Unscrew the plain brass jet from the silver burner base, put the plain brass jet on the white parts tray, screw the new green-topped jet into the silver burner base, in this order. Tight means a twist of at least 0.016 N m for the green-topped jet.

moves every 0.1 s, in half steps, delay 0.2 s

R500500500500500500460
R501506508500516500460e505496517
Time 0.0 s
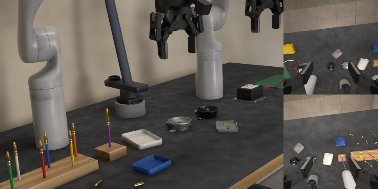C514 R519545509500600500423500436085e445441522 L582540558500600500423500436085e583441634

R501514521500540500460e513490541
R503518535500552500460e516488551
R502520542500552500465e514490550
R503524548500548500500e514492544
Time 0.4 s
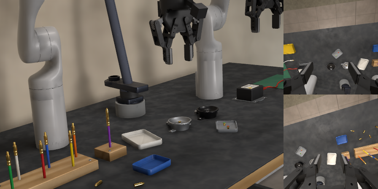C514 R519548513500600500412500453039e447440526 L582540558500600500423500436085e583441634

R503528551498544499500e512494540
R502530555498542499500e511496537
R502530555500542500500e514498534
R502530555500542500500e515498532
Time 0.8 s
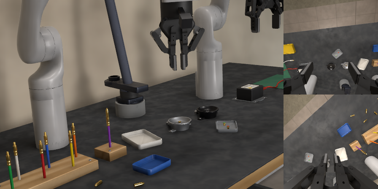C514 R520554523500600500401500488015e451438536 L582540558500600500423500436085e583441634

R502530555501540498500e514500531
R503530554501540498500e514500531
R503530554500540500500e516500531
R502530555500540500500e518502535
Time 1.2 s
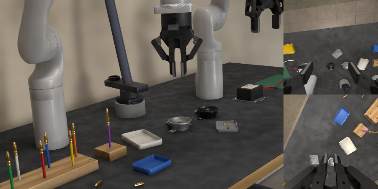C514 R520561535500600500402500520015e454438543 L582540558500600500423500436085e583441634

R504530557498542499500e519502538
R504530557498542499500e519504538
R502532558500542500500e522506540
R501532557500542500500e521506545
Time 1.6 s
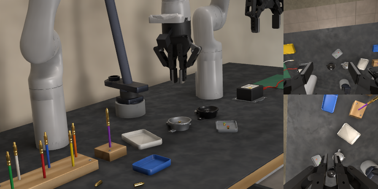C514 R521568550500600500416500554015e460439552 L582540558500600500423500436085e583441634

R502534558501542498500e521508550
R504540559501546498500e525512558
R504544562500550500500e529518569
R502552555500554500500e533522575
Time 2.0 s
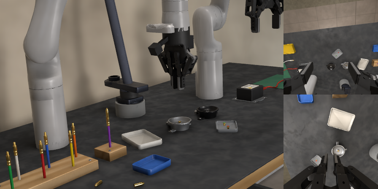C514 R522576562500600500439499579015e466441564 L582540558500600500423500436085e583441634

R502562545498556499500
R502564532498560499500
R501556518500562500500
R499540504501550498500
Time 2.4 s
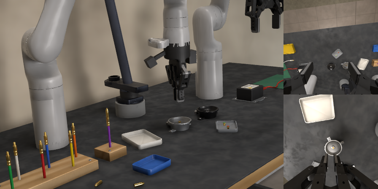C514 R522588572500600500473500596015e472445576 L582540558500600500423500436085e583441634

R500524500
R500510500501504498500
R500504500500500500500
hold
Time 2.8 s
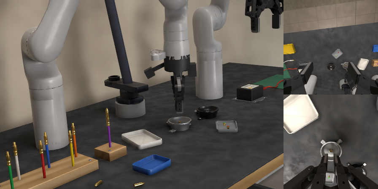C514 R522595573500600500501500600015e479450582 L582540558500600500423500436085e583441634

hold
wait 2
R500514500500486500500
R500526503500472500500
R499532502500468500500
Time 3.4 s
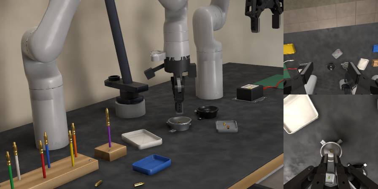C514 R522596574500600500500500600015e480451581 L582540558500600500423500436085e583441634

R503526500501470498500
R500520500500476500500
R500510500500484500500
R500506500500492500500
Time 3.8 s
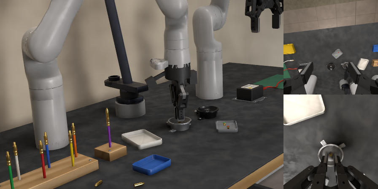C514 R522602574500600500477500597015e486453579 L582540558500600500423500436085e583441634

hold
hold
hold
hold
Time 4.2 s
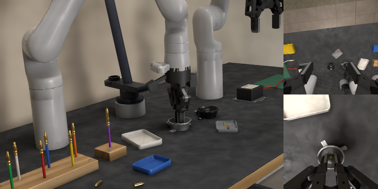C514 R522604574500600500471500596015e486454579 L582540558500600500423500436085e583441634

R500498500500500500485
hold
hold
hold
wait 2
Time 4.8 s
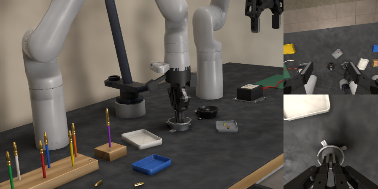C514 R522603574500600500471500596006e486454579 L582540558500600500423500436085e583441634

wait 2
R500500500500468500500e502500491
R500500500500438500500e505498478
R500500500500428500500e505496471
R500500500502428501500e508498468
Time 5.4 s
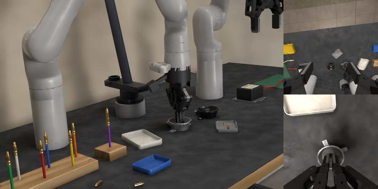C514 R522603574500600499456501590006e486454578 L582540558500600500423500436085e583441634

R500500500502428501500e508498468
R500500500502428501500e506498469
R500500500500428500500
R500500500500426500500
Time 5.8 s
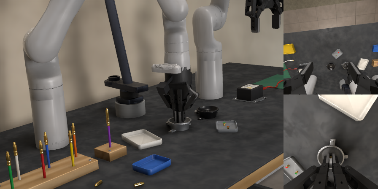C514 R522603574500600500415500552006e487453572 L582540558500600500423500436085e583441634

R500500500502424501500
R500500500502426501500
R500500500500426500500
R500500500500426500500
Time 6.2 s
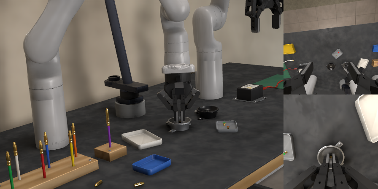C514 R522603574500600500401500489006e489453563 L582540558500600500423500436085e583441634

R500500500502426501500
R500500500502426501500e507504472
R500500500500426500500
R500500500500426500500
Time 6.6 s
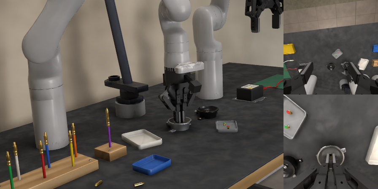C514 R522603574500600500418500442006e490453558 L582540558500600500423500436085e583441634

R500500500500430500500
R500500500500456500500
hold
hold
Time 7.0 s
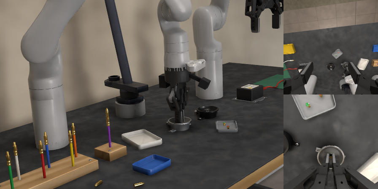C514 R522603574500600500461500408006e492454551 L582540558500600500423500436085e583441634

R500500500500500500510
R500500500500500500508
hold
hold
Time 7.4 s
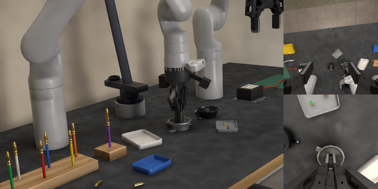C514 R522603574500600500461500408015e492454551 L582540558500600500423500436085e583441634

R500500500500504500500
R500500500500528500500
R500500500500556500500
R500500500500570500500
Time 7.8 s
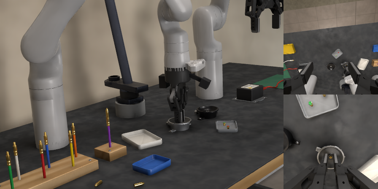C514 R522603574500600500457500410014e492454551 L582540558500600500423500436085e583441634

R500500500500572500500
R500500500500574500500
R500500500500574500500e491496537
R500500500500574500500
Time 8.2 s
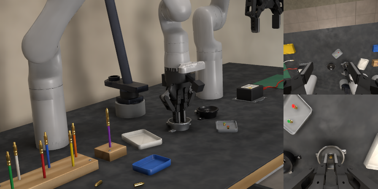C514 R522603574500600500413500450014e490453558 L582540558500600500423500436085e583441634

R500500500500574500500
R500500500500572500500
R500500500500572500500
R500498500500574500500
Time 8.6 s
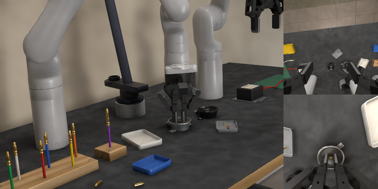C514 R522604574500600500400500499014e489453564 L582540558500600500423500436085e583441634

R500498500500574500500
R502500501498574499500
R500502500500574500500
R500500500500572500500e494504536
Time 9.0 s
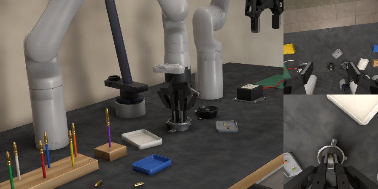C514 R522603574500600500420500559014e487453571 L582540558500600500423500436085e583441634

R500500500500572500500
R499500502500570500500
R500500497499570502500
R500500500499570502500
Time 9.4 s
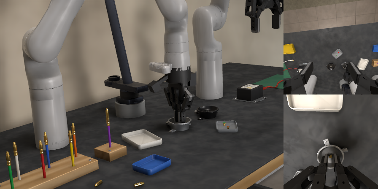C514 R522603574500600500458500591014e486453577 L582540558500600500423500436085e583441634

R500502500500568500500e493510541
R500502500498568499500
R500500500500568500500
R500500500500566500500
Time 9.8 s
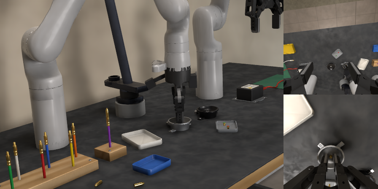C514 R522603574500600500518500598014e485455586 L582540558500600500423500436085e583441634

R498500499499568502500e494516546
R497502500499574502500e491530575
R500502500500582500500e488544595
R500502500500582500500e489556601
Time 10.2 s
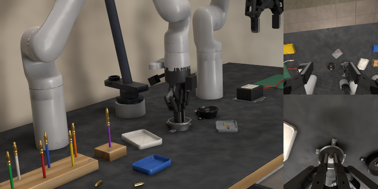C514 R522603574500600500567500575014e483459597 L582540558500600500423500436085e583441634

R502500501500578500500e492564596
R500502500500574500500e495572590
R500502500500552500500e497558564
R500502500500522500500
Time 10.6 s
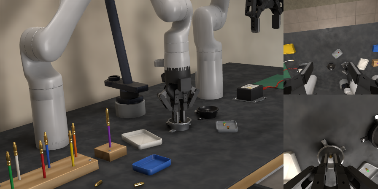C514 R522603574500600500596500529014e482469613 L582540558500600500423500436085e583441634

hold
R500500500499500502486
R500500500
hold
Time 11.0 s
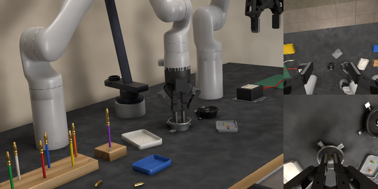C514 R522603574500600500599500512014e481476621 L582540558500600500423500436085e583441634

hold
hold
R501500498500480500500e503478474
R500502497500448500500e506446438
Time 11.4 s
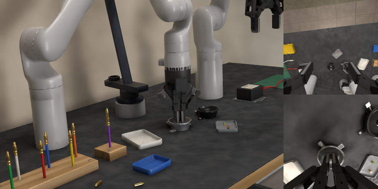C514 R522603574500600500599500512006e481476622 L582540558500600500423500436085e583441634

R500502497501430498500e507432414
R500502497501424498500e510434401
R498502499502418501500e512442395
R500500500502416501500e515452397
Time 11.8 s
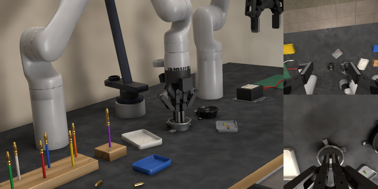C514 R522603574500600500586500551006e482467611 L582540558500600500423500436085e583441634

R500500500503420500500e515464404
R500500500503426500500e513472413
R500500500501428498500e511480425
R500500500501430498500
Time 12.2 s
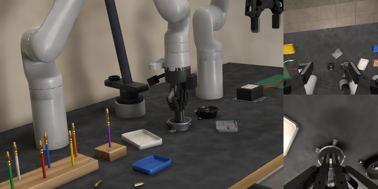C514 R522603574500600499533501594006e485455586 L582540558500600500423500436085e583441634

R500500500502430501500
R502500501502428501500
R502500501500428500500
R502500501500430500500
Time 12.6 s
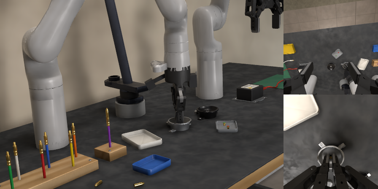C514 R522603574500600500478500598006e487453576 L582540558500600500423500436085e583441634

R502500501502430501500
R502500501503428500500
R502500501501426498500
R502500501500426500500
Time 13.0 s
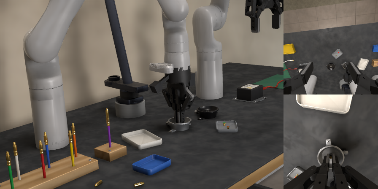C514 R522603574500600500430500571006e488453569 L582540558500600500423500436085e583441634

R502500501502426501500
R502500501502426501500e506502474
R502500501500428500500
R502500501500426500500
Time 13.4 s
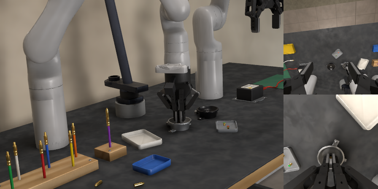C514 R522603574500600500404500528006e489453564 L582540558500600500423500436085e583441634

R500500500500426500500
R500500500500426500500
R500500500500428500500
R500500500502430501500
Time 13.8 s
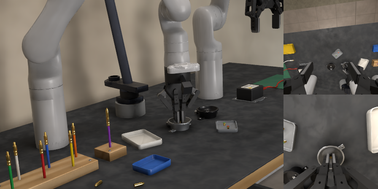C514 R522603574500600500407500464006e490453557 L582540558500600500423500436085e583441634

R500500500500430500500
R500500500500428500500
R500500500500428500500
R500500500500446500500
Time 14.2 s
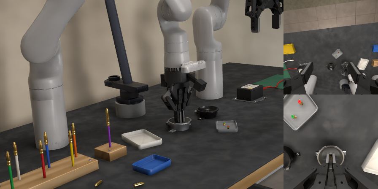C514 R522603574500600500440500420006e492455549 L582540558500600500423500436085e583441634

R500500500500476500500e501502498
Re501500506
hold
hold
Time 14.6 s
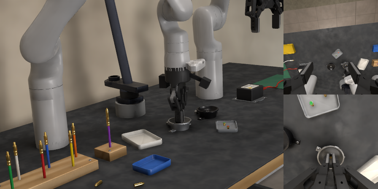C514 R522603574500600500462500408006e493455547 L582540558500600500423500436085e583441634

R500500500500500500510
R500500500500500500508
hold
hold
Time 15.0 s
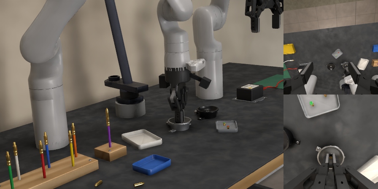C514 R522603574500600500462500408016e493455547 L582540558500600500423500436085e583441634

R500500500500518500500
R500500500500546500500
R500500500500566500500
R500500500500572500500
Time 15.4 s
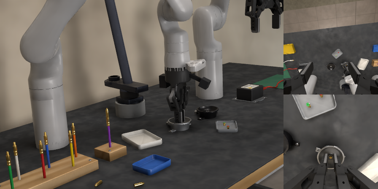C514 R522603574500600500452500412014e493455547 L582540558500600500423500436085e583441634

R500500500500572500500
R500498500500572500500
R500498500500572500500
R500500500500572500500
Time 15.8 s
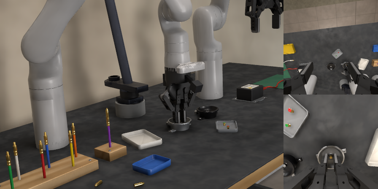C514 R522603574500600500410500457014e491454555 L582540558500600500423500436085e583441634

R500502500500574500500
R500500500500574500500e491496537
R500500500500572500500
R500500500500572500500
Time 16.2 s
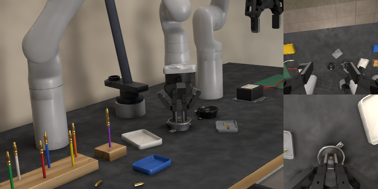C514 R522603574500600500400500506014e490453559 L582540558500600500423500436085e583441634

R500500500500574500500
R499498502498574499500
R500498500498574499500
R500500500500574500500
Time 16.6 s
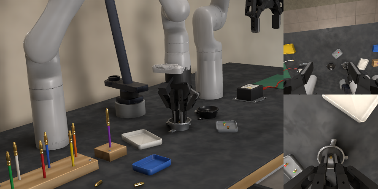C514 R522603574500600500420500559014e489453566 L582540558500600500423500436085e583441634

R500500500500572500500
R500502500500572500500
R500500500500572500500
R500500500500572500500
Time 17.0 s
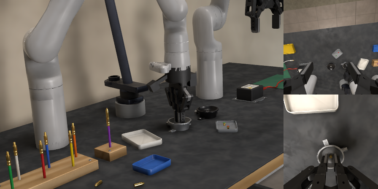C514 R522603574500600500465500594014e487453573 L582540558500600500423500436085e583441634

R500500500500572500500e495506539
R498502499499570502500
R500500500499568502500
R502500501500568500500e493510541
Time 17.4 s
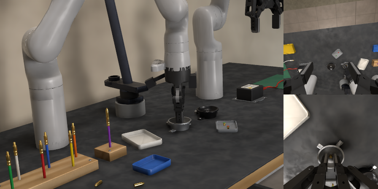C514 R522603574500600500520500598014e486454579 L582540558500600500423500436085e583441634

R500500500500572500500e491516557
R497502500499574502500e490524574
R500502500500576500500e488534585
R500502500500578500500e488546595
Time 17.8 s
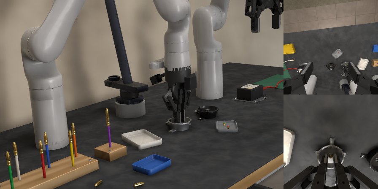C514 R522603574500600500569500572014e484456589 L582540558500600500423500436085e583441634

R500502500499582502500e490558599
R500500500500566500500e494556582
R500500500500532500500
hold
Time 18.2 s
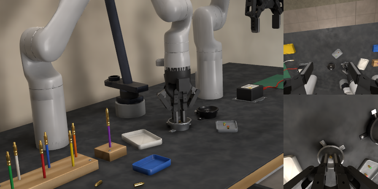C514 R522603574500600500598500520014e482466609 L582540558500600500423500436085e583441634

R500502500
R498502499500498500486
hold
hold
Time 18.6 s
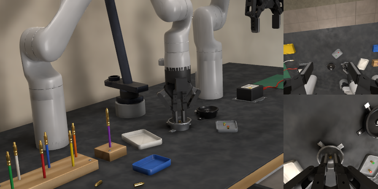C514 R522603574500600500599500512014e482470615 L582540558500600500423500436085e583441634

hold
R500500500500484500500e502486481
R500500500499450502500e506456438
R500500500500424500500e509440405
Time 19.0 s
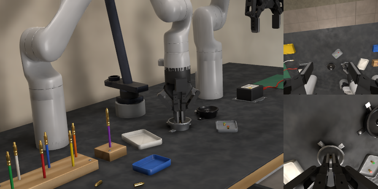C514 R522603574500600500599500514006e482470614 L582540558500600500423500436085e583441634

R500500500501420498500e511444396
R500500500503424500500e513456400
R500500500502426501500e514468409
R500500500503428500500e511476422
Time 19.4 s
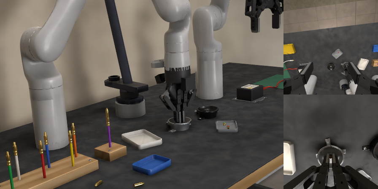C514 R522603574500600499572501569006e484457593 L582540558500600500423500436085e583441634

R500500500503430500500e508486445
R500500500503432500500
R500500500500430500500
R500500500500430500500
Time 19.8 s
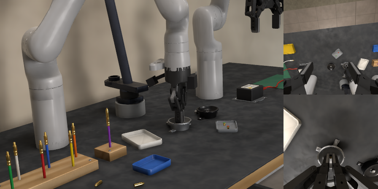C514 R522603574500600500531500595006e486454582 L582540558500600500423500436085e583441634

R500500500500430500500
R500500500502428501500
R500500500502428501500
R500500500501428498500
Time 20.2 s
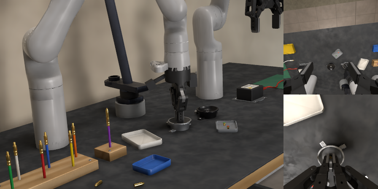C514 R522603574500600499469500595006e487453574 L582540558500600500423500436085e583441634

R500500500501428498500
R500500500502426501500
R500500500500426503500
R500500500500426500500
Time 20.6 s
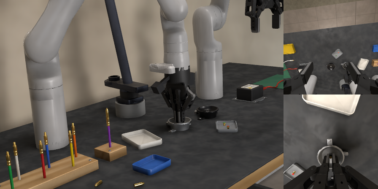C514 R522603574500600500428500569006e488452568 L582540558500600500423500436085e583441634

R500500500500426500500e504500475
R500500500500426500500e504502475
R500500500500426500500e507502472
R500500500502428501500e506504469
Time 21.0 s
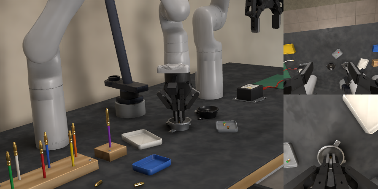C514 R522603574500600500402500518006e489453562 L582540558500600500423500436085e583441634

R500500500500428503500e508504471
R500500500500428500500
R500500500500428500500
R500500500500430500500
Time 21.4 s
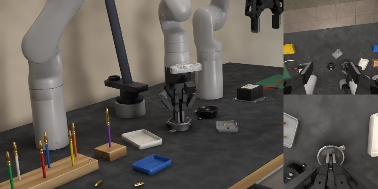C514 R522603574500600500408500461006e491453556 L582540558500600500423500436085e583441634

R500500500500430500500
R500500500500430500500
R500500500499430502500
R500500500500430500500
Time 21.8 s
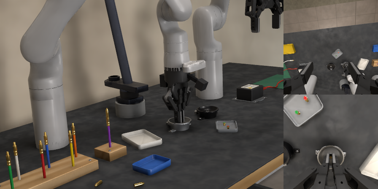C514 R522603574500600500442500419006e492455549 L582540558500600500423500436085e583441634

R500500500500432500500e511514457
R500500500500432500500e517524440
R500500500500442500500e519528438
R500500500500470500500
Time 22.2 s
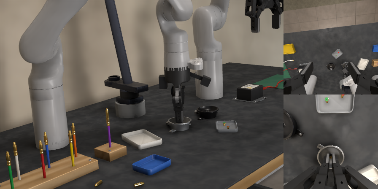C514 R522603574500600500493500400006e494457541 L582540558500600500423500436085e583441634

hold
hold
R502500501500502500510
R500500500500500500508
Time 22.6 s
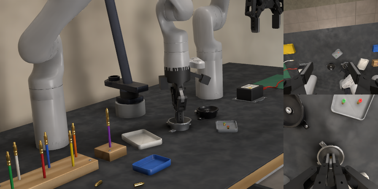C514 R522603574500600500513500401006e497461533 L582540558500600500423500436085e583441634

hold
R500500500
R500500500500512500500
R500500500500538500500e489482537
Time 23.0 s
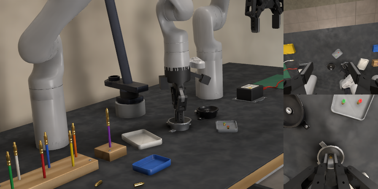C514 R522603574500600500513500401014e497461533 L582540558500600500423500436085e583441634

R500500500500558500500e483474553
R500498500500566500500e486480543
R500498500500568500500e489486530
R500498500500570500500e490490528
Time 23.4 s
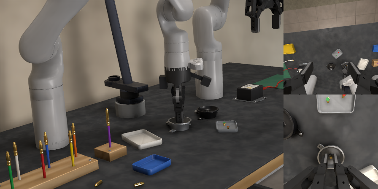C514 R522603574500600500474500403014e494457542 L582540558500600500423500436085e583441634

R500500500500570500500e492490529
R500500500500570500500e492490529
R500500500500570500500e492492529
R500500500500570500500e490492528
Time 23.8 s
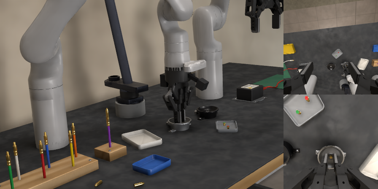C514 R522603574500600500428500431014e493455548 L582540558500600500423500436085e583441634

R500500500500570500500
R500500500500570500500
R500500500500572500500
R500500500500572500500
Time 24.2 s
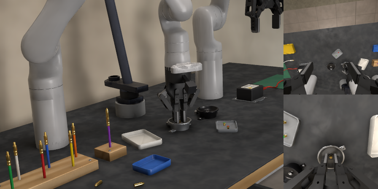C514 R522603574499600500404499473014e492454553 L582540558500600500423500436085e583441634

R500500500500572500500
R500500500498572499500
R500500500498574499500
R500498500500574500500
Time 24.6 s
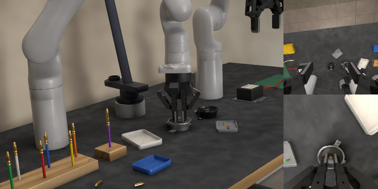C514 R522603574500600500406500535014e490453561 L582540558500600500423500436085e583441634

R498498499500574500500
R500500500500574500500
R499502502500572500500e491500537
R500500500498572499500
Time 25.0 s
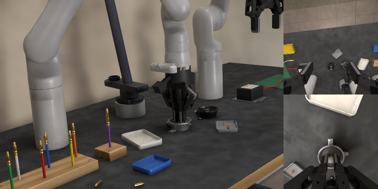C514 R522603574499600500441499581014e488453566 L582540558500600500423500436085e583441634

R500500500498574499500
R500500500500572500500
R500500500500572500500
R500500500500570500500
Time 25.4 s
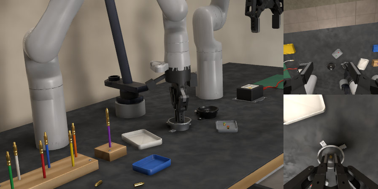C514 R522603574500600500488500599014e487453573 L582540558500600500423500436085e583441634

R500500500500570500500
R500500500500570500500
R500500500500568500500
R500502500499568502500
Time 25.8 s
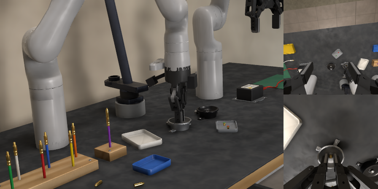C514 R522603574500600500541500591014e486453578 L582540558500600500423500436085e583441634

R500502500499568502500
R500500500500568500500
R498500499500570500500e492512545
R498500499500572500500e490524571
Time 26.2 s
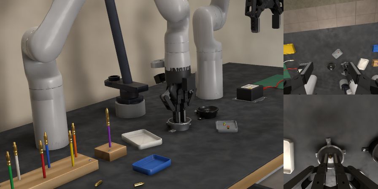C514 R522603574500600500582500557014e485455585 L582540558500600500423500436085e583441634

R500500500499574502500e488534585
R500502500499578502500e489546594
R500502500500580500500e490560602
R500502500500574500500e492566596
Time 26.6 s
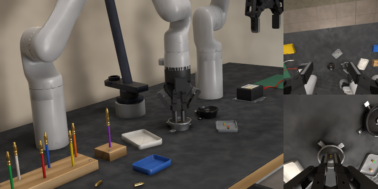C514 R522603574500600500600500495014e482462604 L582540558500600500423500436085e583441634

R502502501500542500500e496542556
R502502501500512500500
hold
R500500500500498500486
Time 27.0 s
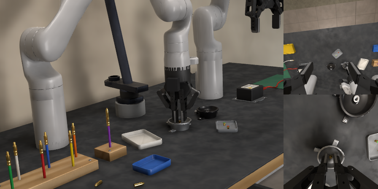C514 R522603574500600500592500461014e481471617 L582540558500600500423500436085e583441634

hold
hold
hold
hold
hold
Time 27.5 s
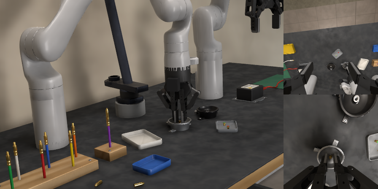C514 R522603574500600500592500461014e481471616 L582540558500600500423500436085e583441634

hold
hold
R500500500499492502500e503494490
R498500499499462502500e506464451
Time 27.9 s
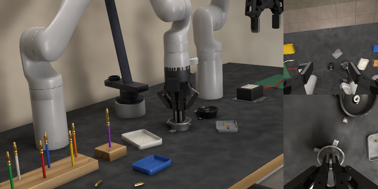C514 R522603574500600500592500462006e481471616 L582540558500600500423500436085e583441634

R498500499500432500500e508440412
R500500497503420500500e512440398
R500500497503422500500e513452400
R500500497501424498500e513462406
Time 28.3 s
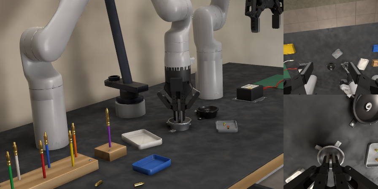C514 R522603574500600499600500497006e483461601 L582540558500600500423500436085e583441634

R501500498500426500500e512470415
R501500498500430500500e511482435
R501500498503432500500e508488455
R501500498503430500500e506492464
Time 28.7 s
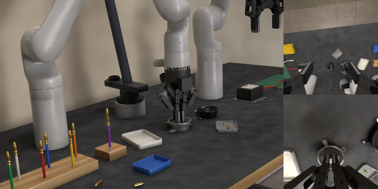C514 R522603574500600499588501547006e484455587 L582540558500600500423500436085e583441634

R501500498500430500500e505494468
R501500498500430500500e504494470
R501500498501430498500
R503500500501428498500
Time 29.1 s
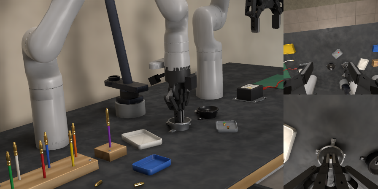C514 R522603574500600500551501586006e486454579 L582540558500600500423500436085e583441634

R503500500500430500500
R503500500500428500500
R503500500500426500500
R503500500500428500500
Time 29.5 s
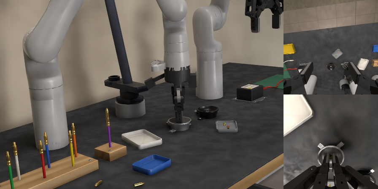C514 R522603574500600499491500600006e487453571 L582540558500600500423500436085e583441634

R502500501502428501500
R502500501503426500500
R502500501501426498500
R502500501500426500500
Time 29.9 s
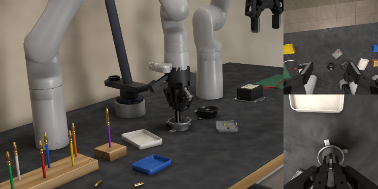C514 R522603574500600500438500579006e489453564 L582540558500600500423500436085e583441634

R502500501502428501500
R502500501502428501500
R502500501500426500500
R502500501500426500500e505504478
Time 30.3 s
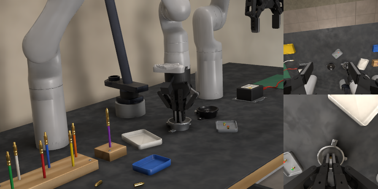C514 R522603574500600500406500533006e490453557 L582540558500600500423500436085e583441634

R502500501500428500500
R502500501500428500500
R502500501500428500500
R500500500500430500500
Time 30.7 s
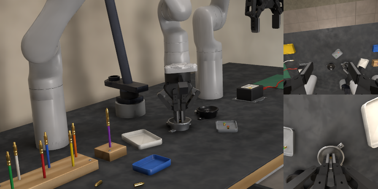C514 R522603574500600500403500477006e492454552 L582540558500600500423500436085e583441634

R500500500500430500500
R500500500502432501500
R499500502500430503500e516518451
R499500502499430502500e520528437
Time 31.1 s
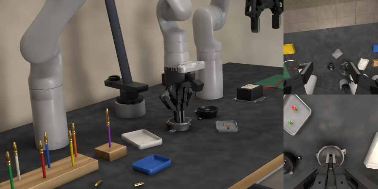C514 R522603574501600500425500434006e493455546 L582540558500600500423500436085e583441634

R499500502500428500500e524538422
R497500500502422501500e527552404
R497500500502418501500e532568398
R500500500502442501500e526556426
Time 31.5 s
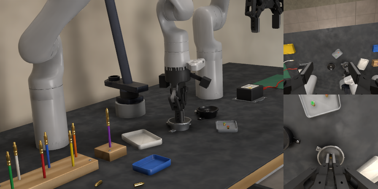C514 R522603574500600499470500404006e497461533 L582540558500600500423500436085e583441634

R500500500502476501500e511528467
R500500500500496500500e503508492
hold
hold
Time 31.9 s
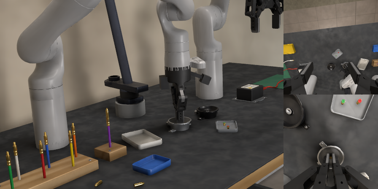C514 R522603574500600500513500401006e502471518 L582540558500600500423500436085e583441634

R500500500500500500510
R500500500500500500508
hold
hold
hold
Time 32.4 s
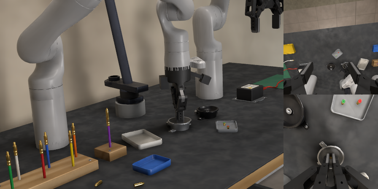C514 R523603574500600500513500401012e502471518 L582540558500600500423500436085e583441634

R497500500500526500500e488474531
R497500500500562500500e474442574
R500500500500580500500e468436592
R501498498500578500500e470448586
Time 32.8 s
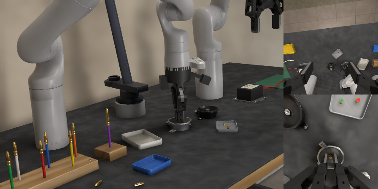C514 R522603574500600500498500400014e499465526 L582540558500600500423500436085e583441634

R500496500500572500500e475462577
R502498501500570500500e481474559
R501500498501568498500e487484538
R500500500500568500500
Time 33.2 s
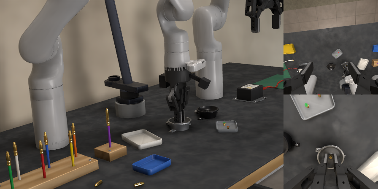C514 R522603574500600500442499419014e494457543 L582540558500600500423500436085e583441634

R499498502500568500500
R500498500500568500500
R498500499500570500500
R500500500500572500500
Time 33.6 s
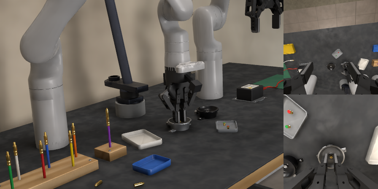C514 R522603574500600500411500454014e493455548 L582540558500600500423500436085e583441634

R500500500500570500500
R500500500500570500500
R499500502500572500500
R500500500500572500500
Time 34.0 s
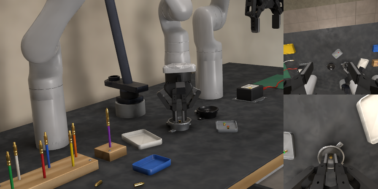C514 R522603574500600500401500514014e491453555 L582540558500600500423500436085e583441634

R500500500498572499500
R500500500498574499500
R500500500500572500500
R501500498500572500500e492498532
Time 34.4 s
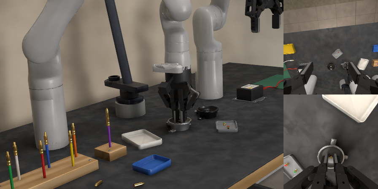C514 R522603574500600500424500565014e489453562 L582540558500600500423500436085e583441634

R500500500500574500500e491498537
R499500502500574500500
R500500500500572500500
R500500500500572500500
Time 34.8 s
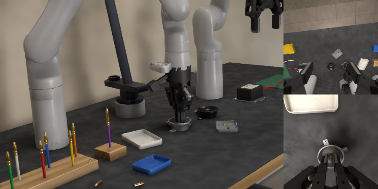C514 R522603574500600500465500594014e488453567 L582540558500600500423500436085e583441634

R498500499500572500500
R500500500500574500500
R500500500497572500500
R500500500499570502500
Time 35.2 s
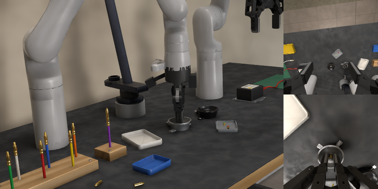C514 R522603574500600501521499598014e487453573 L582540558500600500423500436085e583441634

R500500500500570500500
R500500500500570500500
R499502502500568500500
R501502498500568500500
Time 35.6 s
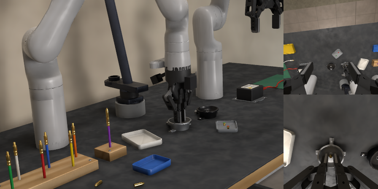C514 R522603574500600500570500571014e486454580 L582540558500600500423500436085e583441634

R498502499499568502500e492516555
R498500499499568502500e487524577
R500500503500572500500e488532585
R500502500500576500500e489544594
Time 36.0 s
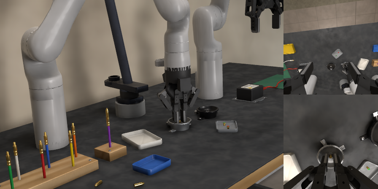C514 R522603574500600500598500519014e484457592 L582540558500600500423500436085e583441634

R500502500500576500500e490554597
R502500501500550500500e495540565
hold
hold
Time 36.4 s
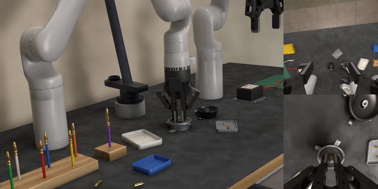C514 R522603574500600500593500464014e481466610 L582540558500600500423500436085e583441634

R498502499500500500486
hold
hold
hold
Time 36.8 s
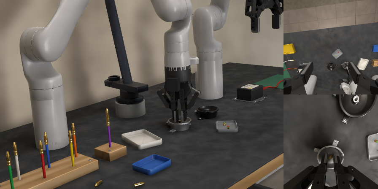C514 R522603574500600500592500461014e482467611 L582540558500600500423500436085e583441634

R500498500500496500500
R500500500499468502500e504474460
R498500499499434502500e509452418
R498500499500422500500e511452406
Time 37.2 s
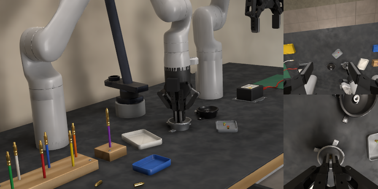C514 R522603574500600500594500465006e482464607 L582540558500600500423500436085e583441634

R498500499503426500500e512460408
R500498500503430500500e513470416
R500498500500430500500e510480436
R500498500500430500500e506488457
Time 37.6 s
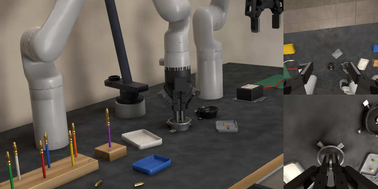C514 R522603574500600500599500515006e484457593 L582540558500600500423500436085e583441634

R501498498503432500500e505492465
R501498498503432500500e505492468
R500498500500430500500e504494470
R500498500500430500500
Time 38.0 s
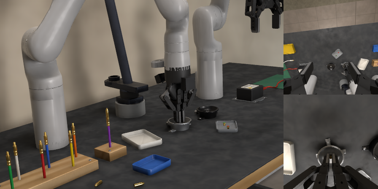C514 R522603574500600500573500569006e486454580 L582540558500600500423500436085e583441634

R501498498501430498500
R501498498501428498500
R502498501500426500500
R502498501500428500500
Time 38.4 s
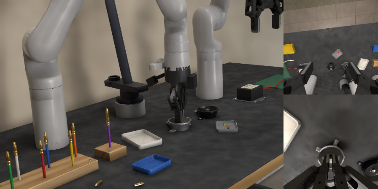C514 R522603574500600500532500595006e487453575 L582540558500600500423500436085e583441634

R502498501500428500500
R502498501500426500500
R502498501502426501500
R502498501503426500500
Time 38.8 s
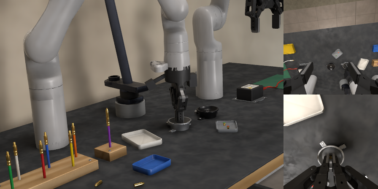C514 R522603574500600499476501597006e488453569 L582540558500600500423500436085e583441634

R502498501501426498500
R502498501500428500500
R502498501502428501500
R502498501502426501500e504502473
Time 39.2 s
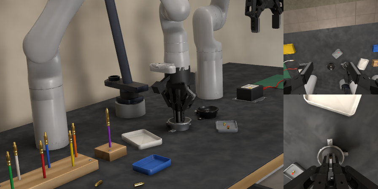C514 R522603574500600499422501562006e490453560 L582540558500600500423500436085e583441634

R502498501500428500500
R502498501500428500500
R500498500501430498500
R500498500503430500500
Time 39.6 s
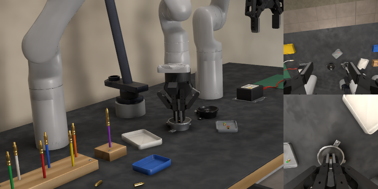C514 R522603574500600499402500518006e491453556 L582540558500600500423500436085e583441634

R502498501502430501500
R502498501499430502500
R500498500500430500500
R500498500500432500500
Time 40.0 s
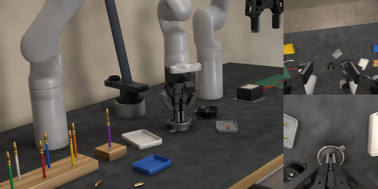C514 R522603574500600500407500463006e492455549 L582540558500600500423500436085e583441634

R500498500500432500500
R500500500500432500500e512516453
R500500500500432500500e518528432
R499500502502428501500e525542417
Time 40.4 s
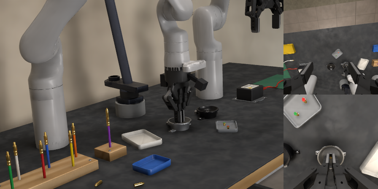C514 R522603574500600500445500416006e495458539 L582540558500600500423500436085e583441634

R499500502502420501500e530558404
R500500500500424500500e531566407
R500498500500456500500e519544444
R500498500502488501500
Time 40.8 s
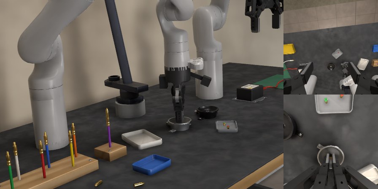C514 R522603574501600500500500400006e501469521 L582540558500600500423500436085e583441634

hold
hold
hold
hold
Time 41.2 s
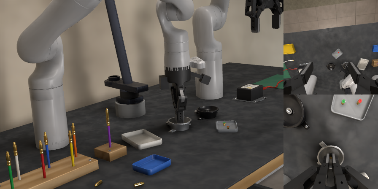C514 R522603574500600500513500401006e502472518 L582540558500600500423500436085e583441634

hold
hold
R500498500500500500510
R500498500500500500508
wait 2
R497500500500508500500e497492510
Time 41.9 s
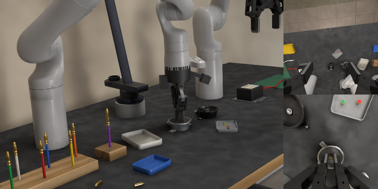C514 R522603574500600500513500401014e501471518 L582540558500600500423500436085e583441634

R497500500499540502500e484462549
R499500502499572502500e473438586
R503498500500580500500e468440592
R501498498501574498500e471454582
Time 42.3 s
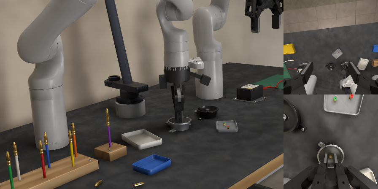C514 R522603574499600499483499401014e499464529 L582540558500600500423500436085e583441634

R500498500501570498500e476466568
R500498500500568500500e483480550
R500498500500568500500
R500500500500568500500
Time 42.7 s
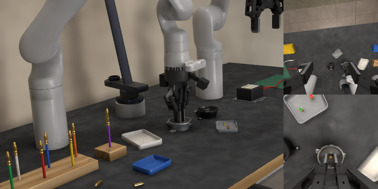C514 R522603574500600500438500421014e494457541 L582540558500600500423500436085e583441634

R500500500500568500500
R500500500500570500500
R500500500500572500500
R500500500500570500500
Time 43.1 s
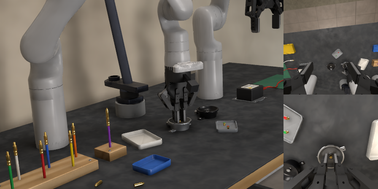C514 R522603574500600500404500471014e492454550 L582540558500600500423500436085e583441634

R500500500500570500500
R500500500500570500500
R498500499498572499500
R499500502498572499500
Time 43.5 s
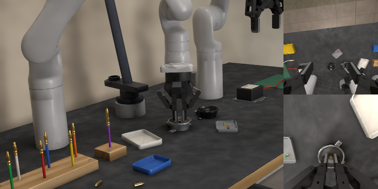C514 R522603574499600500403499526014e491453556 L582540558500600500423500436085e583441634

R499500502500574500500
R500498500500574500500
R500498500500574500500e491496534
R500500500500572500500e491498537
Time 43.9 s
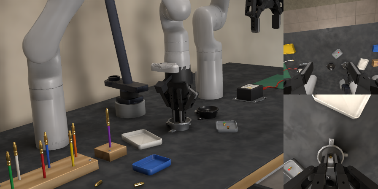C514 R522603574500600500433500575014e489452562 L582540558500600500423500436085e583441634

R500500500500572500500e492500532
R500500500498572499500e494500531
R500500500498572499500e494500531
R500500500500574500500e494502531
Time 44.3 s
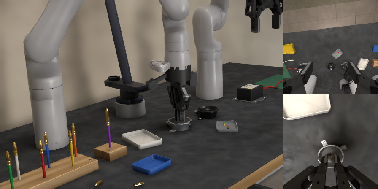C514 R522603574500600500484500599014e487452569 L582540558500600500423500436085e583441634

R500500500500574500500
R500502500500572500500
R500502500500570500500
R500500500500570500500
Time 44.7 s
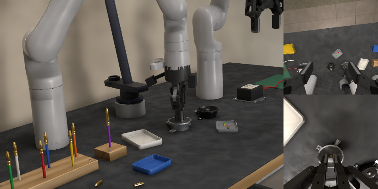C514 R522603574500600500534500594014e486453574 L582540558500600500423500436085e583441634

R500500500500570500500
R498500499499570502500
R498500499499568502500
R502500501500570500500e493514551
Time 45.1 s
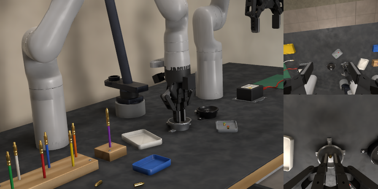C514 R522603574500600500578500562014e485453580 L582540558500600500423500436085e583441634

R500502500500572500500e491524572
R500502500500574500500e488532585
R498502499499576502500e489542594
R499500502499580502500e490554599
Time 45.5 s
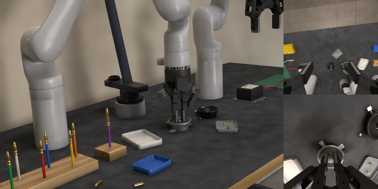C514 R522603574500600500599500511014e483456591 L582540558500600500423500436085e583441634

R502500501500562500500e492550581
R503502500500528500500e497528539
hold
hold
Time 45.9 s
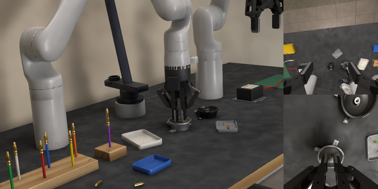C514 R522602574500600500592500462014e481466611 L582540558500600500423500436085e583441634

R497500500500498500486
hold
hold
R500500500
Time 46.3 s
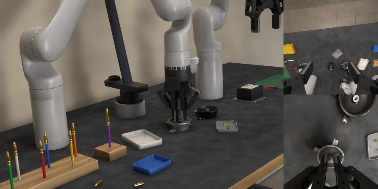C514 R522603574500600500592500461012e481468612 L582540558500600500423500436085e583441634

hold
hold
R500500500500482500500e503484477
R498500499500448500500e507458434
R498500499500424500500e512446405
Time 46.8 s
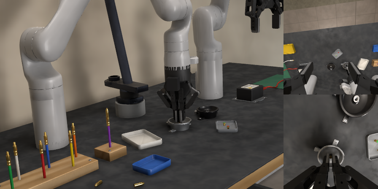C514 R522603574500600500594500467006e481466610 L582540558500600500423500436085e583441634

R498500499502424501500e513454403
R500500500502430501500e514466412
R500500500503430500500e510474426
R500500500501430498500e508484448
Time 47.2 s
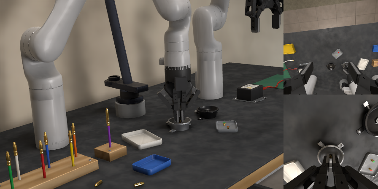C514 R522603574499600499599501516006e483458596 L582540558500600500423500436085e583441634

R500500500501432498500e505490461
R500500500500432500500
R500500500502432501500
R500500500502430501500
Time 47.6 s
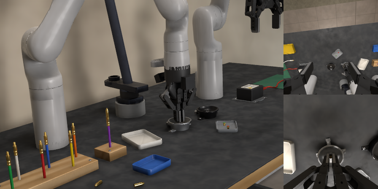C514 R522603574500600500576500565006e484454584 L582540558500600500423500436085e583441634

R500500500501430498500
R500500500501428498500
R500500500502430501500
R500500500500430500500
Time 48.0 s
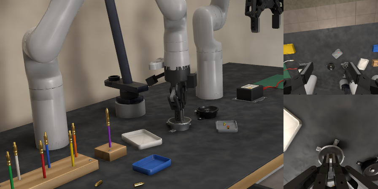C514 R522603574500600500531500595006e486453577 L582540558500600500423500436085e583441634

R500500500500428500500
R500500500502426501500
R500500500502428501500
R500500500500428500500
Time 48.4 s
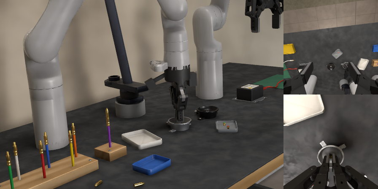C514 R522603574500600500475500597006e487452570 L582540558500600500423500436085e583441634

R502500501500426500500
R502500501502426501500
R500500500502428501500e506502474
R500500500500428500500
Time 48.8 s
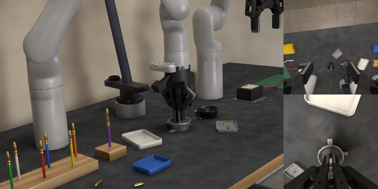C514 R522603574500600500422500562006e489452562 L582540558500600500423500436085e583441634

R500500500500426500500
R500500500500426500500
R500500500502426501500
R500500500502428501500
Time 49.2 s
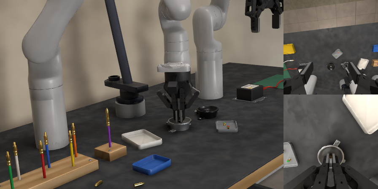C514 R522603574500600499401500510006e490453556 L582540558500600500423500436085e583441634

R500500500500430500500
R500500500500430500500
R500500500500430500500
R500500500500430500500
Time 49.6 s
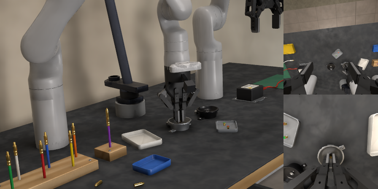C514 R522603574500600500408500462006e491454551 L582540558500600500423500436085e583441634

R500500500500432500500
R500500500502432501500
R500500500500432503500e516524444
R499500502499430502500e523536426
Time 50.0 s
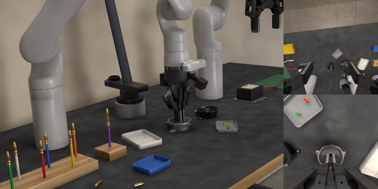C514 R522603574500600500446500416006e494456542 L582540558500600500423500436085e583441634

R499500502500426500500e527548412
R497500500502420501500e530562401
R500500500502440501500e525554423
R500500500502474501500e511528463
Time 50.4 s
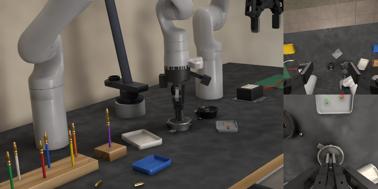C514 R522603574500600499493499400006e498463529 L582540558500600500423500436085e583441634

Re503508490
hold
hold
hold
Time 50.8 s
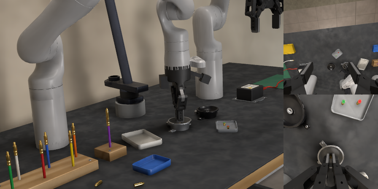C514 R522602574500600500513500401006e501470519 L582540558500600500423500436085e583441634

hold
R500502500
hold
hold
R500502500500500500510
R500502500500500500508
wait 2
R499500502500508500500
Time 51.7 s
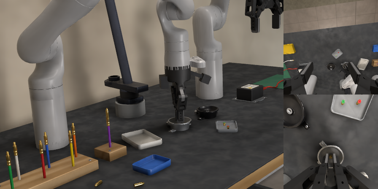C514 R522603574500600500513500401016e501470519 L582540558500600500423500436085e583441634

R497500500500540500500e484464546
R498500499500570500500e470438586
R503498500500578500500e468442592
R503498500500574500500e474456581
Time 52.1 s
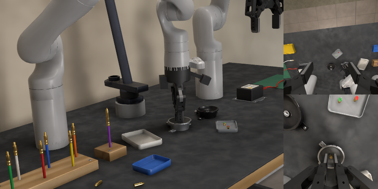C514 R522603574499600500499500400014e500467524 L582540558500600500423500436085e583441634

R502496501501570498500e477468571
R500498500500568500500e482478552
R500498500500568500500e490488535
R500500500500568500500
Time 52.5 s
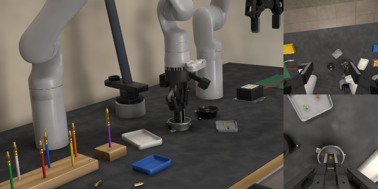C514 R522603574500600500439500421014e493456545 L582540558500600500423500436085e583441634

R498500499500568500500
R498500499500570500500
R500500500500572500500
R500500500500572500500
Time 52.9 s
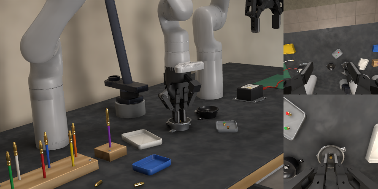C514 R522603574500600500410500457014e492455549 L582540558500600500423500436085e583441634

R500500500500572500500
R499500502500572500500
R500500500498572499500
R500498500498574499500
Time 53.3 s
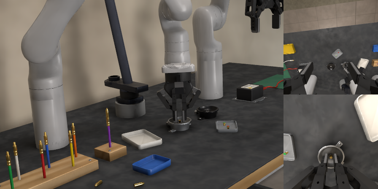C514 R522603574500600500402499519014e490453557 L582540558500600500423500436085e583441634

R500500500500574500500
R500500500500572500500
R500500500500572500500
R500498500500572500500
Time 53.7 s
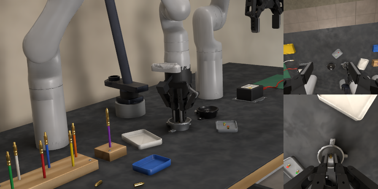C514 R522603574500600500423500564014e489452562 L582540558500600500423500436085e583441634

R500500500500574500500e493500538
R500500500500574500500
R500500500500572500500
R500500500500572500500
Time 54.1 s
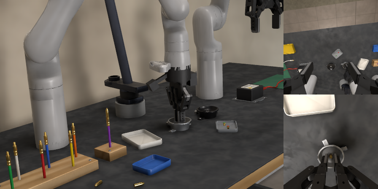C514 R522603574500600501477499597014e487452570 L582540558500600500423500436085e583441634

R499502502499572502500
R500502500499570502500
R500500500498570499500
R500500500498570499500
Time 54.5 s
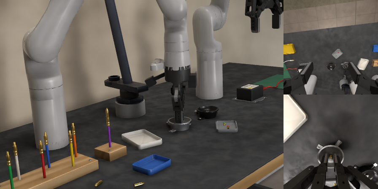C514 R522603574500600500526500596014e486453575 L582540558500600500423500436085e583441634

R500500500500570500500
R501500498500570500500
R500500500500568500500
R497500500499568502500e495512542
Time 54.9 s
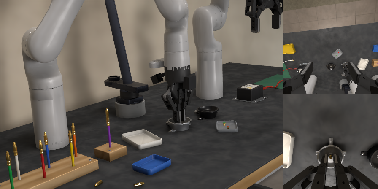C514 R522603574500600500578500563014e485454583 L582540558500600500423500436085e583441634

R498500499499568502500e493518561
R500502500500568500500e490528574
R500502500500572500500e491538585
R500502500500578500500e490550597
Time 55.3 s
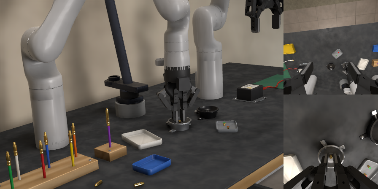C514 R522603574500600500598500521014e484456591 L582540558500600500423500436085e583441634

R502500501500570500500e493554589
R502500501500540500500e497536552
hold
R498502499
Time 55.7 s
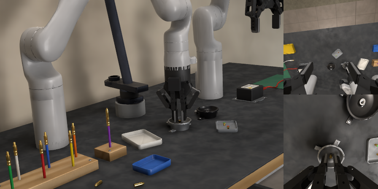C514 R522603574500600500593500462014e481467612 L582540558500600500423500436085e583441634

R498502499500498500486
hold
hold
hold
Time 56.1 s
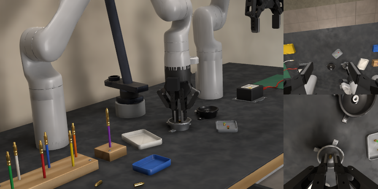C514 R522603574500600500592500461014e481468612 L582540558500600500423500436085e583441634

hold
hold
R500500500500490500500e502492488
R500500500500458500500e505464445
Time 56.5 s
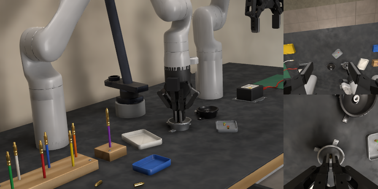C514 R522603574500600500592500461006e481467612 L582540558500600500423500436085e583441634

R498500499500428500500e509446408
R498500499500420500500e512448398
R500500500502424501500e513460403
R500500500503426500500e514472414
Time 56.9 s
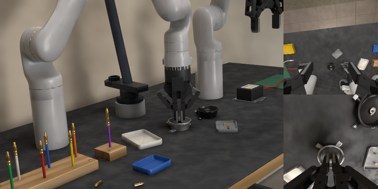C514 R522603574500600499600500506006e483458596 L582540558500600500423500436085e583441634

R500500500503428500500e508480435
R500500500501430498500
R500500500500432500500
R500500500500430500500
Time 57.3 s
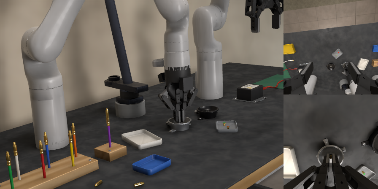C514 R522603574500600500581500559006e485454583 L582540558500600500423500436085e583441634

R500500500502430501500
R500500500502430501500
R500500500500428500500
R500500500501428498500
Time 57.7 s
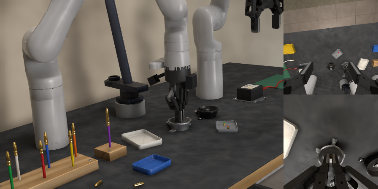C514 R522603574500600500545500589006e486453578 L582540558500600500423500436085e583441634

R500500500502430501500
R500500500502428501500
R500500500500426500500
R500500500500426500500
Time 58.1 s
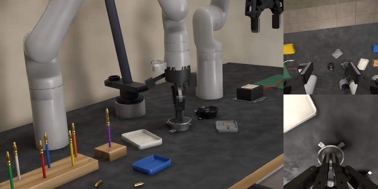C514 R522603574500600500490500600006e487452571 L582540558500600500423500436085e583441634

R500500500502426501500
R500500500502428501500
R500500500500428500500
R500500500500426500500e504502475
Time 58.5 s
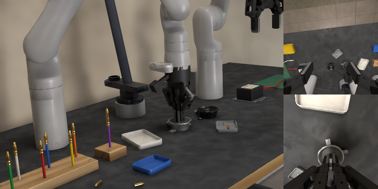C514 R522603574500600500432500573006e489453562 L582540558500600500423500436085e583441634

R500500500502426501500e506502474
R500500500502428501500
R500500500500430500500
R500498500500430500500
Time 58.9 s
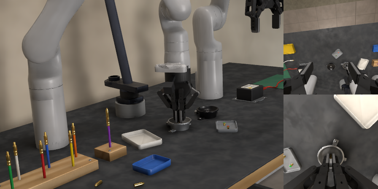C514 R522603574500600500405500531006e490453558 L582540558500600500423500436085e583441634

R500498500500428500500
R500498500500428500500
R500498500502430501500
R500496500502432501500e510510455
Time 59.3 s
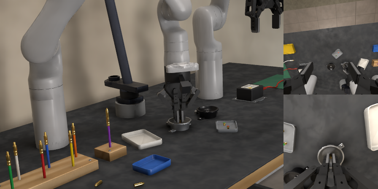C514 R522603574500600500405500469006e492454551 L582540558500600500423500436085e583441634

R500496500500432500500e513516442
R500496500500428500500e517526427
R500496500502424501500e521536412
R500498500502426501500e525546410
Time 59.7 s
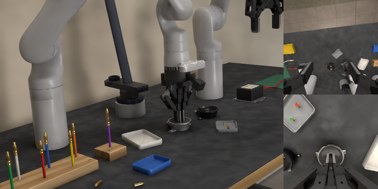C514 R522602574500600500435500424006e495458538 L582540558500600500423500436085e583441634

R500502500500452500500e520536442
Re511516480
R497502500499498502500
R499500502
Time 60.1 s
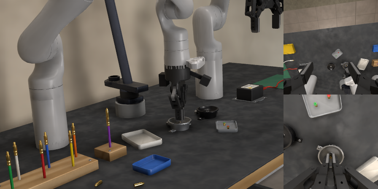C514 R522602574500600500467500406006e498465525 L582540558500600500423500436085e583441634

hold
R500498500
R495486496
R489470491
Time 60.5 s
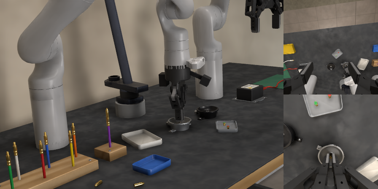C514 R522602574500600500467500406006e498465526 L582540558500600500423500436085e583441634

R473464476
R453470460
R435482446
R427494437
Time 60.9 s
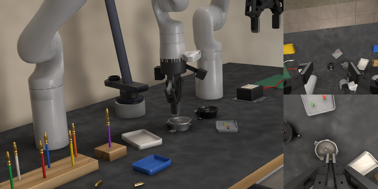C514 R518596570500600500467500406006e492461523 L582540558500600500423500436085e583441634

R426502436
R426508439
R440518450
R457526464
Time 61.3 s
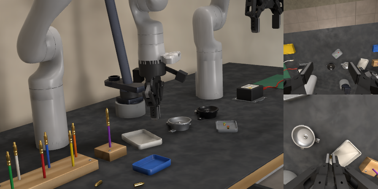C514 R500595555500600500467500406006e474452515 L582540558500600500423500436085e583441634

R476526479
R489522491
R498512499
hold
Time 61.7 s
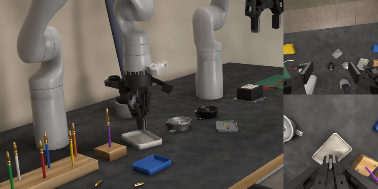C514 R494600550500600500467500406006e473453514 L582540558500600500423500436085e583441634

hold
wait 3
R502500501
hold
hold
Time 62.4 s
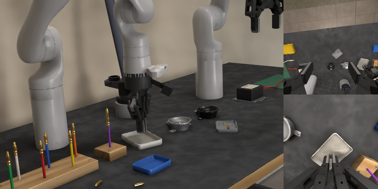C514 R494601550500600500467500406006e475453514 L582540558500600500423500436085e583441634

hold
R500512500
R500522500
R500522500
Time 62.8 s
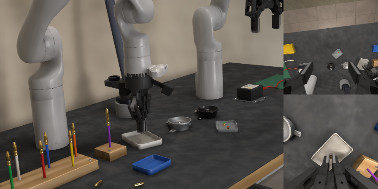C514 R494602550500600500467500406006e476454514 L582540558500600500423500436085e583441634

R500516500
R499508502
R500504500500500500510
R500502500500500500508
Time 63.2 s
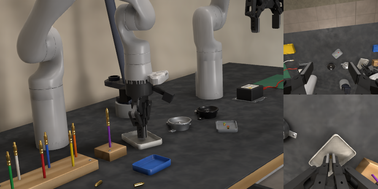C514 R494606550500600500467500406006e481456515 L582540558500600500423500436085e583441634

R500500500
hold
hold
hold
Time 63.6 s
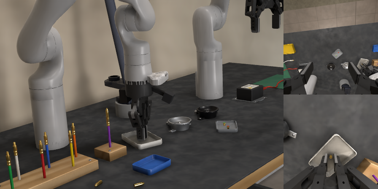C514 R494606550500600500467500406014e481456516 L582540558500600500423500436085e583441634

R498500499e500494513
Re500488528
R500500500e498484534
Re500486536
Re499488533
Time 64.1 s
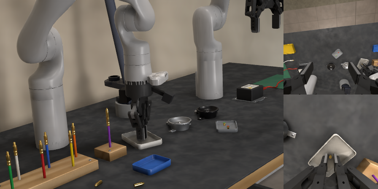C514 R494606550500600500467500406014e481454521 L582540558500600500423500436085e583441634

Re501488531
Re499490530
Re500490528
Re499492527
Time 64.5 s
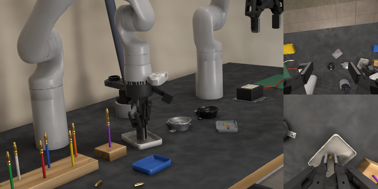C514 R494606550500600500467500406014e481452526 L582540558500600500423500436085e583441634

Re500494526
Re500494523
Re500494523
hold
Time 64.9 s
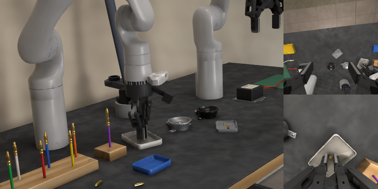C514 R494606550500600500467500406014e481450532 L582540558500600500423500436085e583441634

R500498500e498496516
R502484501
R506468502
R522456505500504500500
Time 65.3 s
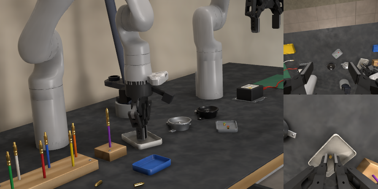C514 R494605550500600500467500406014e479448536 L582540558500600500423500436085e583441634

R541452512500506500500
R565462524500506500500
R583480530502506501500
R592494532502506501500
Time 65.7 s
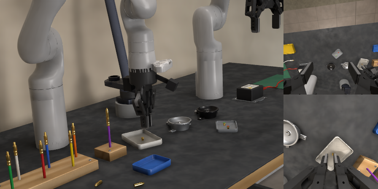C514 R499597551500600500465500406014e471445532 L582540558500600500423500436085e583441634

R593500533500506500500
R593500533500506500500e559528516
R593500533500506500500
R592500532500506500500
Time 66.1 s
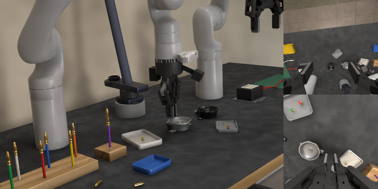C514 R521594559500600500460500408014e484451533 L582540558500600500423500436085e583441634

R592502532500506500500
R590502531498506499500
R582506529498506499500
R565512524
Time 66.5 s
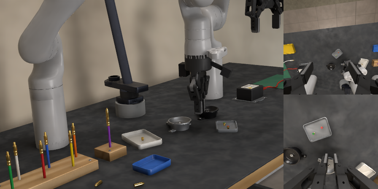C514 R541594566499600500456500410014e496460536 L582540558500600500423500436085e583441634

R548520517500504500500
R528518510501506498500
R512514504
R502508501500502497500
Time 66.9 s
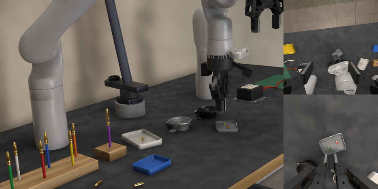C514 R554597571499600500452500412014e504467539 L582540558500600500423500436085e583441634

hold
R501498498
R501498498500500500500
hold
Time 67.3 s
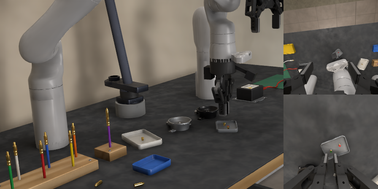C514 R555599571500600500451500413014e505467540 L582540558500600500423500436085e583441634

hold
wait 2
R500508500500498500500
R500516500500496500500
R498524499500496500500
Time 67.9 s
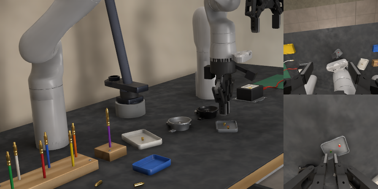C514 R555598571500600500451500413014e505467540 L582540558500600500423500436085e583441634

R500524500500496500500
R499522502500496500500
R502516501500496500500
R502510501500496500500
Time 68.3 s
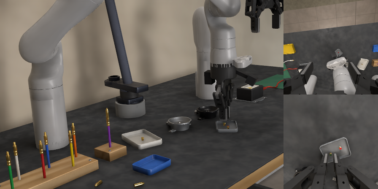C514 R555603571500600500453500411014e507469539 L582540558500600500423500436085e583441634

R500508500
hold
hold
hold
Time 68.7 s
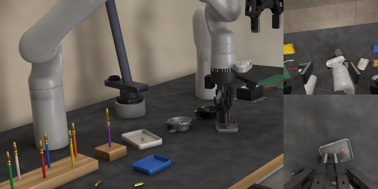C514 R555606571500600500456500410014e509471539 L582540558500600500423500436085e583441634

R500500500500500500486
hold
hold
hold
hold
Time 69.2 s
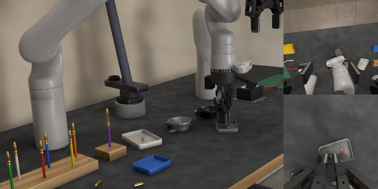C514 R555606571500600500456500410009e509471539 L582540558500600500423500436085e583441634

hold
R497482500500494500500
R493464499500484500500
R479450501500472500500
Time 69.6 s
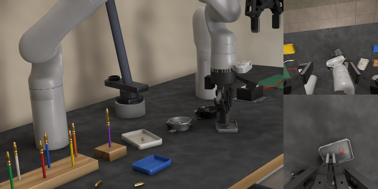C514 R555605571500600500457500410006e508470539 L582540558500600500423500436085e583441634

R452454503499464502500
R430464508500460500500e449454493
R413482507500458500500
R410496507500458500500
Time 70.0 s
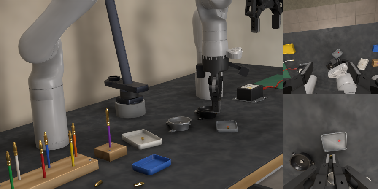C514 R548595572500600500478500402006e502465537 L582540558500600500423500436085e583441634

R415500507500460500500
R429506505502460501500
R446512503500460503500
R470514502500466503500
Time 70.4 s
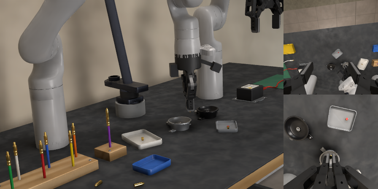C514 R528594574501600500510500401006e492457536 L582540558500600500423500436085e583441634

R488512503500476500500
R497508500500488500500
hold
R500500500
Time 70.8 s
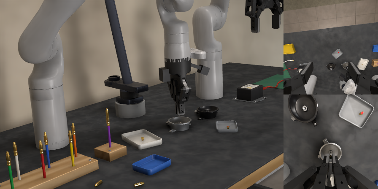C514 R522597574500600500533500406006e492457534 L582540558500600500423500436085e583441634

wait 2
R500506500
R500514500
R500518500
R500516500
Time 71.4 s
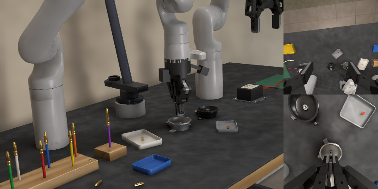C514 R523598574500600500533500406006e492457534 L582540558500600500423500436085e583441634

R500514500
R500512500
R502508501
R500508500
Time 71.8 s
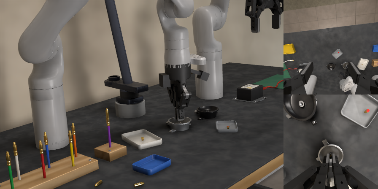C514 R522601574500600500533500406006e495459534 L582540558500600500423500436085e583441634

hold
hold
R502504501500528500500e496490527
R502504501500558500500
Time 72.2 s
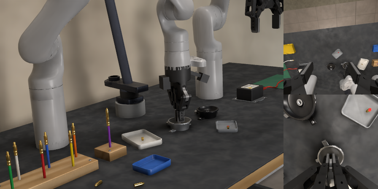C514 R522603574500600500533500406006e496460535 L582540558500600500423500436085e583441634

R502504501500568500500
R502504501500568500500
R502504501501568498500
R502504501501568498500
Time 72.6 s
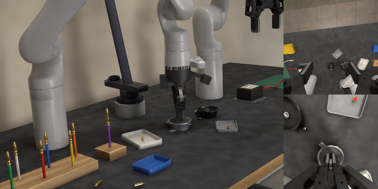C514 R522603574499600500492500400006e494457542 L582540558500600500423500436085e583441634

R502504501500570500500
R502504501500570500500
R502504501500570500500
R502504501501572498500e493492538
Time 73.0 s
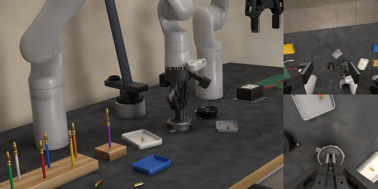C514 R522603574499600500443500418006e492455548 L582540558500600500423500436085e583441634

R502504501500572497500
R502504501498572499500
R502504501500574500500
R502504501501574498500
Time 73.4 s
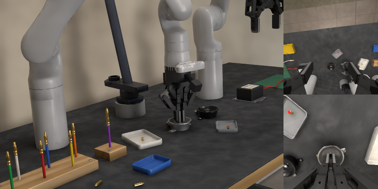C514 R522603574500600500412500453006e491453554 L582540558500600500423500436085e583441634

R503504502501574498500
R503504502500576500500
R503504502498576499500
R503504502498576499500
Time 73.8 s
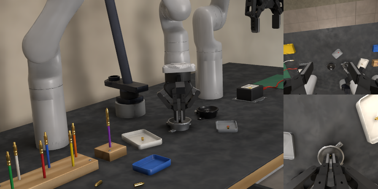C514 R522603574499600500401499515006e489453561 L582540558500600500423500436085e583441634

R503504502501574498500
R503504502501574498500
R503504502498576499500
R503504502498576499500e495504542
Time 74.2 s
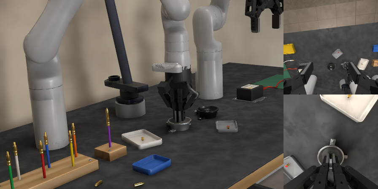C514 R522603574500600501425499567006e488452567 L582540558500600500423500436085e583441634

R503504502498574499500e496504537
R504504501500572500500e497506533
R504504501501572498500
R504504501500574497500
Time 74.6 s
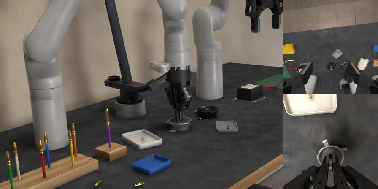C514 R522603574499600500473500596006e487453575 L582540558500600500423500436085e583441634

R504504501498574499500
R504504501500572500500
R504504501500570500500
R504504501498570499500
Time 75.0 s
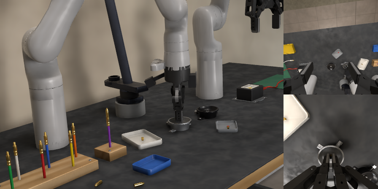C514 R522603574500600500522500598006e486453579 L582540558500600500423500436085e583441634

R504504501498570499500
R503504500500570500500
R503504500500570500500
R503504500498572499500e495520555
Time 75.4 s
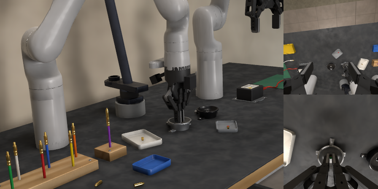C514 R522603574500600500568500573006e484455586 L582540558500600500423500436085e583441634

R503504500498578499500e492534583
R501504498499584502500e491548598
R501504498499582502500e493558602
R501504498497578500500e492568603
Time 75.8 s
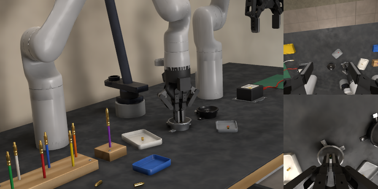C514 R522603574500600501597500525006e483459597 L582540558500600500423500436085e583441634

R503504500497570500500e495572593
R503504500498542499500e498548557
R503504500498514499500
hold
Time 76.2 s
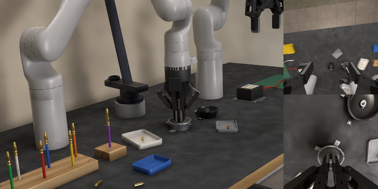C514 R522603574500600500593500464006e481473619 L582540558500600500423500436085e583441634

hold
R500500500
hold
hold
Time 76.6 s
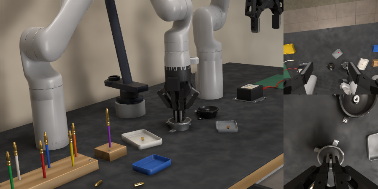C514 R522603574500600500592500461006e481474620 L582540558500600500423500436085e583441634

hold
R500500500500500500510
R500500500500500500508
hold
hold
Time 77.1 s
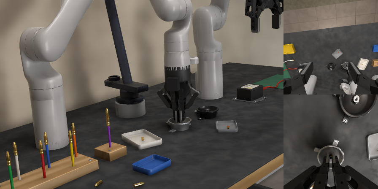C514 R522603574500600500592500461007e481474620 L582540558500600500423500436085e583441634

R500500500500496500500
R500502500500470500500e504470463
R500502500500440500500e508440422
R501500498500426500500e509436405
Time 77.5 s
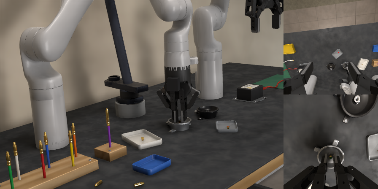C514 R522603574500600500594500466014e481474619 L582540558500600500423500436085e583441634

R502498501500422500500e509442402
R502498501500420500500e509452405
R502496501500422500500e508462412
R500496500500428500500e508472419
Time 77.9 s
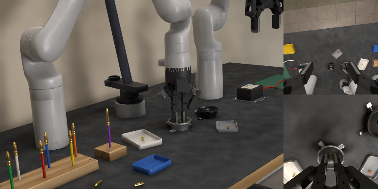C514 R522604574499600500595501530014e484458595 L582540558500600500423500436085e583441634

R502498501501430498500e507480437
R500500500501430498500e506490457
R498500499500428500500e503492467
R500500500500430500500
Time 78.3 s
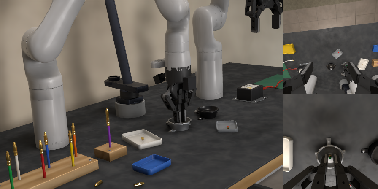C514 R523603574500600500565500576014e486454581 L582540558500600500423500436085e583441634

R500500500500430500500
R500500500500430500500
R500500500500430500500
R500498500500428500500
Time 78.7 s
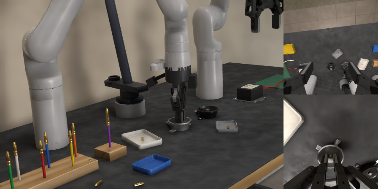C514 R523603574500600500521500598014e487453576 L582540558500600500423500436085e583441634

R500498500500426500500
R500500500500428500500
R500500500502428501500
R498500499502428501500
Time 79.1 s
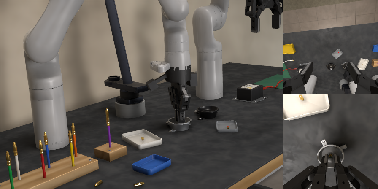C514 R523603574500600500466501594014e488453570 L582540558500600500423500436085e583441634

R498500499500426500500
R499500502500426500500
R500500500500428500500
R500500500500426500500
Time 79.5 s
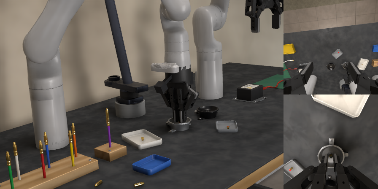C514 R523603574500600500416500554014e489453561 L582540558500600500423500436085e583441634

R500500500502426501500
R500500500502428501500e508504473
R500500500500428500500
R500502500500428500500
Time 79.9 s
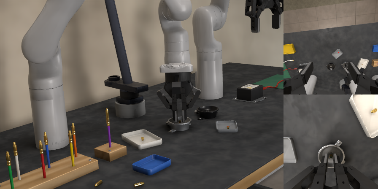C514 R523603574500600500400500501014e491453555 L582540558500600500423500436085e583441634

R498500499500430500500
R500500500500430500500
R500500500500430500500
R500500500500432500500
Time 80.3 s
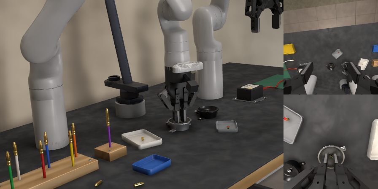C514 R522603574500600500412500453014e492454550 L582540558500600500423500436085e583441634

R500500500499432502500e514516457
R498502499499430502500e520526437
R500500500500428500500e524536422
R500500500500424500500e528550410
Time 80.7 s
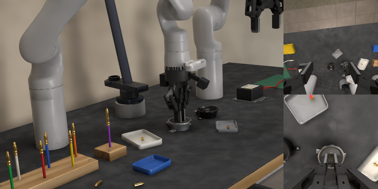C514 R522603574500600500455500411014e495458538 L582540558500600500423500436085e583441634

R500502500500418500500e533564404
R503502500500436500500e527560424
R503500500500470500500e515532466
hold
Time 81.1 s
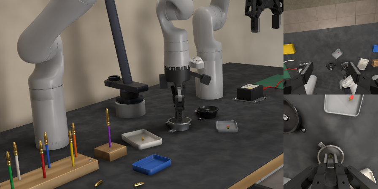C514 R523603574500600500510500400014e501470519 L582540558500600500423500436085e583441634

R499502502
R499502502500502500486
hold
hold
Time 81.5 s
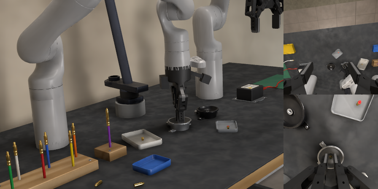C514 R523603574500600500513500401014e502471518 L582540558500600500423500436085e583441634

hold
hold
hold
R500500500500520500500e491480524
R499500502499556502500e479450565
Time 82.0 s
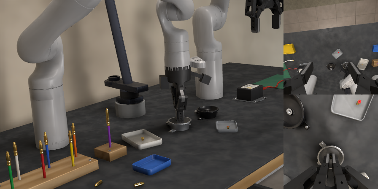C514 R523603574500600500512500401006e502471518 L582540558500600500423500436085e583441634

R499500502499578502500e471438592
R499500502500578500500e469444593
R499500502501572498500e472456583
R499498502498568499500e479470568
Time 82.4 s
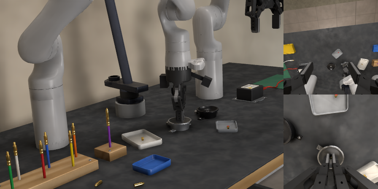C514 R523603574499600500462500407006e496460535 L582540558500600500423500436085e583441634

R500498503498568499500e487482548
R500498503500570500500e490488535
R500498503501570498500
R500498503501568498500
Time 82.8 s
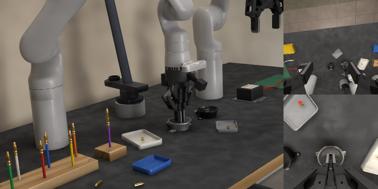C514 R522603574500600500424500434006e494456544 L582540558500600500423500436085e583441634

R500498503500570500500
R502498504500572500500
R502498504498572499500
R502498504501570498500
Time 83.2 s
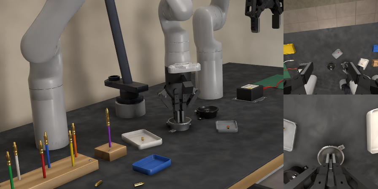C514 R522603573499600500400499490006e491454552 L582540558500600500423500436085e583441634

R502498504501570498500
R502498504500572500500
R503498502498574499500
R503498502500574497500
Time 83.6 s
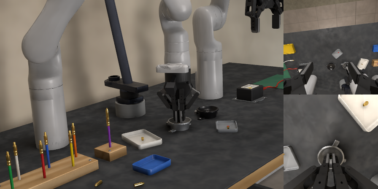C514 R522603574499600500407499538006e490453557 L582540558500600500423500436085e583441634

R505498504501574498500
R505498504500574500500
R505498504498574499500
R506498502500574497500
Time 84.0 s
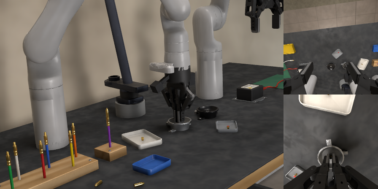C514 R522603574499600500449499586006e489453565 L582540558500600500423500436085e583441634

R506500502500572497500
R506500502500574497500e491502537
R504498501498574499500e493502538
R504498501500574500500e494504533
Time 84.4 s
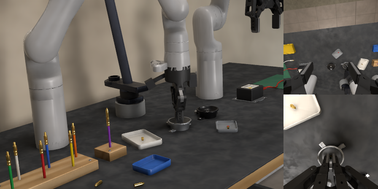C514 R522603574499600500497500600006e488453569 L582540558500600500423500436085e583441634

R504498501501572498500
R506500499498572499500
R506500499498572499500
R506500499498570499500
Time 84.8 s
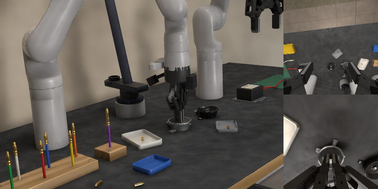C514 R522603574500600501551500586006e486453576 L582540558500600500423500436085e583441634

R504498498498568499500
R504500498498570499500e495510539
R504500498500572500500e492516558
R502500497500572500500e490526577
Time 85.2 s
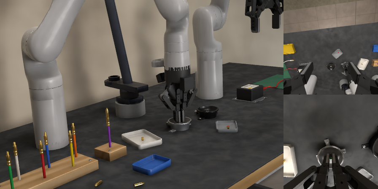C514 R522603574500600500591500541006e485455585 L582540558500600500423500436085e583441634

R501500498497576500500e489536591
R501500498497580500500e488550602
R501500498497578500500e489560604
R501500498497550500500e494544569
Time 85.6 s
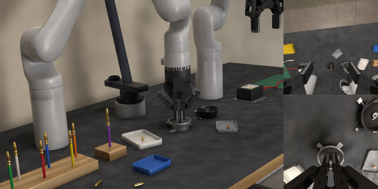C514 R522603574500600501600500491006e483459598 L582540558500600500423500436085e583441634

R501500498499518502500e498520529
hold
hold
R501500498498500499510
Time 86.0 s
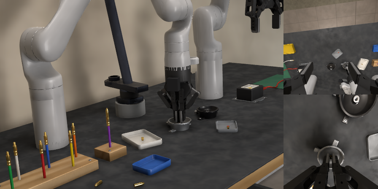C514 R522603574500600500592500461006e482468612 L582540558500600500423500436085e583441634

R501500498500500500508
R501500498500498500500
R497500500
R496500502500496500500
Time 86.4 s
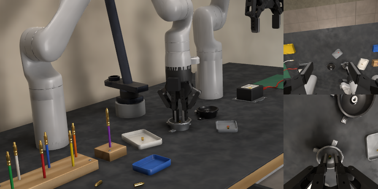C514 R523603574500600500592500461014e482468612 L582540558500600500423500436085e583441634

R497500500500468500500e504472460
R498502499500434500500e510448416
R501498498500422500500e510448403
R500498500500426500500e510458411
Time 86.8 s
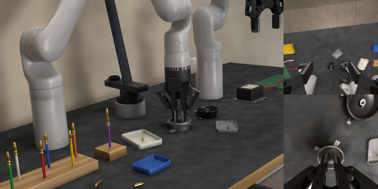C514 R523603574500600500598500478014e482465609 L582540558500600500423500436085e583441634

R502498501500430500500e508468422
R502498501500430500500e506480441
R502498501500432500500
R498500499500432500500
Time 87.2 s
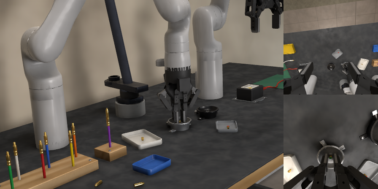C514 R523603574500600500591500541014e485455587 L582540558500600500423500436085e583441634

R500498500501432498500
R500500500500430500500
R500500500500430500500
R500500500500430500500
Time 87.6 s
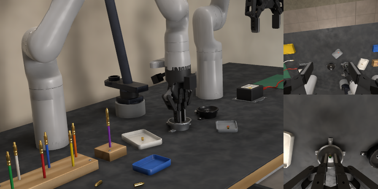C514 R523603574500600500563500578014e485454581 L582540558500600500423500436085e583441634

R500500500500430500500
R500500500500430500500
R501498498500430500500
R500500500500428500500
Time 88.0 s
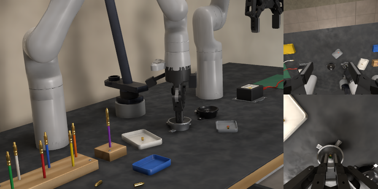C514 R523603574500600500512500599014e487453575 L582540558500600500423500436085e583441634

R500500500502426501500
R497500500502426501500
R498500499500428500500
R500500500500426500500
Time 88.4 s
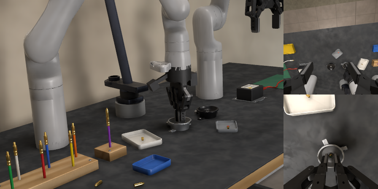C514 R523603574500600500450500587014e488453566 L582540558500600500423500436085e583441634

R500500500500426500500e506502474
R500500500500428500500e506502477
R498500499502428501500e507502472
R500500500502426501500e508504471
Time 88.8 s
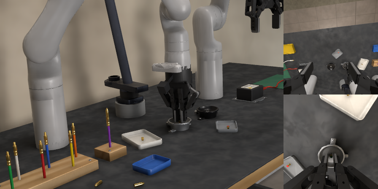C514 R523603574500600499414500552014e489453562 L582540558500600500423500436085e583441634

R500502500500426500500e509504469
R500502500500428500500e509506469
R500500500500428500500
R502500501500428500500
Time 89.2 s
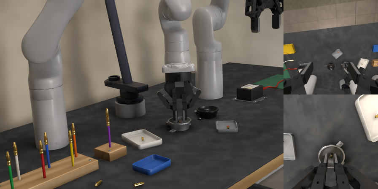C514 R523603574500600500400500490014e491454554 L582540558500600500423500436085e583441634

R500500500500430500500
R498500499500432500500
R500500500500432500500
R500502500499432502500
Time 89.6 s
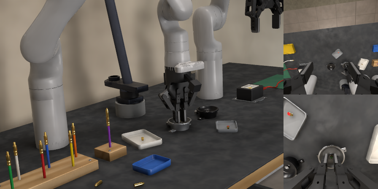C514 R523603574501600500417500445014e492455549 L582540558500600500423500436085e583441634

R500500500499432502500
R499500502502432501500e515522443
R498502499502428501500e523538419
R498502499500422500500e529552408
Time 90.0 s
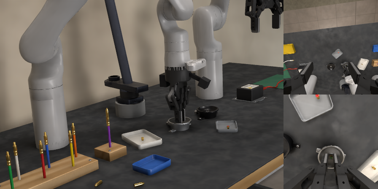C514 R522603574500600500463500407014e495458538 L582540558500600500423500436085e583441634

R502500501500424500500e531560410
R503500500500454500500e521542445
Re508516483
hold
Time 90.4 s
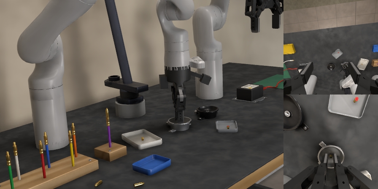C514 R523603574500600500512500401014e500469521 L582540558500600500423500436085e583441634

R500500500500500500486
hold
hold
hold
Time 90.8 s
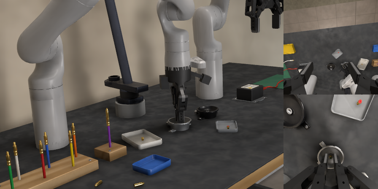C514 R523603574500600500513500401006e501469521 L582540558500600500423500436085e583441634

R500500500500508500500
R499500502500536500500e488468544
R499500502500566500500e474444584
R499500502500578500500e472446593
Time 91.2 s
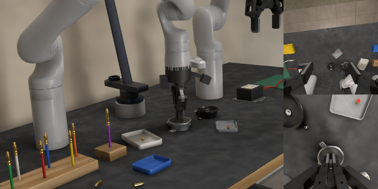C514 R523603574500600500507500400006e501469521 L582540558500600500423500436085e583441634

R499500502498572499500e477460584
R499500502498568499500e483474563
R500500503500568500500e489484543
R500500503500568500500
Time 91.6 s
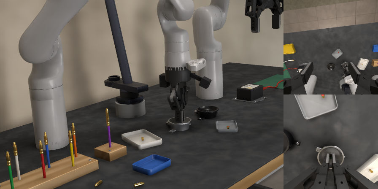C514 R523603574500600500453500412006e495458539 L582540558500600500423500436085e583441634

R500500503500568500500
R500500503501568498500
R500500503501570498500
R500500503500570500500
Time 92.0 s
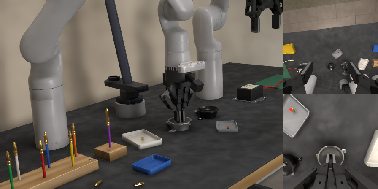C514 R522603574500600500411500454006e492455548 L582540558500600500423500436085e583441634

R502500504500570500500
R502500504500572500500
R502500504498572499500
R502500504500570497500
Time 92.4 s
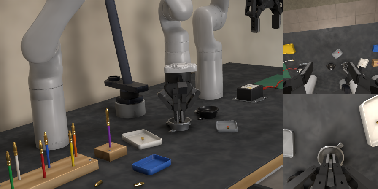C514 R522603574499600500400499509006e491454554 L582540558500600500423500436085e583441634

R503500502501572498500
R503500502500574500500
R503500502500574500500
R503500502500574497500
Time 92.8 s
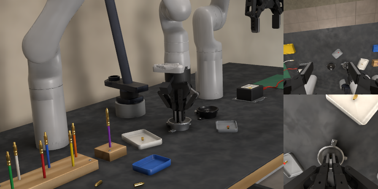C514 R522603574499600500416499555006e490453558 L582540558500600500423500436085e583441634

R503500502498574499500
R505500504500572500500e493500538
R504500501501574498500
R504500501498574499500
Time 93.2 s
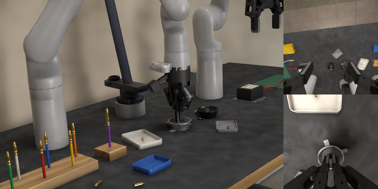C514 R522603574499600500466499594006e488453567 L582540558500600500423500436085e583441634

R504500501498574499500
R504500501498574499500
R504500501498572499500
R504500501500572500500
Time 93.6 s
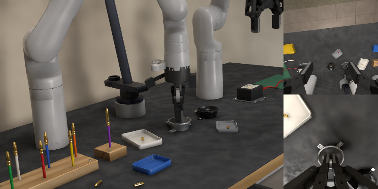C514 R522603574500600500516500599006e487453572 L582540558500600500423500436085e583441634

R504500501501572498500
R504500501498570499500
R504500501498570499500
R504500498500568500500
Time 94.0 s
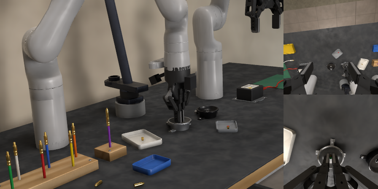C514 R522603574500600500566500575006e486453578 L582540558500600500423500436085e583441634

R504500498500568500500e495510535
R503500500500568500500e492516555
R503500500498570499500e490524571
R501500498497572500500e488534585
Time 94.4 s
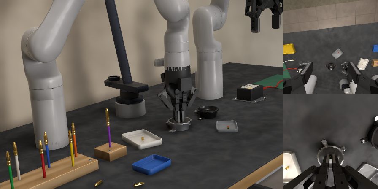C514 R522603574500600501595500531006e485455585 L582540558500600500423500436085e583441634

R501500498499578502500e491548598
R501500498500576500500e491556598
R501500498498548499500e493540566
hold
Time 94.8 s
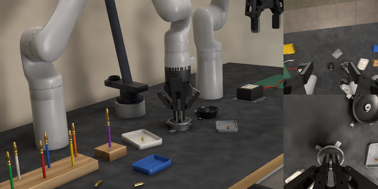C514 R522603574500600501597501474006e483462603 L582540558500600500423500436085e583441634

hold
R501500498499498502510
R501500498500498500508
R501500498500500500500
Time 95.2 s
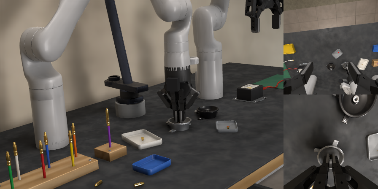C514 R522603574500600500592500461006e482467611 L582540558500600500423500436085e583441634

hold
R497502500500492500500
R497502500500464500500e503470454
R498500499499432502500e510448413
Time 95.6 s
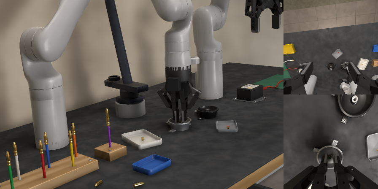C514 R523603574500600500592500461014e482467611 L582540558500600500423500436085e583441634

R500498500500422500500e510450403
R502498501500426500500e508462412
R500498500500430500500e509472425
R502498501501430498500e506482444
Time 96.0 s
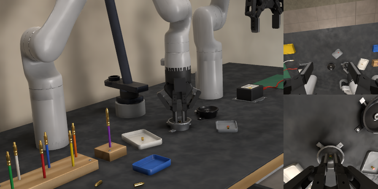C514 R522603574499600500599501516014e484457592 L582540558500600500423500436085e583441634

R500498500501430498500e504488463
R500498500500432500500e504492470
R500500500500432500500
R500500500500430500500
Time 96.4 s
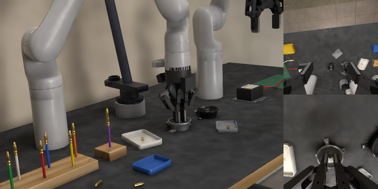C514 R523603574500600500576500565014e485454582 L582540558500600500423500436085e583441634

R498500499500430500500
R500500500500428500500
R500500500500428500500
R502500501500428500500
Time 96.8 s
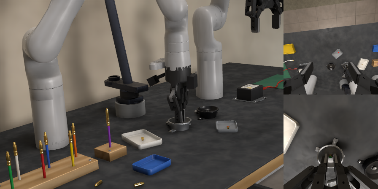C514 R522603574500600500530500595014e487453575 L582540558500600500423500436085e583441634

R500500500500428500500
R500500500500426500500
R498500499502426501500
R500500500502428501500
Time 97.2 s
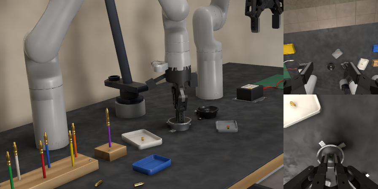C514 R523603574500600499474501597014e488453569 L582540558500600500423500436085e583441634

R500500500500428500500
R499500502500426500500
R498500499500428500500
R498500499500428500500
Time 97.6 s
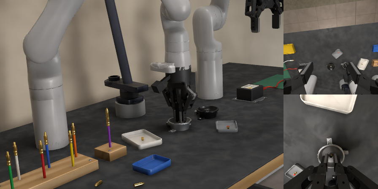C514 R523603574500600500426500567014e489453562 L582540558500600500423500436085e583441634

R500500500502428501500e506502474
R500500500502428501500e507504475
R500500500500426500500e508506471
R500502500500428500500e509506469
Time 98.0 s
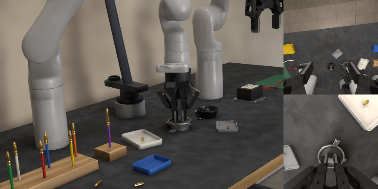C514 R523603574500600500403500525014e490453558 L582540558500600500423500436085e583441634

R500502500500430500500
R500500500500430500500
R500498500500430500500
R500500500500430500500
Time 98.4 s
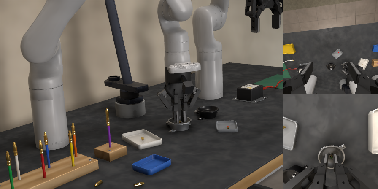C514 R523603574500600500408500462014e492455550 L582540558500600500423500436085e583441634

R500502500500432500500
R498502499499432502500
R498500499499432502500e514520450
R502500501502432501500e520532429
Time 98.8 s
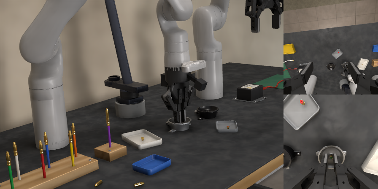C514 R522603574500600500440500420014e494457543 L582540558500600500423500436085e583441634

R500502500502426501500e526544416
R500500500500420500500e532560405
R503500500500428500500e531566412
R503500500500460500500e519542454
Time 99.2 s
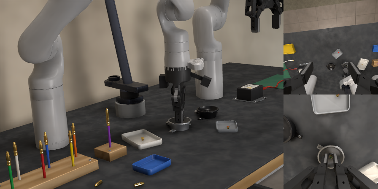C514 R522603574500600500487500401014e498462530 L582540558500600500423500436085e583441634

R500502500e507514488
Re503502502
R500502500500500500486
hold
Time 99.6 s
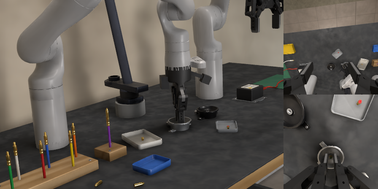C514 R523603574500600500512500401014e502471518 L582540558500600500423500436085e583441634

hold
hold
hold
hold
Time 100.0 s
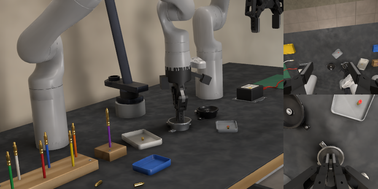C514 R523603574500600501513501401006e502471518 L582540558500600500423500436085e583441634

R499500502498512499500e498488516
R497500500500544500500e482458555
R497500500499574502500e472438587
R497500500499580502500e471444594
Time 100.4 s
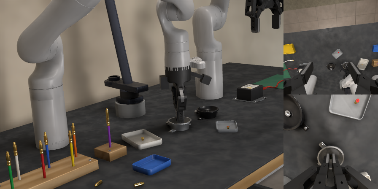C514 R523603574500600500504500400006e501470519 L582540558500600500423500436085e583441634

R499500502500574500500e473454588
R499500502500570500500e477466574
R499500502498570499500
R500500503498568499500
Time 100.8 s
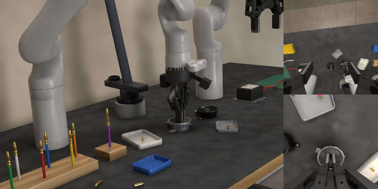C514 R523603574499600501448500415006e495459537 L582540558500600500423500436085e583441634

R500500503500568500500
R500500503501570498500
R500500503501572498500
R502500504500572500500
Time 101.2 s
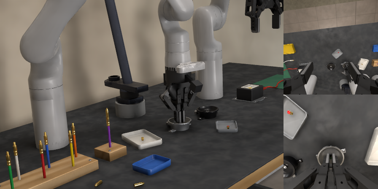C514 R522603573500600500409500459006e492455549 L582540558500600500423500436085e583441634

R502500504500570500500
R502500504500570500500
R502500504501572498500
R503500505500572497500
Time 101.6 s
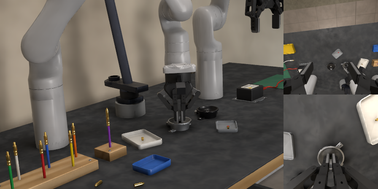C514 R522603573499600500400499506006e491454553 L582540558500600500423500436085e583441634

R503500505498572499500
R505500504500574500500
R505500504501574498500
R505500504500574497500
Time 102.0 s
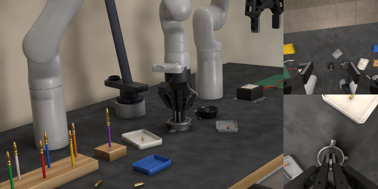C514 R522603573499600499419500559006e490453560 L582540558500600500423500436085e583441634

R505500504500574497500
R506500502501574498500e493500535
R506500502500574500500e494502536
R506500502498574499500
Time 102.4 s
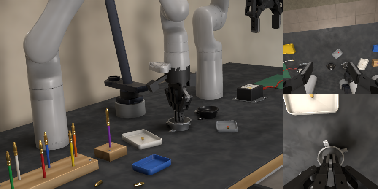C514 R522603574500600500464500593006e488452566 L582540558500600500423500436085e583441634

R506500502500574497500
R507500501500574497500
R507500501498574499500
R506500499500572500500
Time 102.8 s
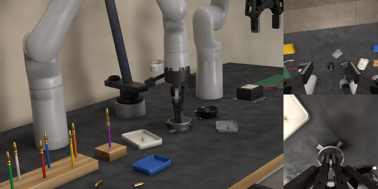C514 R522603574500600500521500598006e487453573 L582540558500600500423500436085e583441634

R506500499500572500500
R506500499498572499500
R506500499498570499500
R504500498498568499500
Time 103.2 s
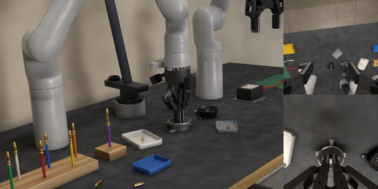C514 R522603574499600500575500567006e486454581 L582540558500600500423500436085e583441634

R504500498498568499500e494512543
R504500498500570500500e491518562
R502500497500572500500e490528577
R502500497497576500500e488538592
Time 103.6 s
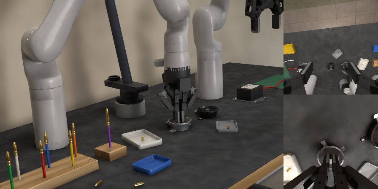C514 R522603574500600501598500520006e484456590 L582540558500600500423500436085e583441634

R502500497497580500500e489552604
R502500497497566500500e490552589
R501500498497534500500e495530547
Re498510516
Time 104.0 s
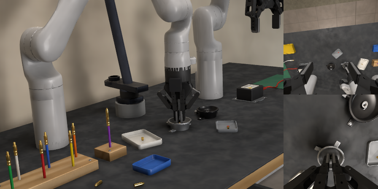C514 R522603574500600501594500465006e482466609 L582540558500600500423500436085e583441634

R501500498500500500500
hold
hold
R501500498500500500510
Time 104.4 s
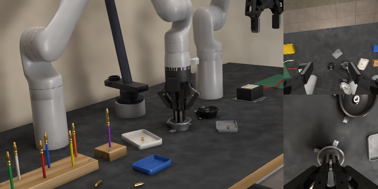C514 R522603574500600500592500461006e482467611 L582540558500600500423500436085e583441634

R501500498500500500508
hold
R498500499
R498500499500484500500e501488483
R497500500500450500500e505462443
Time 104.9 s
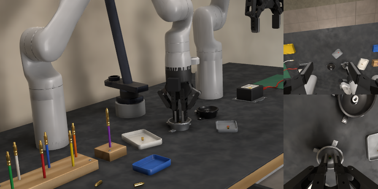C514 R523603574500600500592500461014e482467611 L582540558500600500423500436085e583441634

R497500500500426500500e508448409
R500498500500422500500e509454408
R502498501500426500500e508466417
R502498501501430498500e508476432
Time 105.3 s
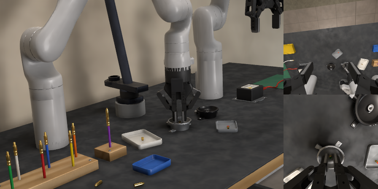C514 R522604574499600500600501493014e483460599 L582540558500600500423500436085e583441634

R502498501501432498500e505484453
R500498500500432500500e505490465
R500498500500432500500
R500500500500432500500
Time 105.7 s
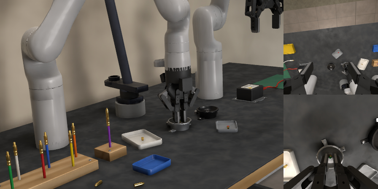C514 R523603574500600500588500547014e485455584 L582540558500600500423500436085e583441634

R500502500500430500500
R500500500500430500500
R500500500500428500500
R500500500501426498500
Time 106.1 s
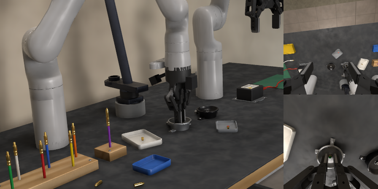C514 R523603574500600500551500586014e486454578 L582540558500600500423500436085e583441634

R500500500500428500500
R498498499500428500500
R500500500500428500500
R498500499500428500500
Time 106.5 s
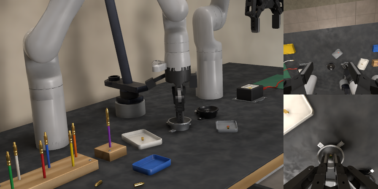C514 R523603574500600500489500599014e488453570 L582540558500600500423500436085e583441634

R500500500502426501500
R500500500502426501500
R500500500500428500500
R498500499500428500500
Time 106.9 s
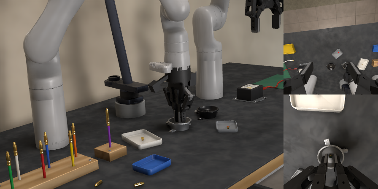C514 R523603574500600500437500578014e489453562 L582540558500600500423500436085e583441634

R500500500500426500500
R500502500500426500500e506504477
R500500500500428500500e507504475
R500500500502428501500e508506471
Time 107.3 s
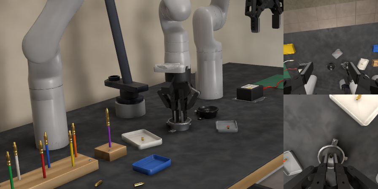C514 R523603574500600500407500538014e490453558 L582540558500600500423500436085e583441634

R500500500502428501500e508506471
R500502500500426500500e509508469
R500500500500428500500
R500500500500430500500
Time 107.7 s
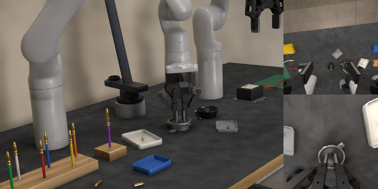C514 R523603574500600500403500475014e492454550 L582540558500600500423500436085e583441634

R500500500500432500500
R499502502499432502500
R500500500500432500500
R500500500500432500500e514520450
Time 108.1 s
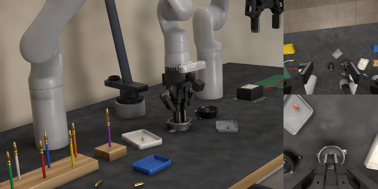C514 R522603574500600500426500433014e493456545 L582540558500600500423500436085e583441634

R498502499499430502500e522534428
R500502500500426500500e527548414
R500500500500420500500e531560407
R503500500500440500500e525552430
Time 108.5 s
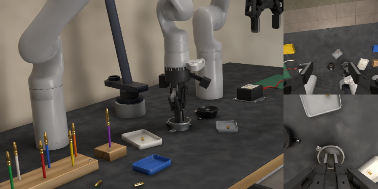C514 R522603574500600500471500404014e497461534 L582540558500600500423500436085e583441634

R503500500500476500500e512526472
hold
R500502500500500500486
hold
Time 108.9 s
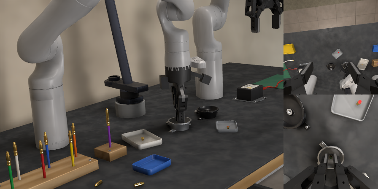C514 R523603574500600500513500401014e501470519 L582540558500600500423500436085e583441634

hold
hold
R500500500500502500500
R499500502500524500500e490478528
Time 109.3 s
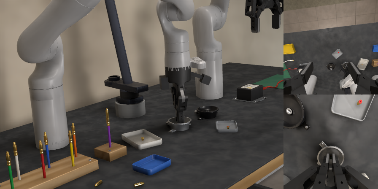C514 R523603574500600500513500401006e501470519 L582540558500600500423500436085e583441634

R497500500499556502500e478450569
R497500500499576502500e472442590
R499500502500576500500e472450590
R499500502498570499500e474460584
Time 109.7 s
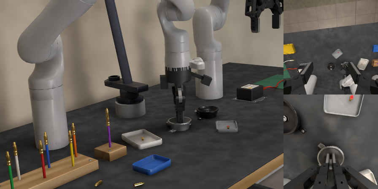C514 R523603574499600500484500401006e498462531 L582540558500600500423500436085e583441634

R499500502498570499500e481472569
R500500503500570500500e485484547
R500500503500570500500e491490534
R500500503500568500500e491490531
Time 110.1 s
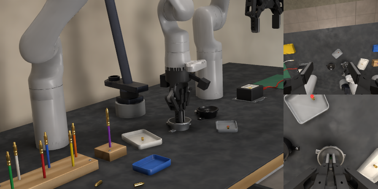C514 R523603574500600500439500420006e494456544 L582540558500600500423500436085e583441634

R500500503501568498500e491492531
R500500503501570498500e492492529
R502500504500572500500e494494531
R502500504500572500500e494496531
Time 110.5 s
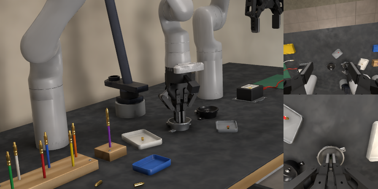C514 R522603573500600500405500470006e492454552 L582540558500600500423500436085e583441634

R502500504498572499500e494496531
R502500504500574497500e494496531
R503500505501574498500e494496531
R503500505501574498500
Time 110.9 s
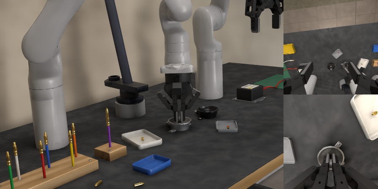C514 R522603573499600499403499525006e490453559 L582540558500600500423500436085e583441634

R505500504498574499500
R505500504498574499500
R505500504501574498500
R505500504501572498500
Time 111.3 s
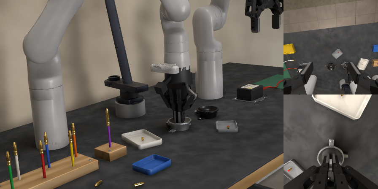C514 R522603574499600500433500574006e489453566 L582540558500600500423500436085e583441634

R506500502498572499500
R506500502498574499500
R506500502500574497500
R506500502500572497500
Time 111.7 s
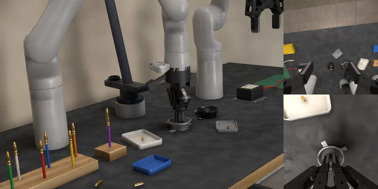C514 R522603574499600500477500597006e488453570 L582540558500600500423500436085e583441634

R507500501498570499500
R506500499500570500500
R506500499501572498500
R506500499498572499500
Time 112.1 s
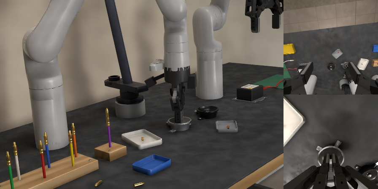C514 R522603574499600500532500595006e487453576 L582540558500600500423500436085e583441634

R506500499498570499500
R506500499498568499500
R504500498498568499500e495510539
R504500498500570500500e493516553
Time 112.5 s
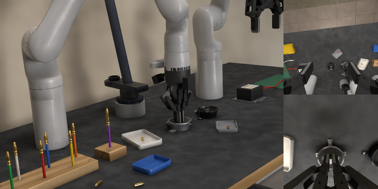C514 R522603574500600500581500558006e485455584 L582540558500600500423500436085e583441634

R502500497500570500500e492524568
R502500497497570500500e489532581
R502500497497576500500e488544595
R502500497497580500500e489558604
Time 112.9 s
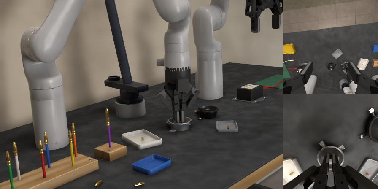C514 R522603574500600501599500515006e484457593 L582540558500600500423500436085e583441634

R502500497498558499500e492550578
R501500498498524499500
hold
hold
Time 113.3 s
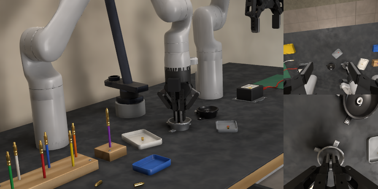C514 R522603574500600501593500463006e482467611 L582540558500600500423500436085e583441634

R501500498500498500510
R501500498500498500508
hold
hold
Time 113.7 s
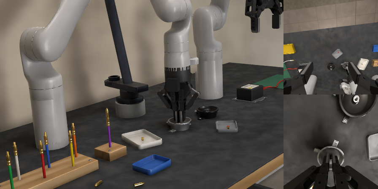C514 R523603574501600500592499461010e482468613 L582540558500600500423500436085e583441634

R497500500499490502500e503492487
R497500498499458502500e507466447
R500500497500428500500e510448411
R500498500500422500500e509450405
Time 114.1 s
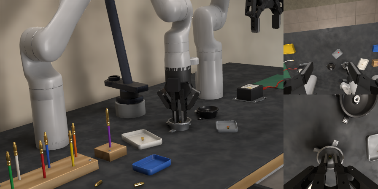C514 R522603574500600500595500468014e482465607 L582540558500600500423500436085e583441634

R500498503500426500500e509462415
R502498501501430498500e509472428
R502498501501432498500e507482447
R500498500500432500500
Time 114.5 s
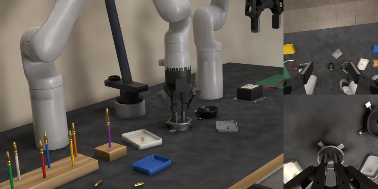C514 R522604574500600500598500519014e484457592 L582540558500600500423500436085e583441634

R500500500500430500500
R500500500500430500500
R500500500500430500500
R500500500500430500500
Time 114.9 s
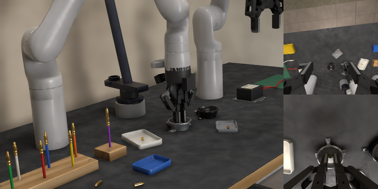C514 R523603574500600500574500567014e486454583 L582540558500600500423500436085e583441634

R500500500500430500500
R500498500500430500500
R501498498500430500500
R500500500500428500500
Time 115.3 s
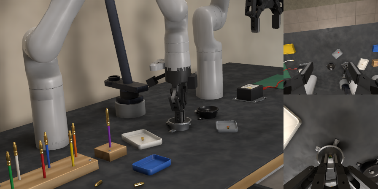C514 R523603574500600500521500598014e487453575 L582540558500600500423500436085e583441634

R500500500500428500500
R500500500502428501500
R500500500502428501500
R498500499500426500500
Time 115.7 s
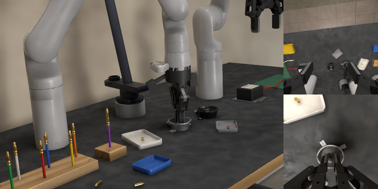C514 R523603574500600499473501596014e488453570 L582540558500600500423500436085e583441634

R498500499500426500500
R500500500500428500500
R500502500500428500500
R498500499502426501500e506502474
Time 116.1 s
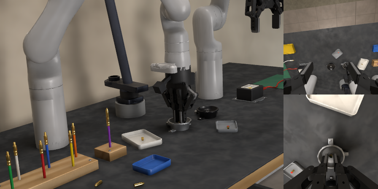C514 R523603574500600500425500566014e489453563 L582540558500600500423500436085e583441634

R498500499502426501500e506504474
R500500500500422500500e506504469
R500502500500426500500e509506469
R499500502500428500500
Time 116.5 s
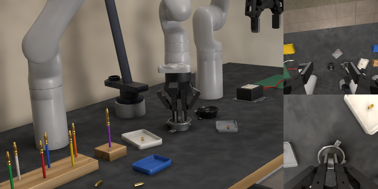C514 R523603574500600500401500515014e490453557 L582540558500600500423500436085e583441634

R500500500500430500500
R500500500500432500500
R500500500500432500500
R500500500500432500500
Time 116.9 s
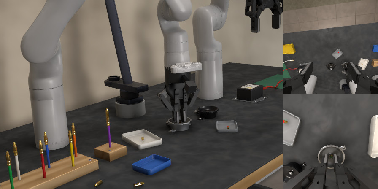C514 R523603574500600500412500453014e492455549 L582540558500600500423500436085e583441634

R500502500499432502500
R500502500499432502500e515518456
R500500500502430501500e518528435
R500500500502426501500e525540417
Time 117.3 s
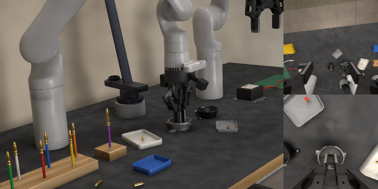C514 R522603574500600500448500414014e495458541 L582540558500600500423500436085e583441634

R500500500500422500500e529554408
R503502500498434499500e528556420
R503502500500466500500
R500502503500490500500
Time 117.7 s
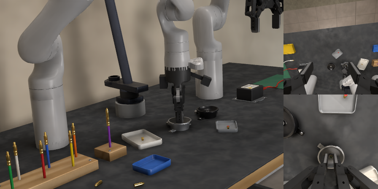C514 R522603574500600500503500400014e500468522 L582540558500600500423500436085e583441634

R499500502
hold
hold
hold
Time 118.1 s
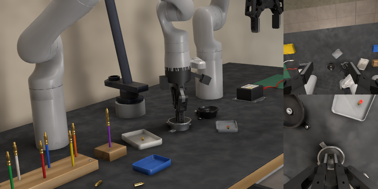C514 R523603574500600500513500401014e501469521 L582540558500600500423500436085e583441634

hold
hold
R498500499
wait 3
R499500502500500500486
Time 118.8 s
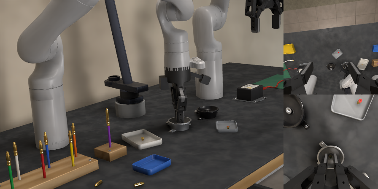C514 R522603574500600500513500401014e501469521 L582540558500600500423500436085e583441634

hold
hold
hold
hold
hold
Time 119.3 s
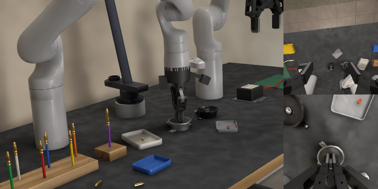C514 R522603574500600500513500401006e501469521 L582540558500600500423500436085e583441634

R500500500500536500500e489472540
R499500502500572500500e474446581
R499500502500578500500e472446593
R500500500500572500500e476458585
R500500500500570500500e483474563
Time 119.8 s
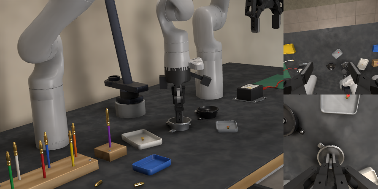C514 R522603574500600500478500402006e496460534 L582540558500600500423500436085e583441634

R500500500498570499500
R500500500498568499500
R500500500500568500500
R500500500500568500500
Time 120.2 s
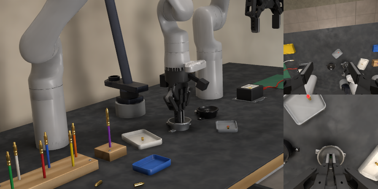C514 R522603574500600500435500424006e494456544 L582540558500600500423500436085e583441634

R500500500500568500500
R500500500501570498500
R500500500500572500500
R500500500500572500500
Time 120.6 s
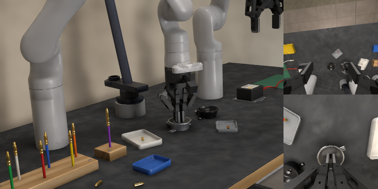C514 R522603574500600500403500474006e492454551 L582540558500600500423500436085e583441634

R500500500498572499500
R500500500498572499500
R500500500500572500500
R500500500500572500500
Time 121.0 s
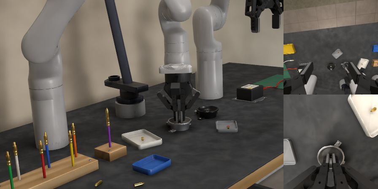C514 R522603574500600500405500530006e490453558 L582540558500600500423500436085e583441634

R500500500500572500500
R500500500500574500500
R500500500498574499500e492498539
R500500500497572500500e492500542
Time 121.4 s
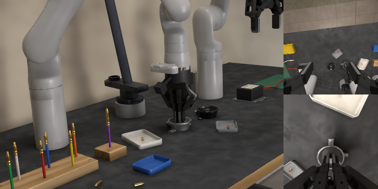C514 R522603574500600501436499577006e489453563 L582540558500600500423500436085e583441634

R500500500499572502500e494502536
R500500500500572500500
R500500500500572500500
R500500500500572500500
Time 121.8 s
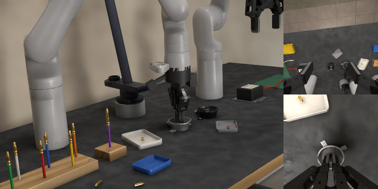C514 R522603574500600500488500599006e488453571 L582540558500600500423500436085e583441634

R500500500500572500500
R500500500499572502500
R500500500499570502500
R500500500498570499500
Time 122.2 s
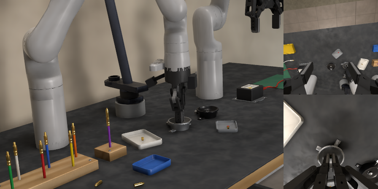C514 R522603574500600501543499590006e487453577 L582540558500600500423500436085e583441634

R500500500498570499500
R500500500499570502500
R500500500502570501500e495512542
R500500500500568500500e491518559
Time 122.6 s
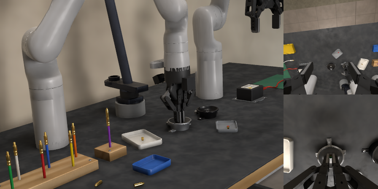C514 R522603574500600500584500554006e485455584 L582540558500600500423500436085e583441634

R500500500499566502500e490524574
R500500500499562502500e491524562
R500500500498554499500e493516541
R500500500498550499500
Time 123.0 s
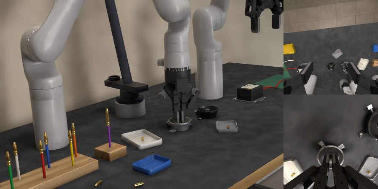C514 R522603574500600501599500511006e484458594 L582540558500600500423500436085e583441634

R500500500500550500500
R500500500502550501500
R500500500500550500500
R500500500499534502500
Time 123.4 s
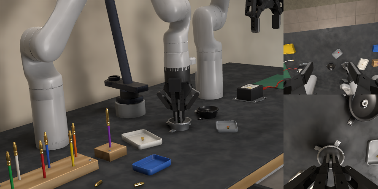C514 R522603574500600500595500470006e483461601 L582540558500600500423500436085e583441634

hold
R500500500500502500500
hold
R500500500500500500510
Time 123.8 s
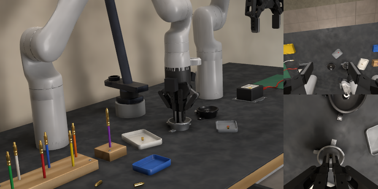C514 R522603574500600500585500448006e482462604 L582540558500600500423500436085e583441634

R500500500500500500507
hold
hold
hold
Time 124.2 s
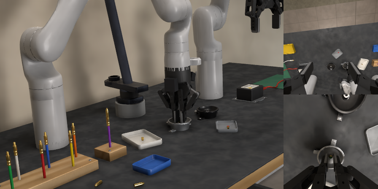C514 R522603574500600500585500447016e482462604 L582540558500600500423500436085e583441634

R500492500
R500482500
R500468500
R500454500
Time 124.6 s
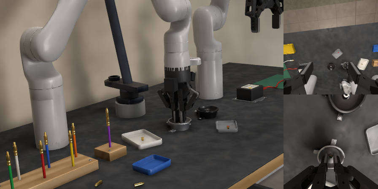C514 R522602574500600500585500447013e481461604 L582540558500600500423500436085e583441634

R500440500
R500428500500500500540
R502430501500500500540
R500442500499500502540e464482497
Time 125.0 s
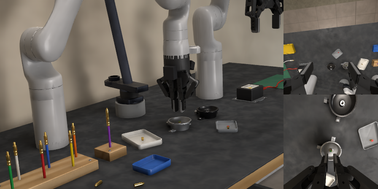C514 R522593574500600500585500447013e474457602 L582540558500600500423500436085e583441634

R500456500499500502540
R500468500499500502540
R502482501499500502538
hold
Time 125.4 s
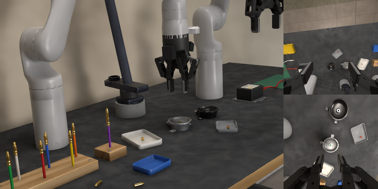C514 R522579574501600500585499447047e465451600 L582540558500600500423500436085e583441634

hold
hold
hold
hold
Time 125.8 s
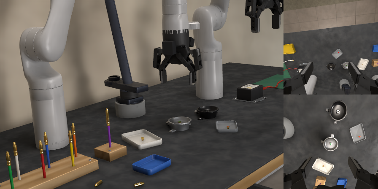C514 R522577574500600500585500447085e464451600 L582540558500600500423500436085e583441634

hold
hold
hold
hold
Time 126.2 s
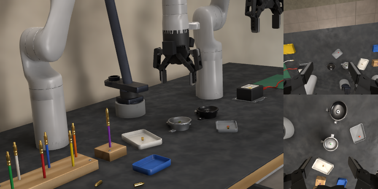C514 R522577574500600499585500447085e464451600 L582540558500600500423500436085e583441634

hold
hold
hold
hold
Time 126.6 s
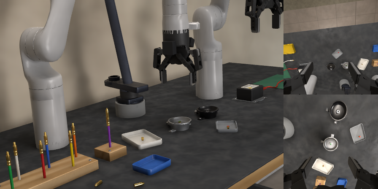C514 R522577574500600499585500447085e464451600 L582540558500600500423500436085e583441634

done
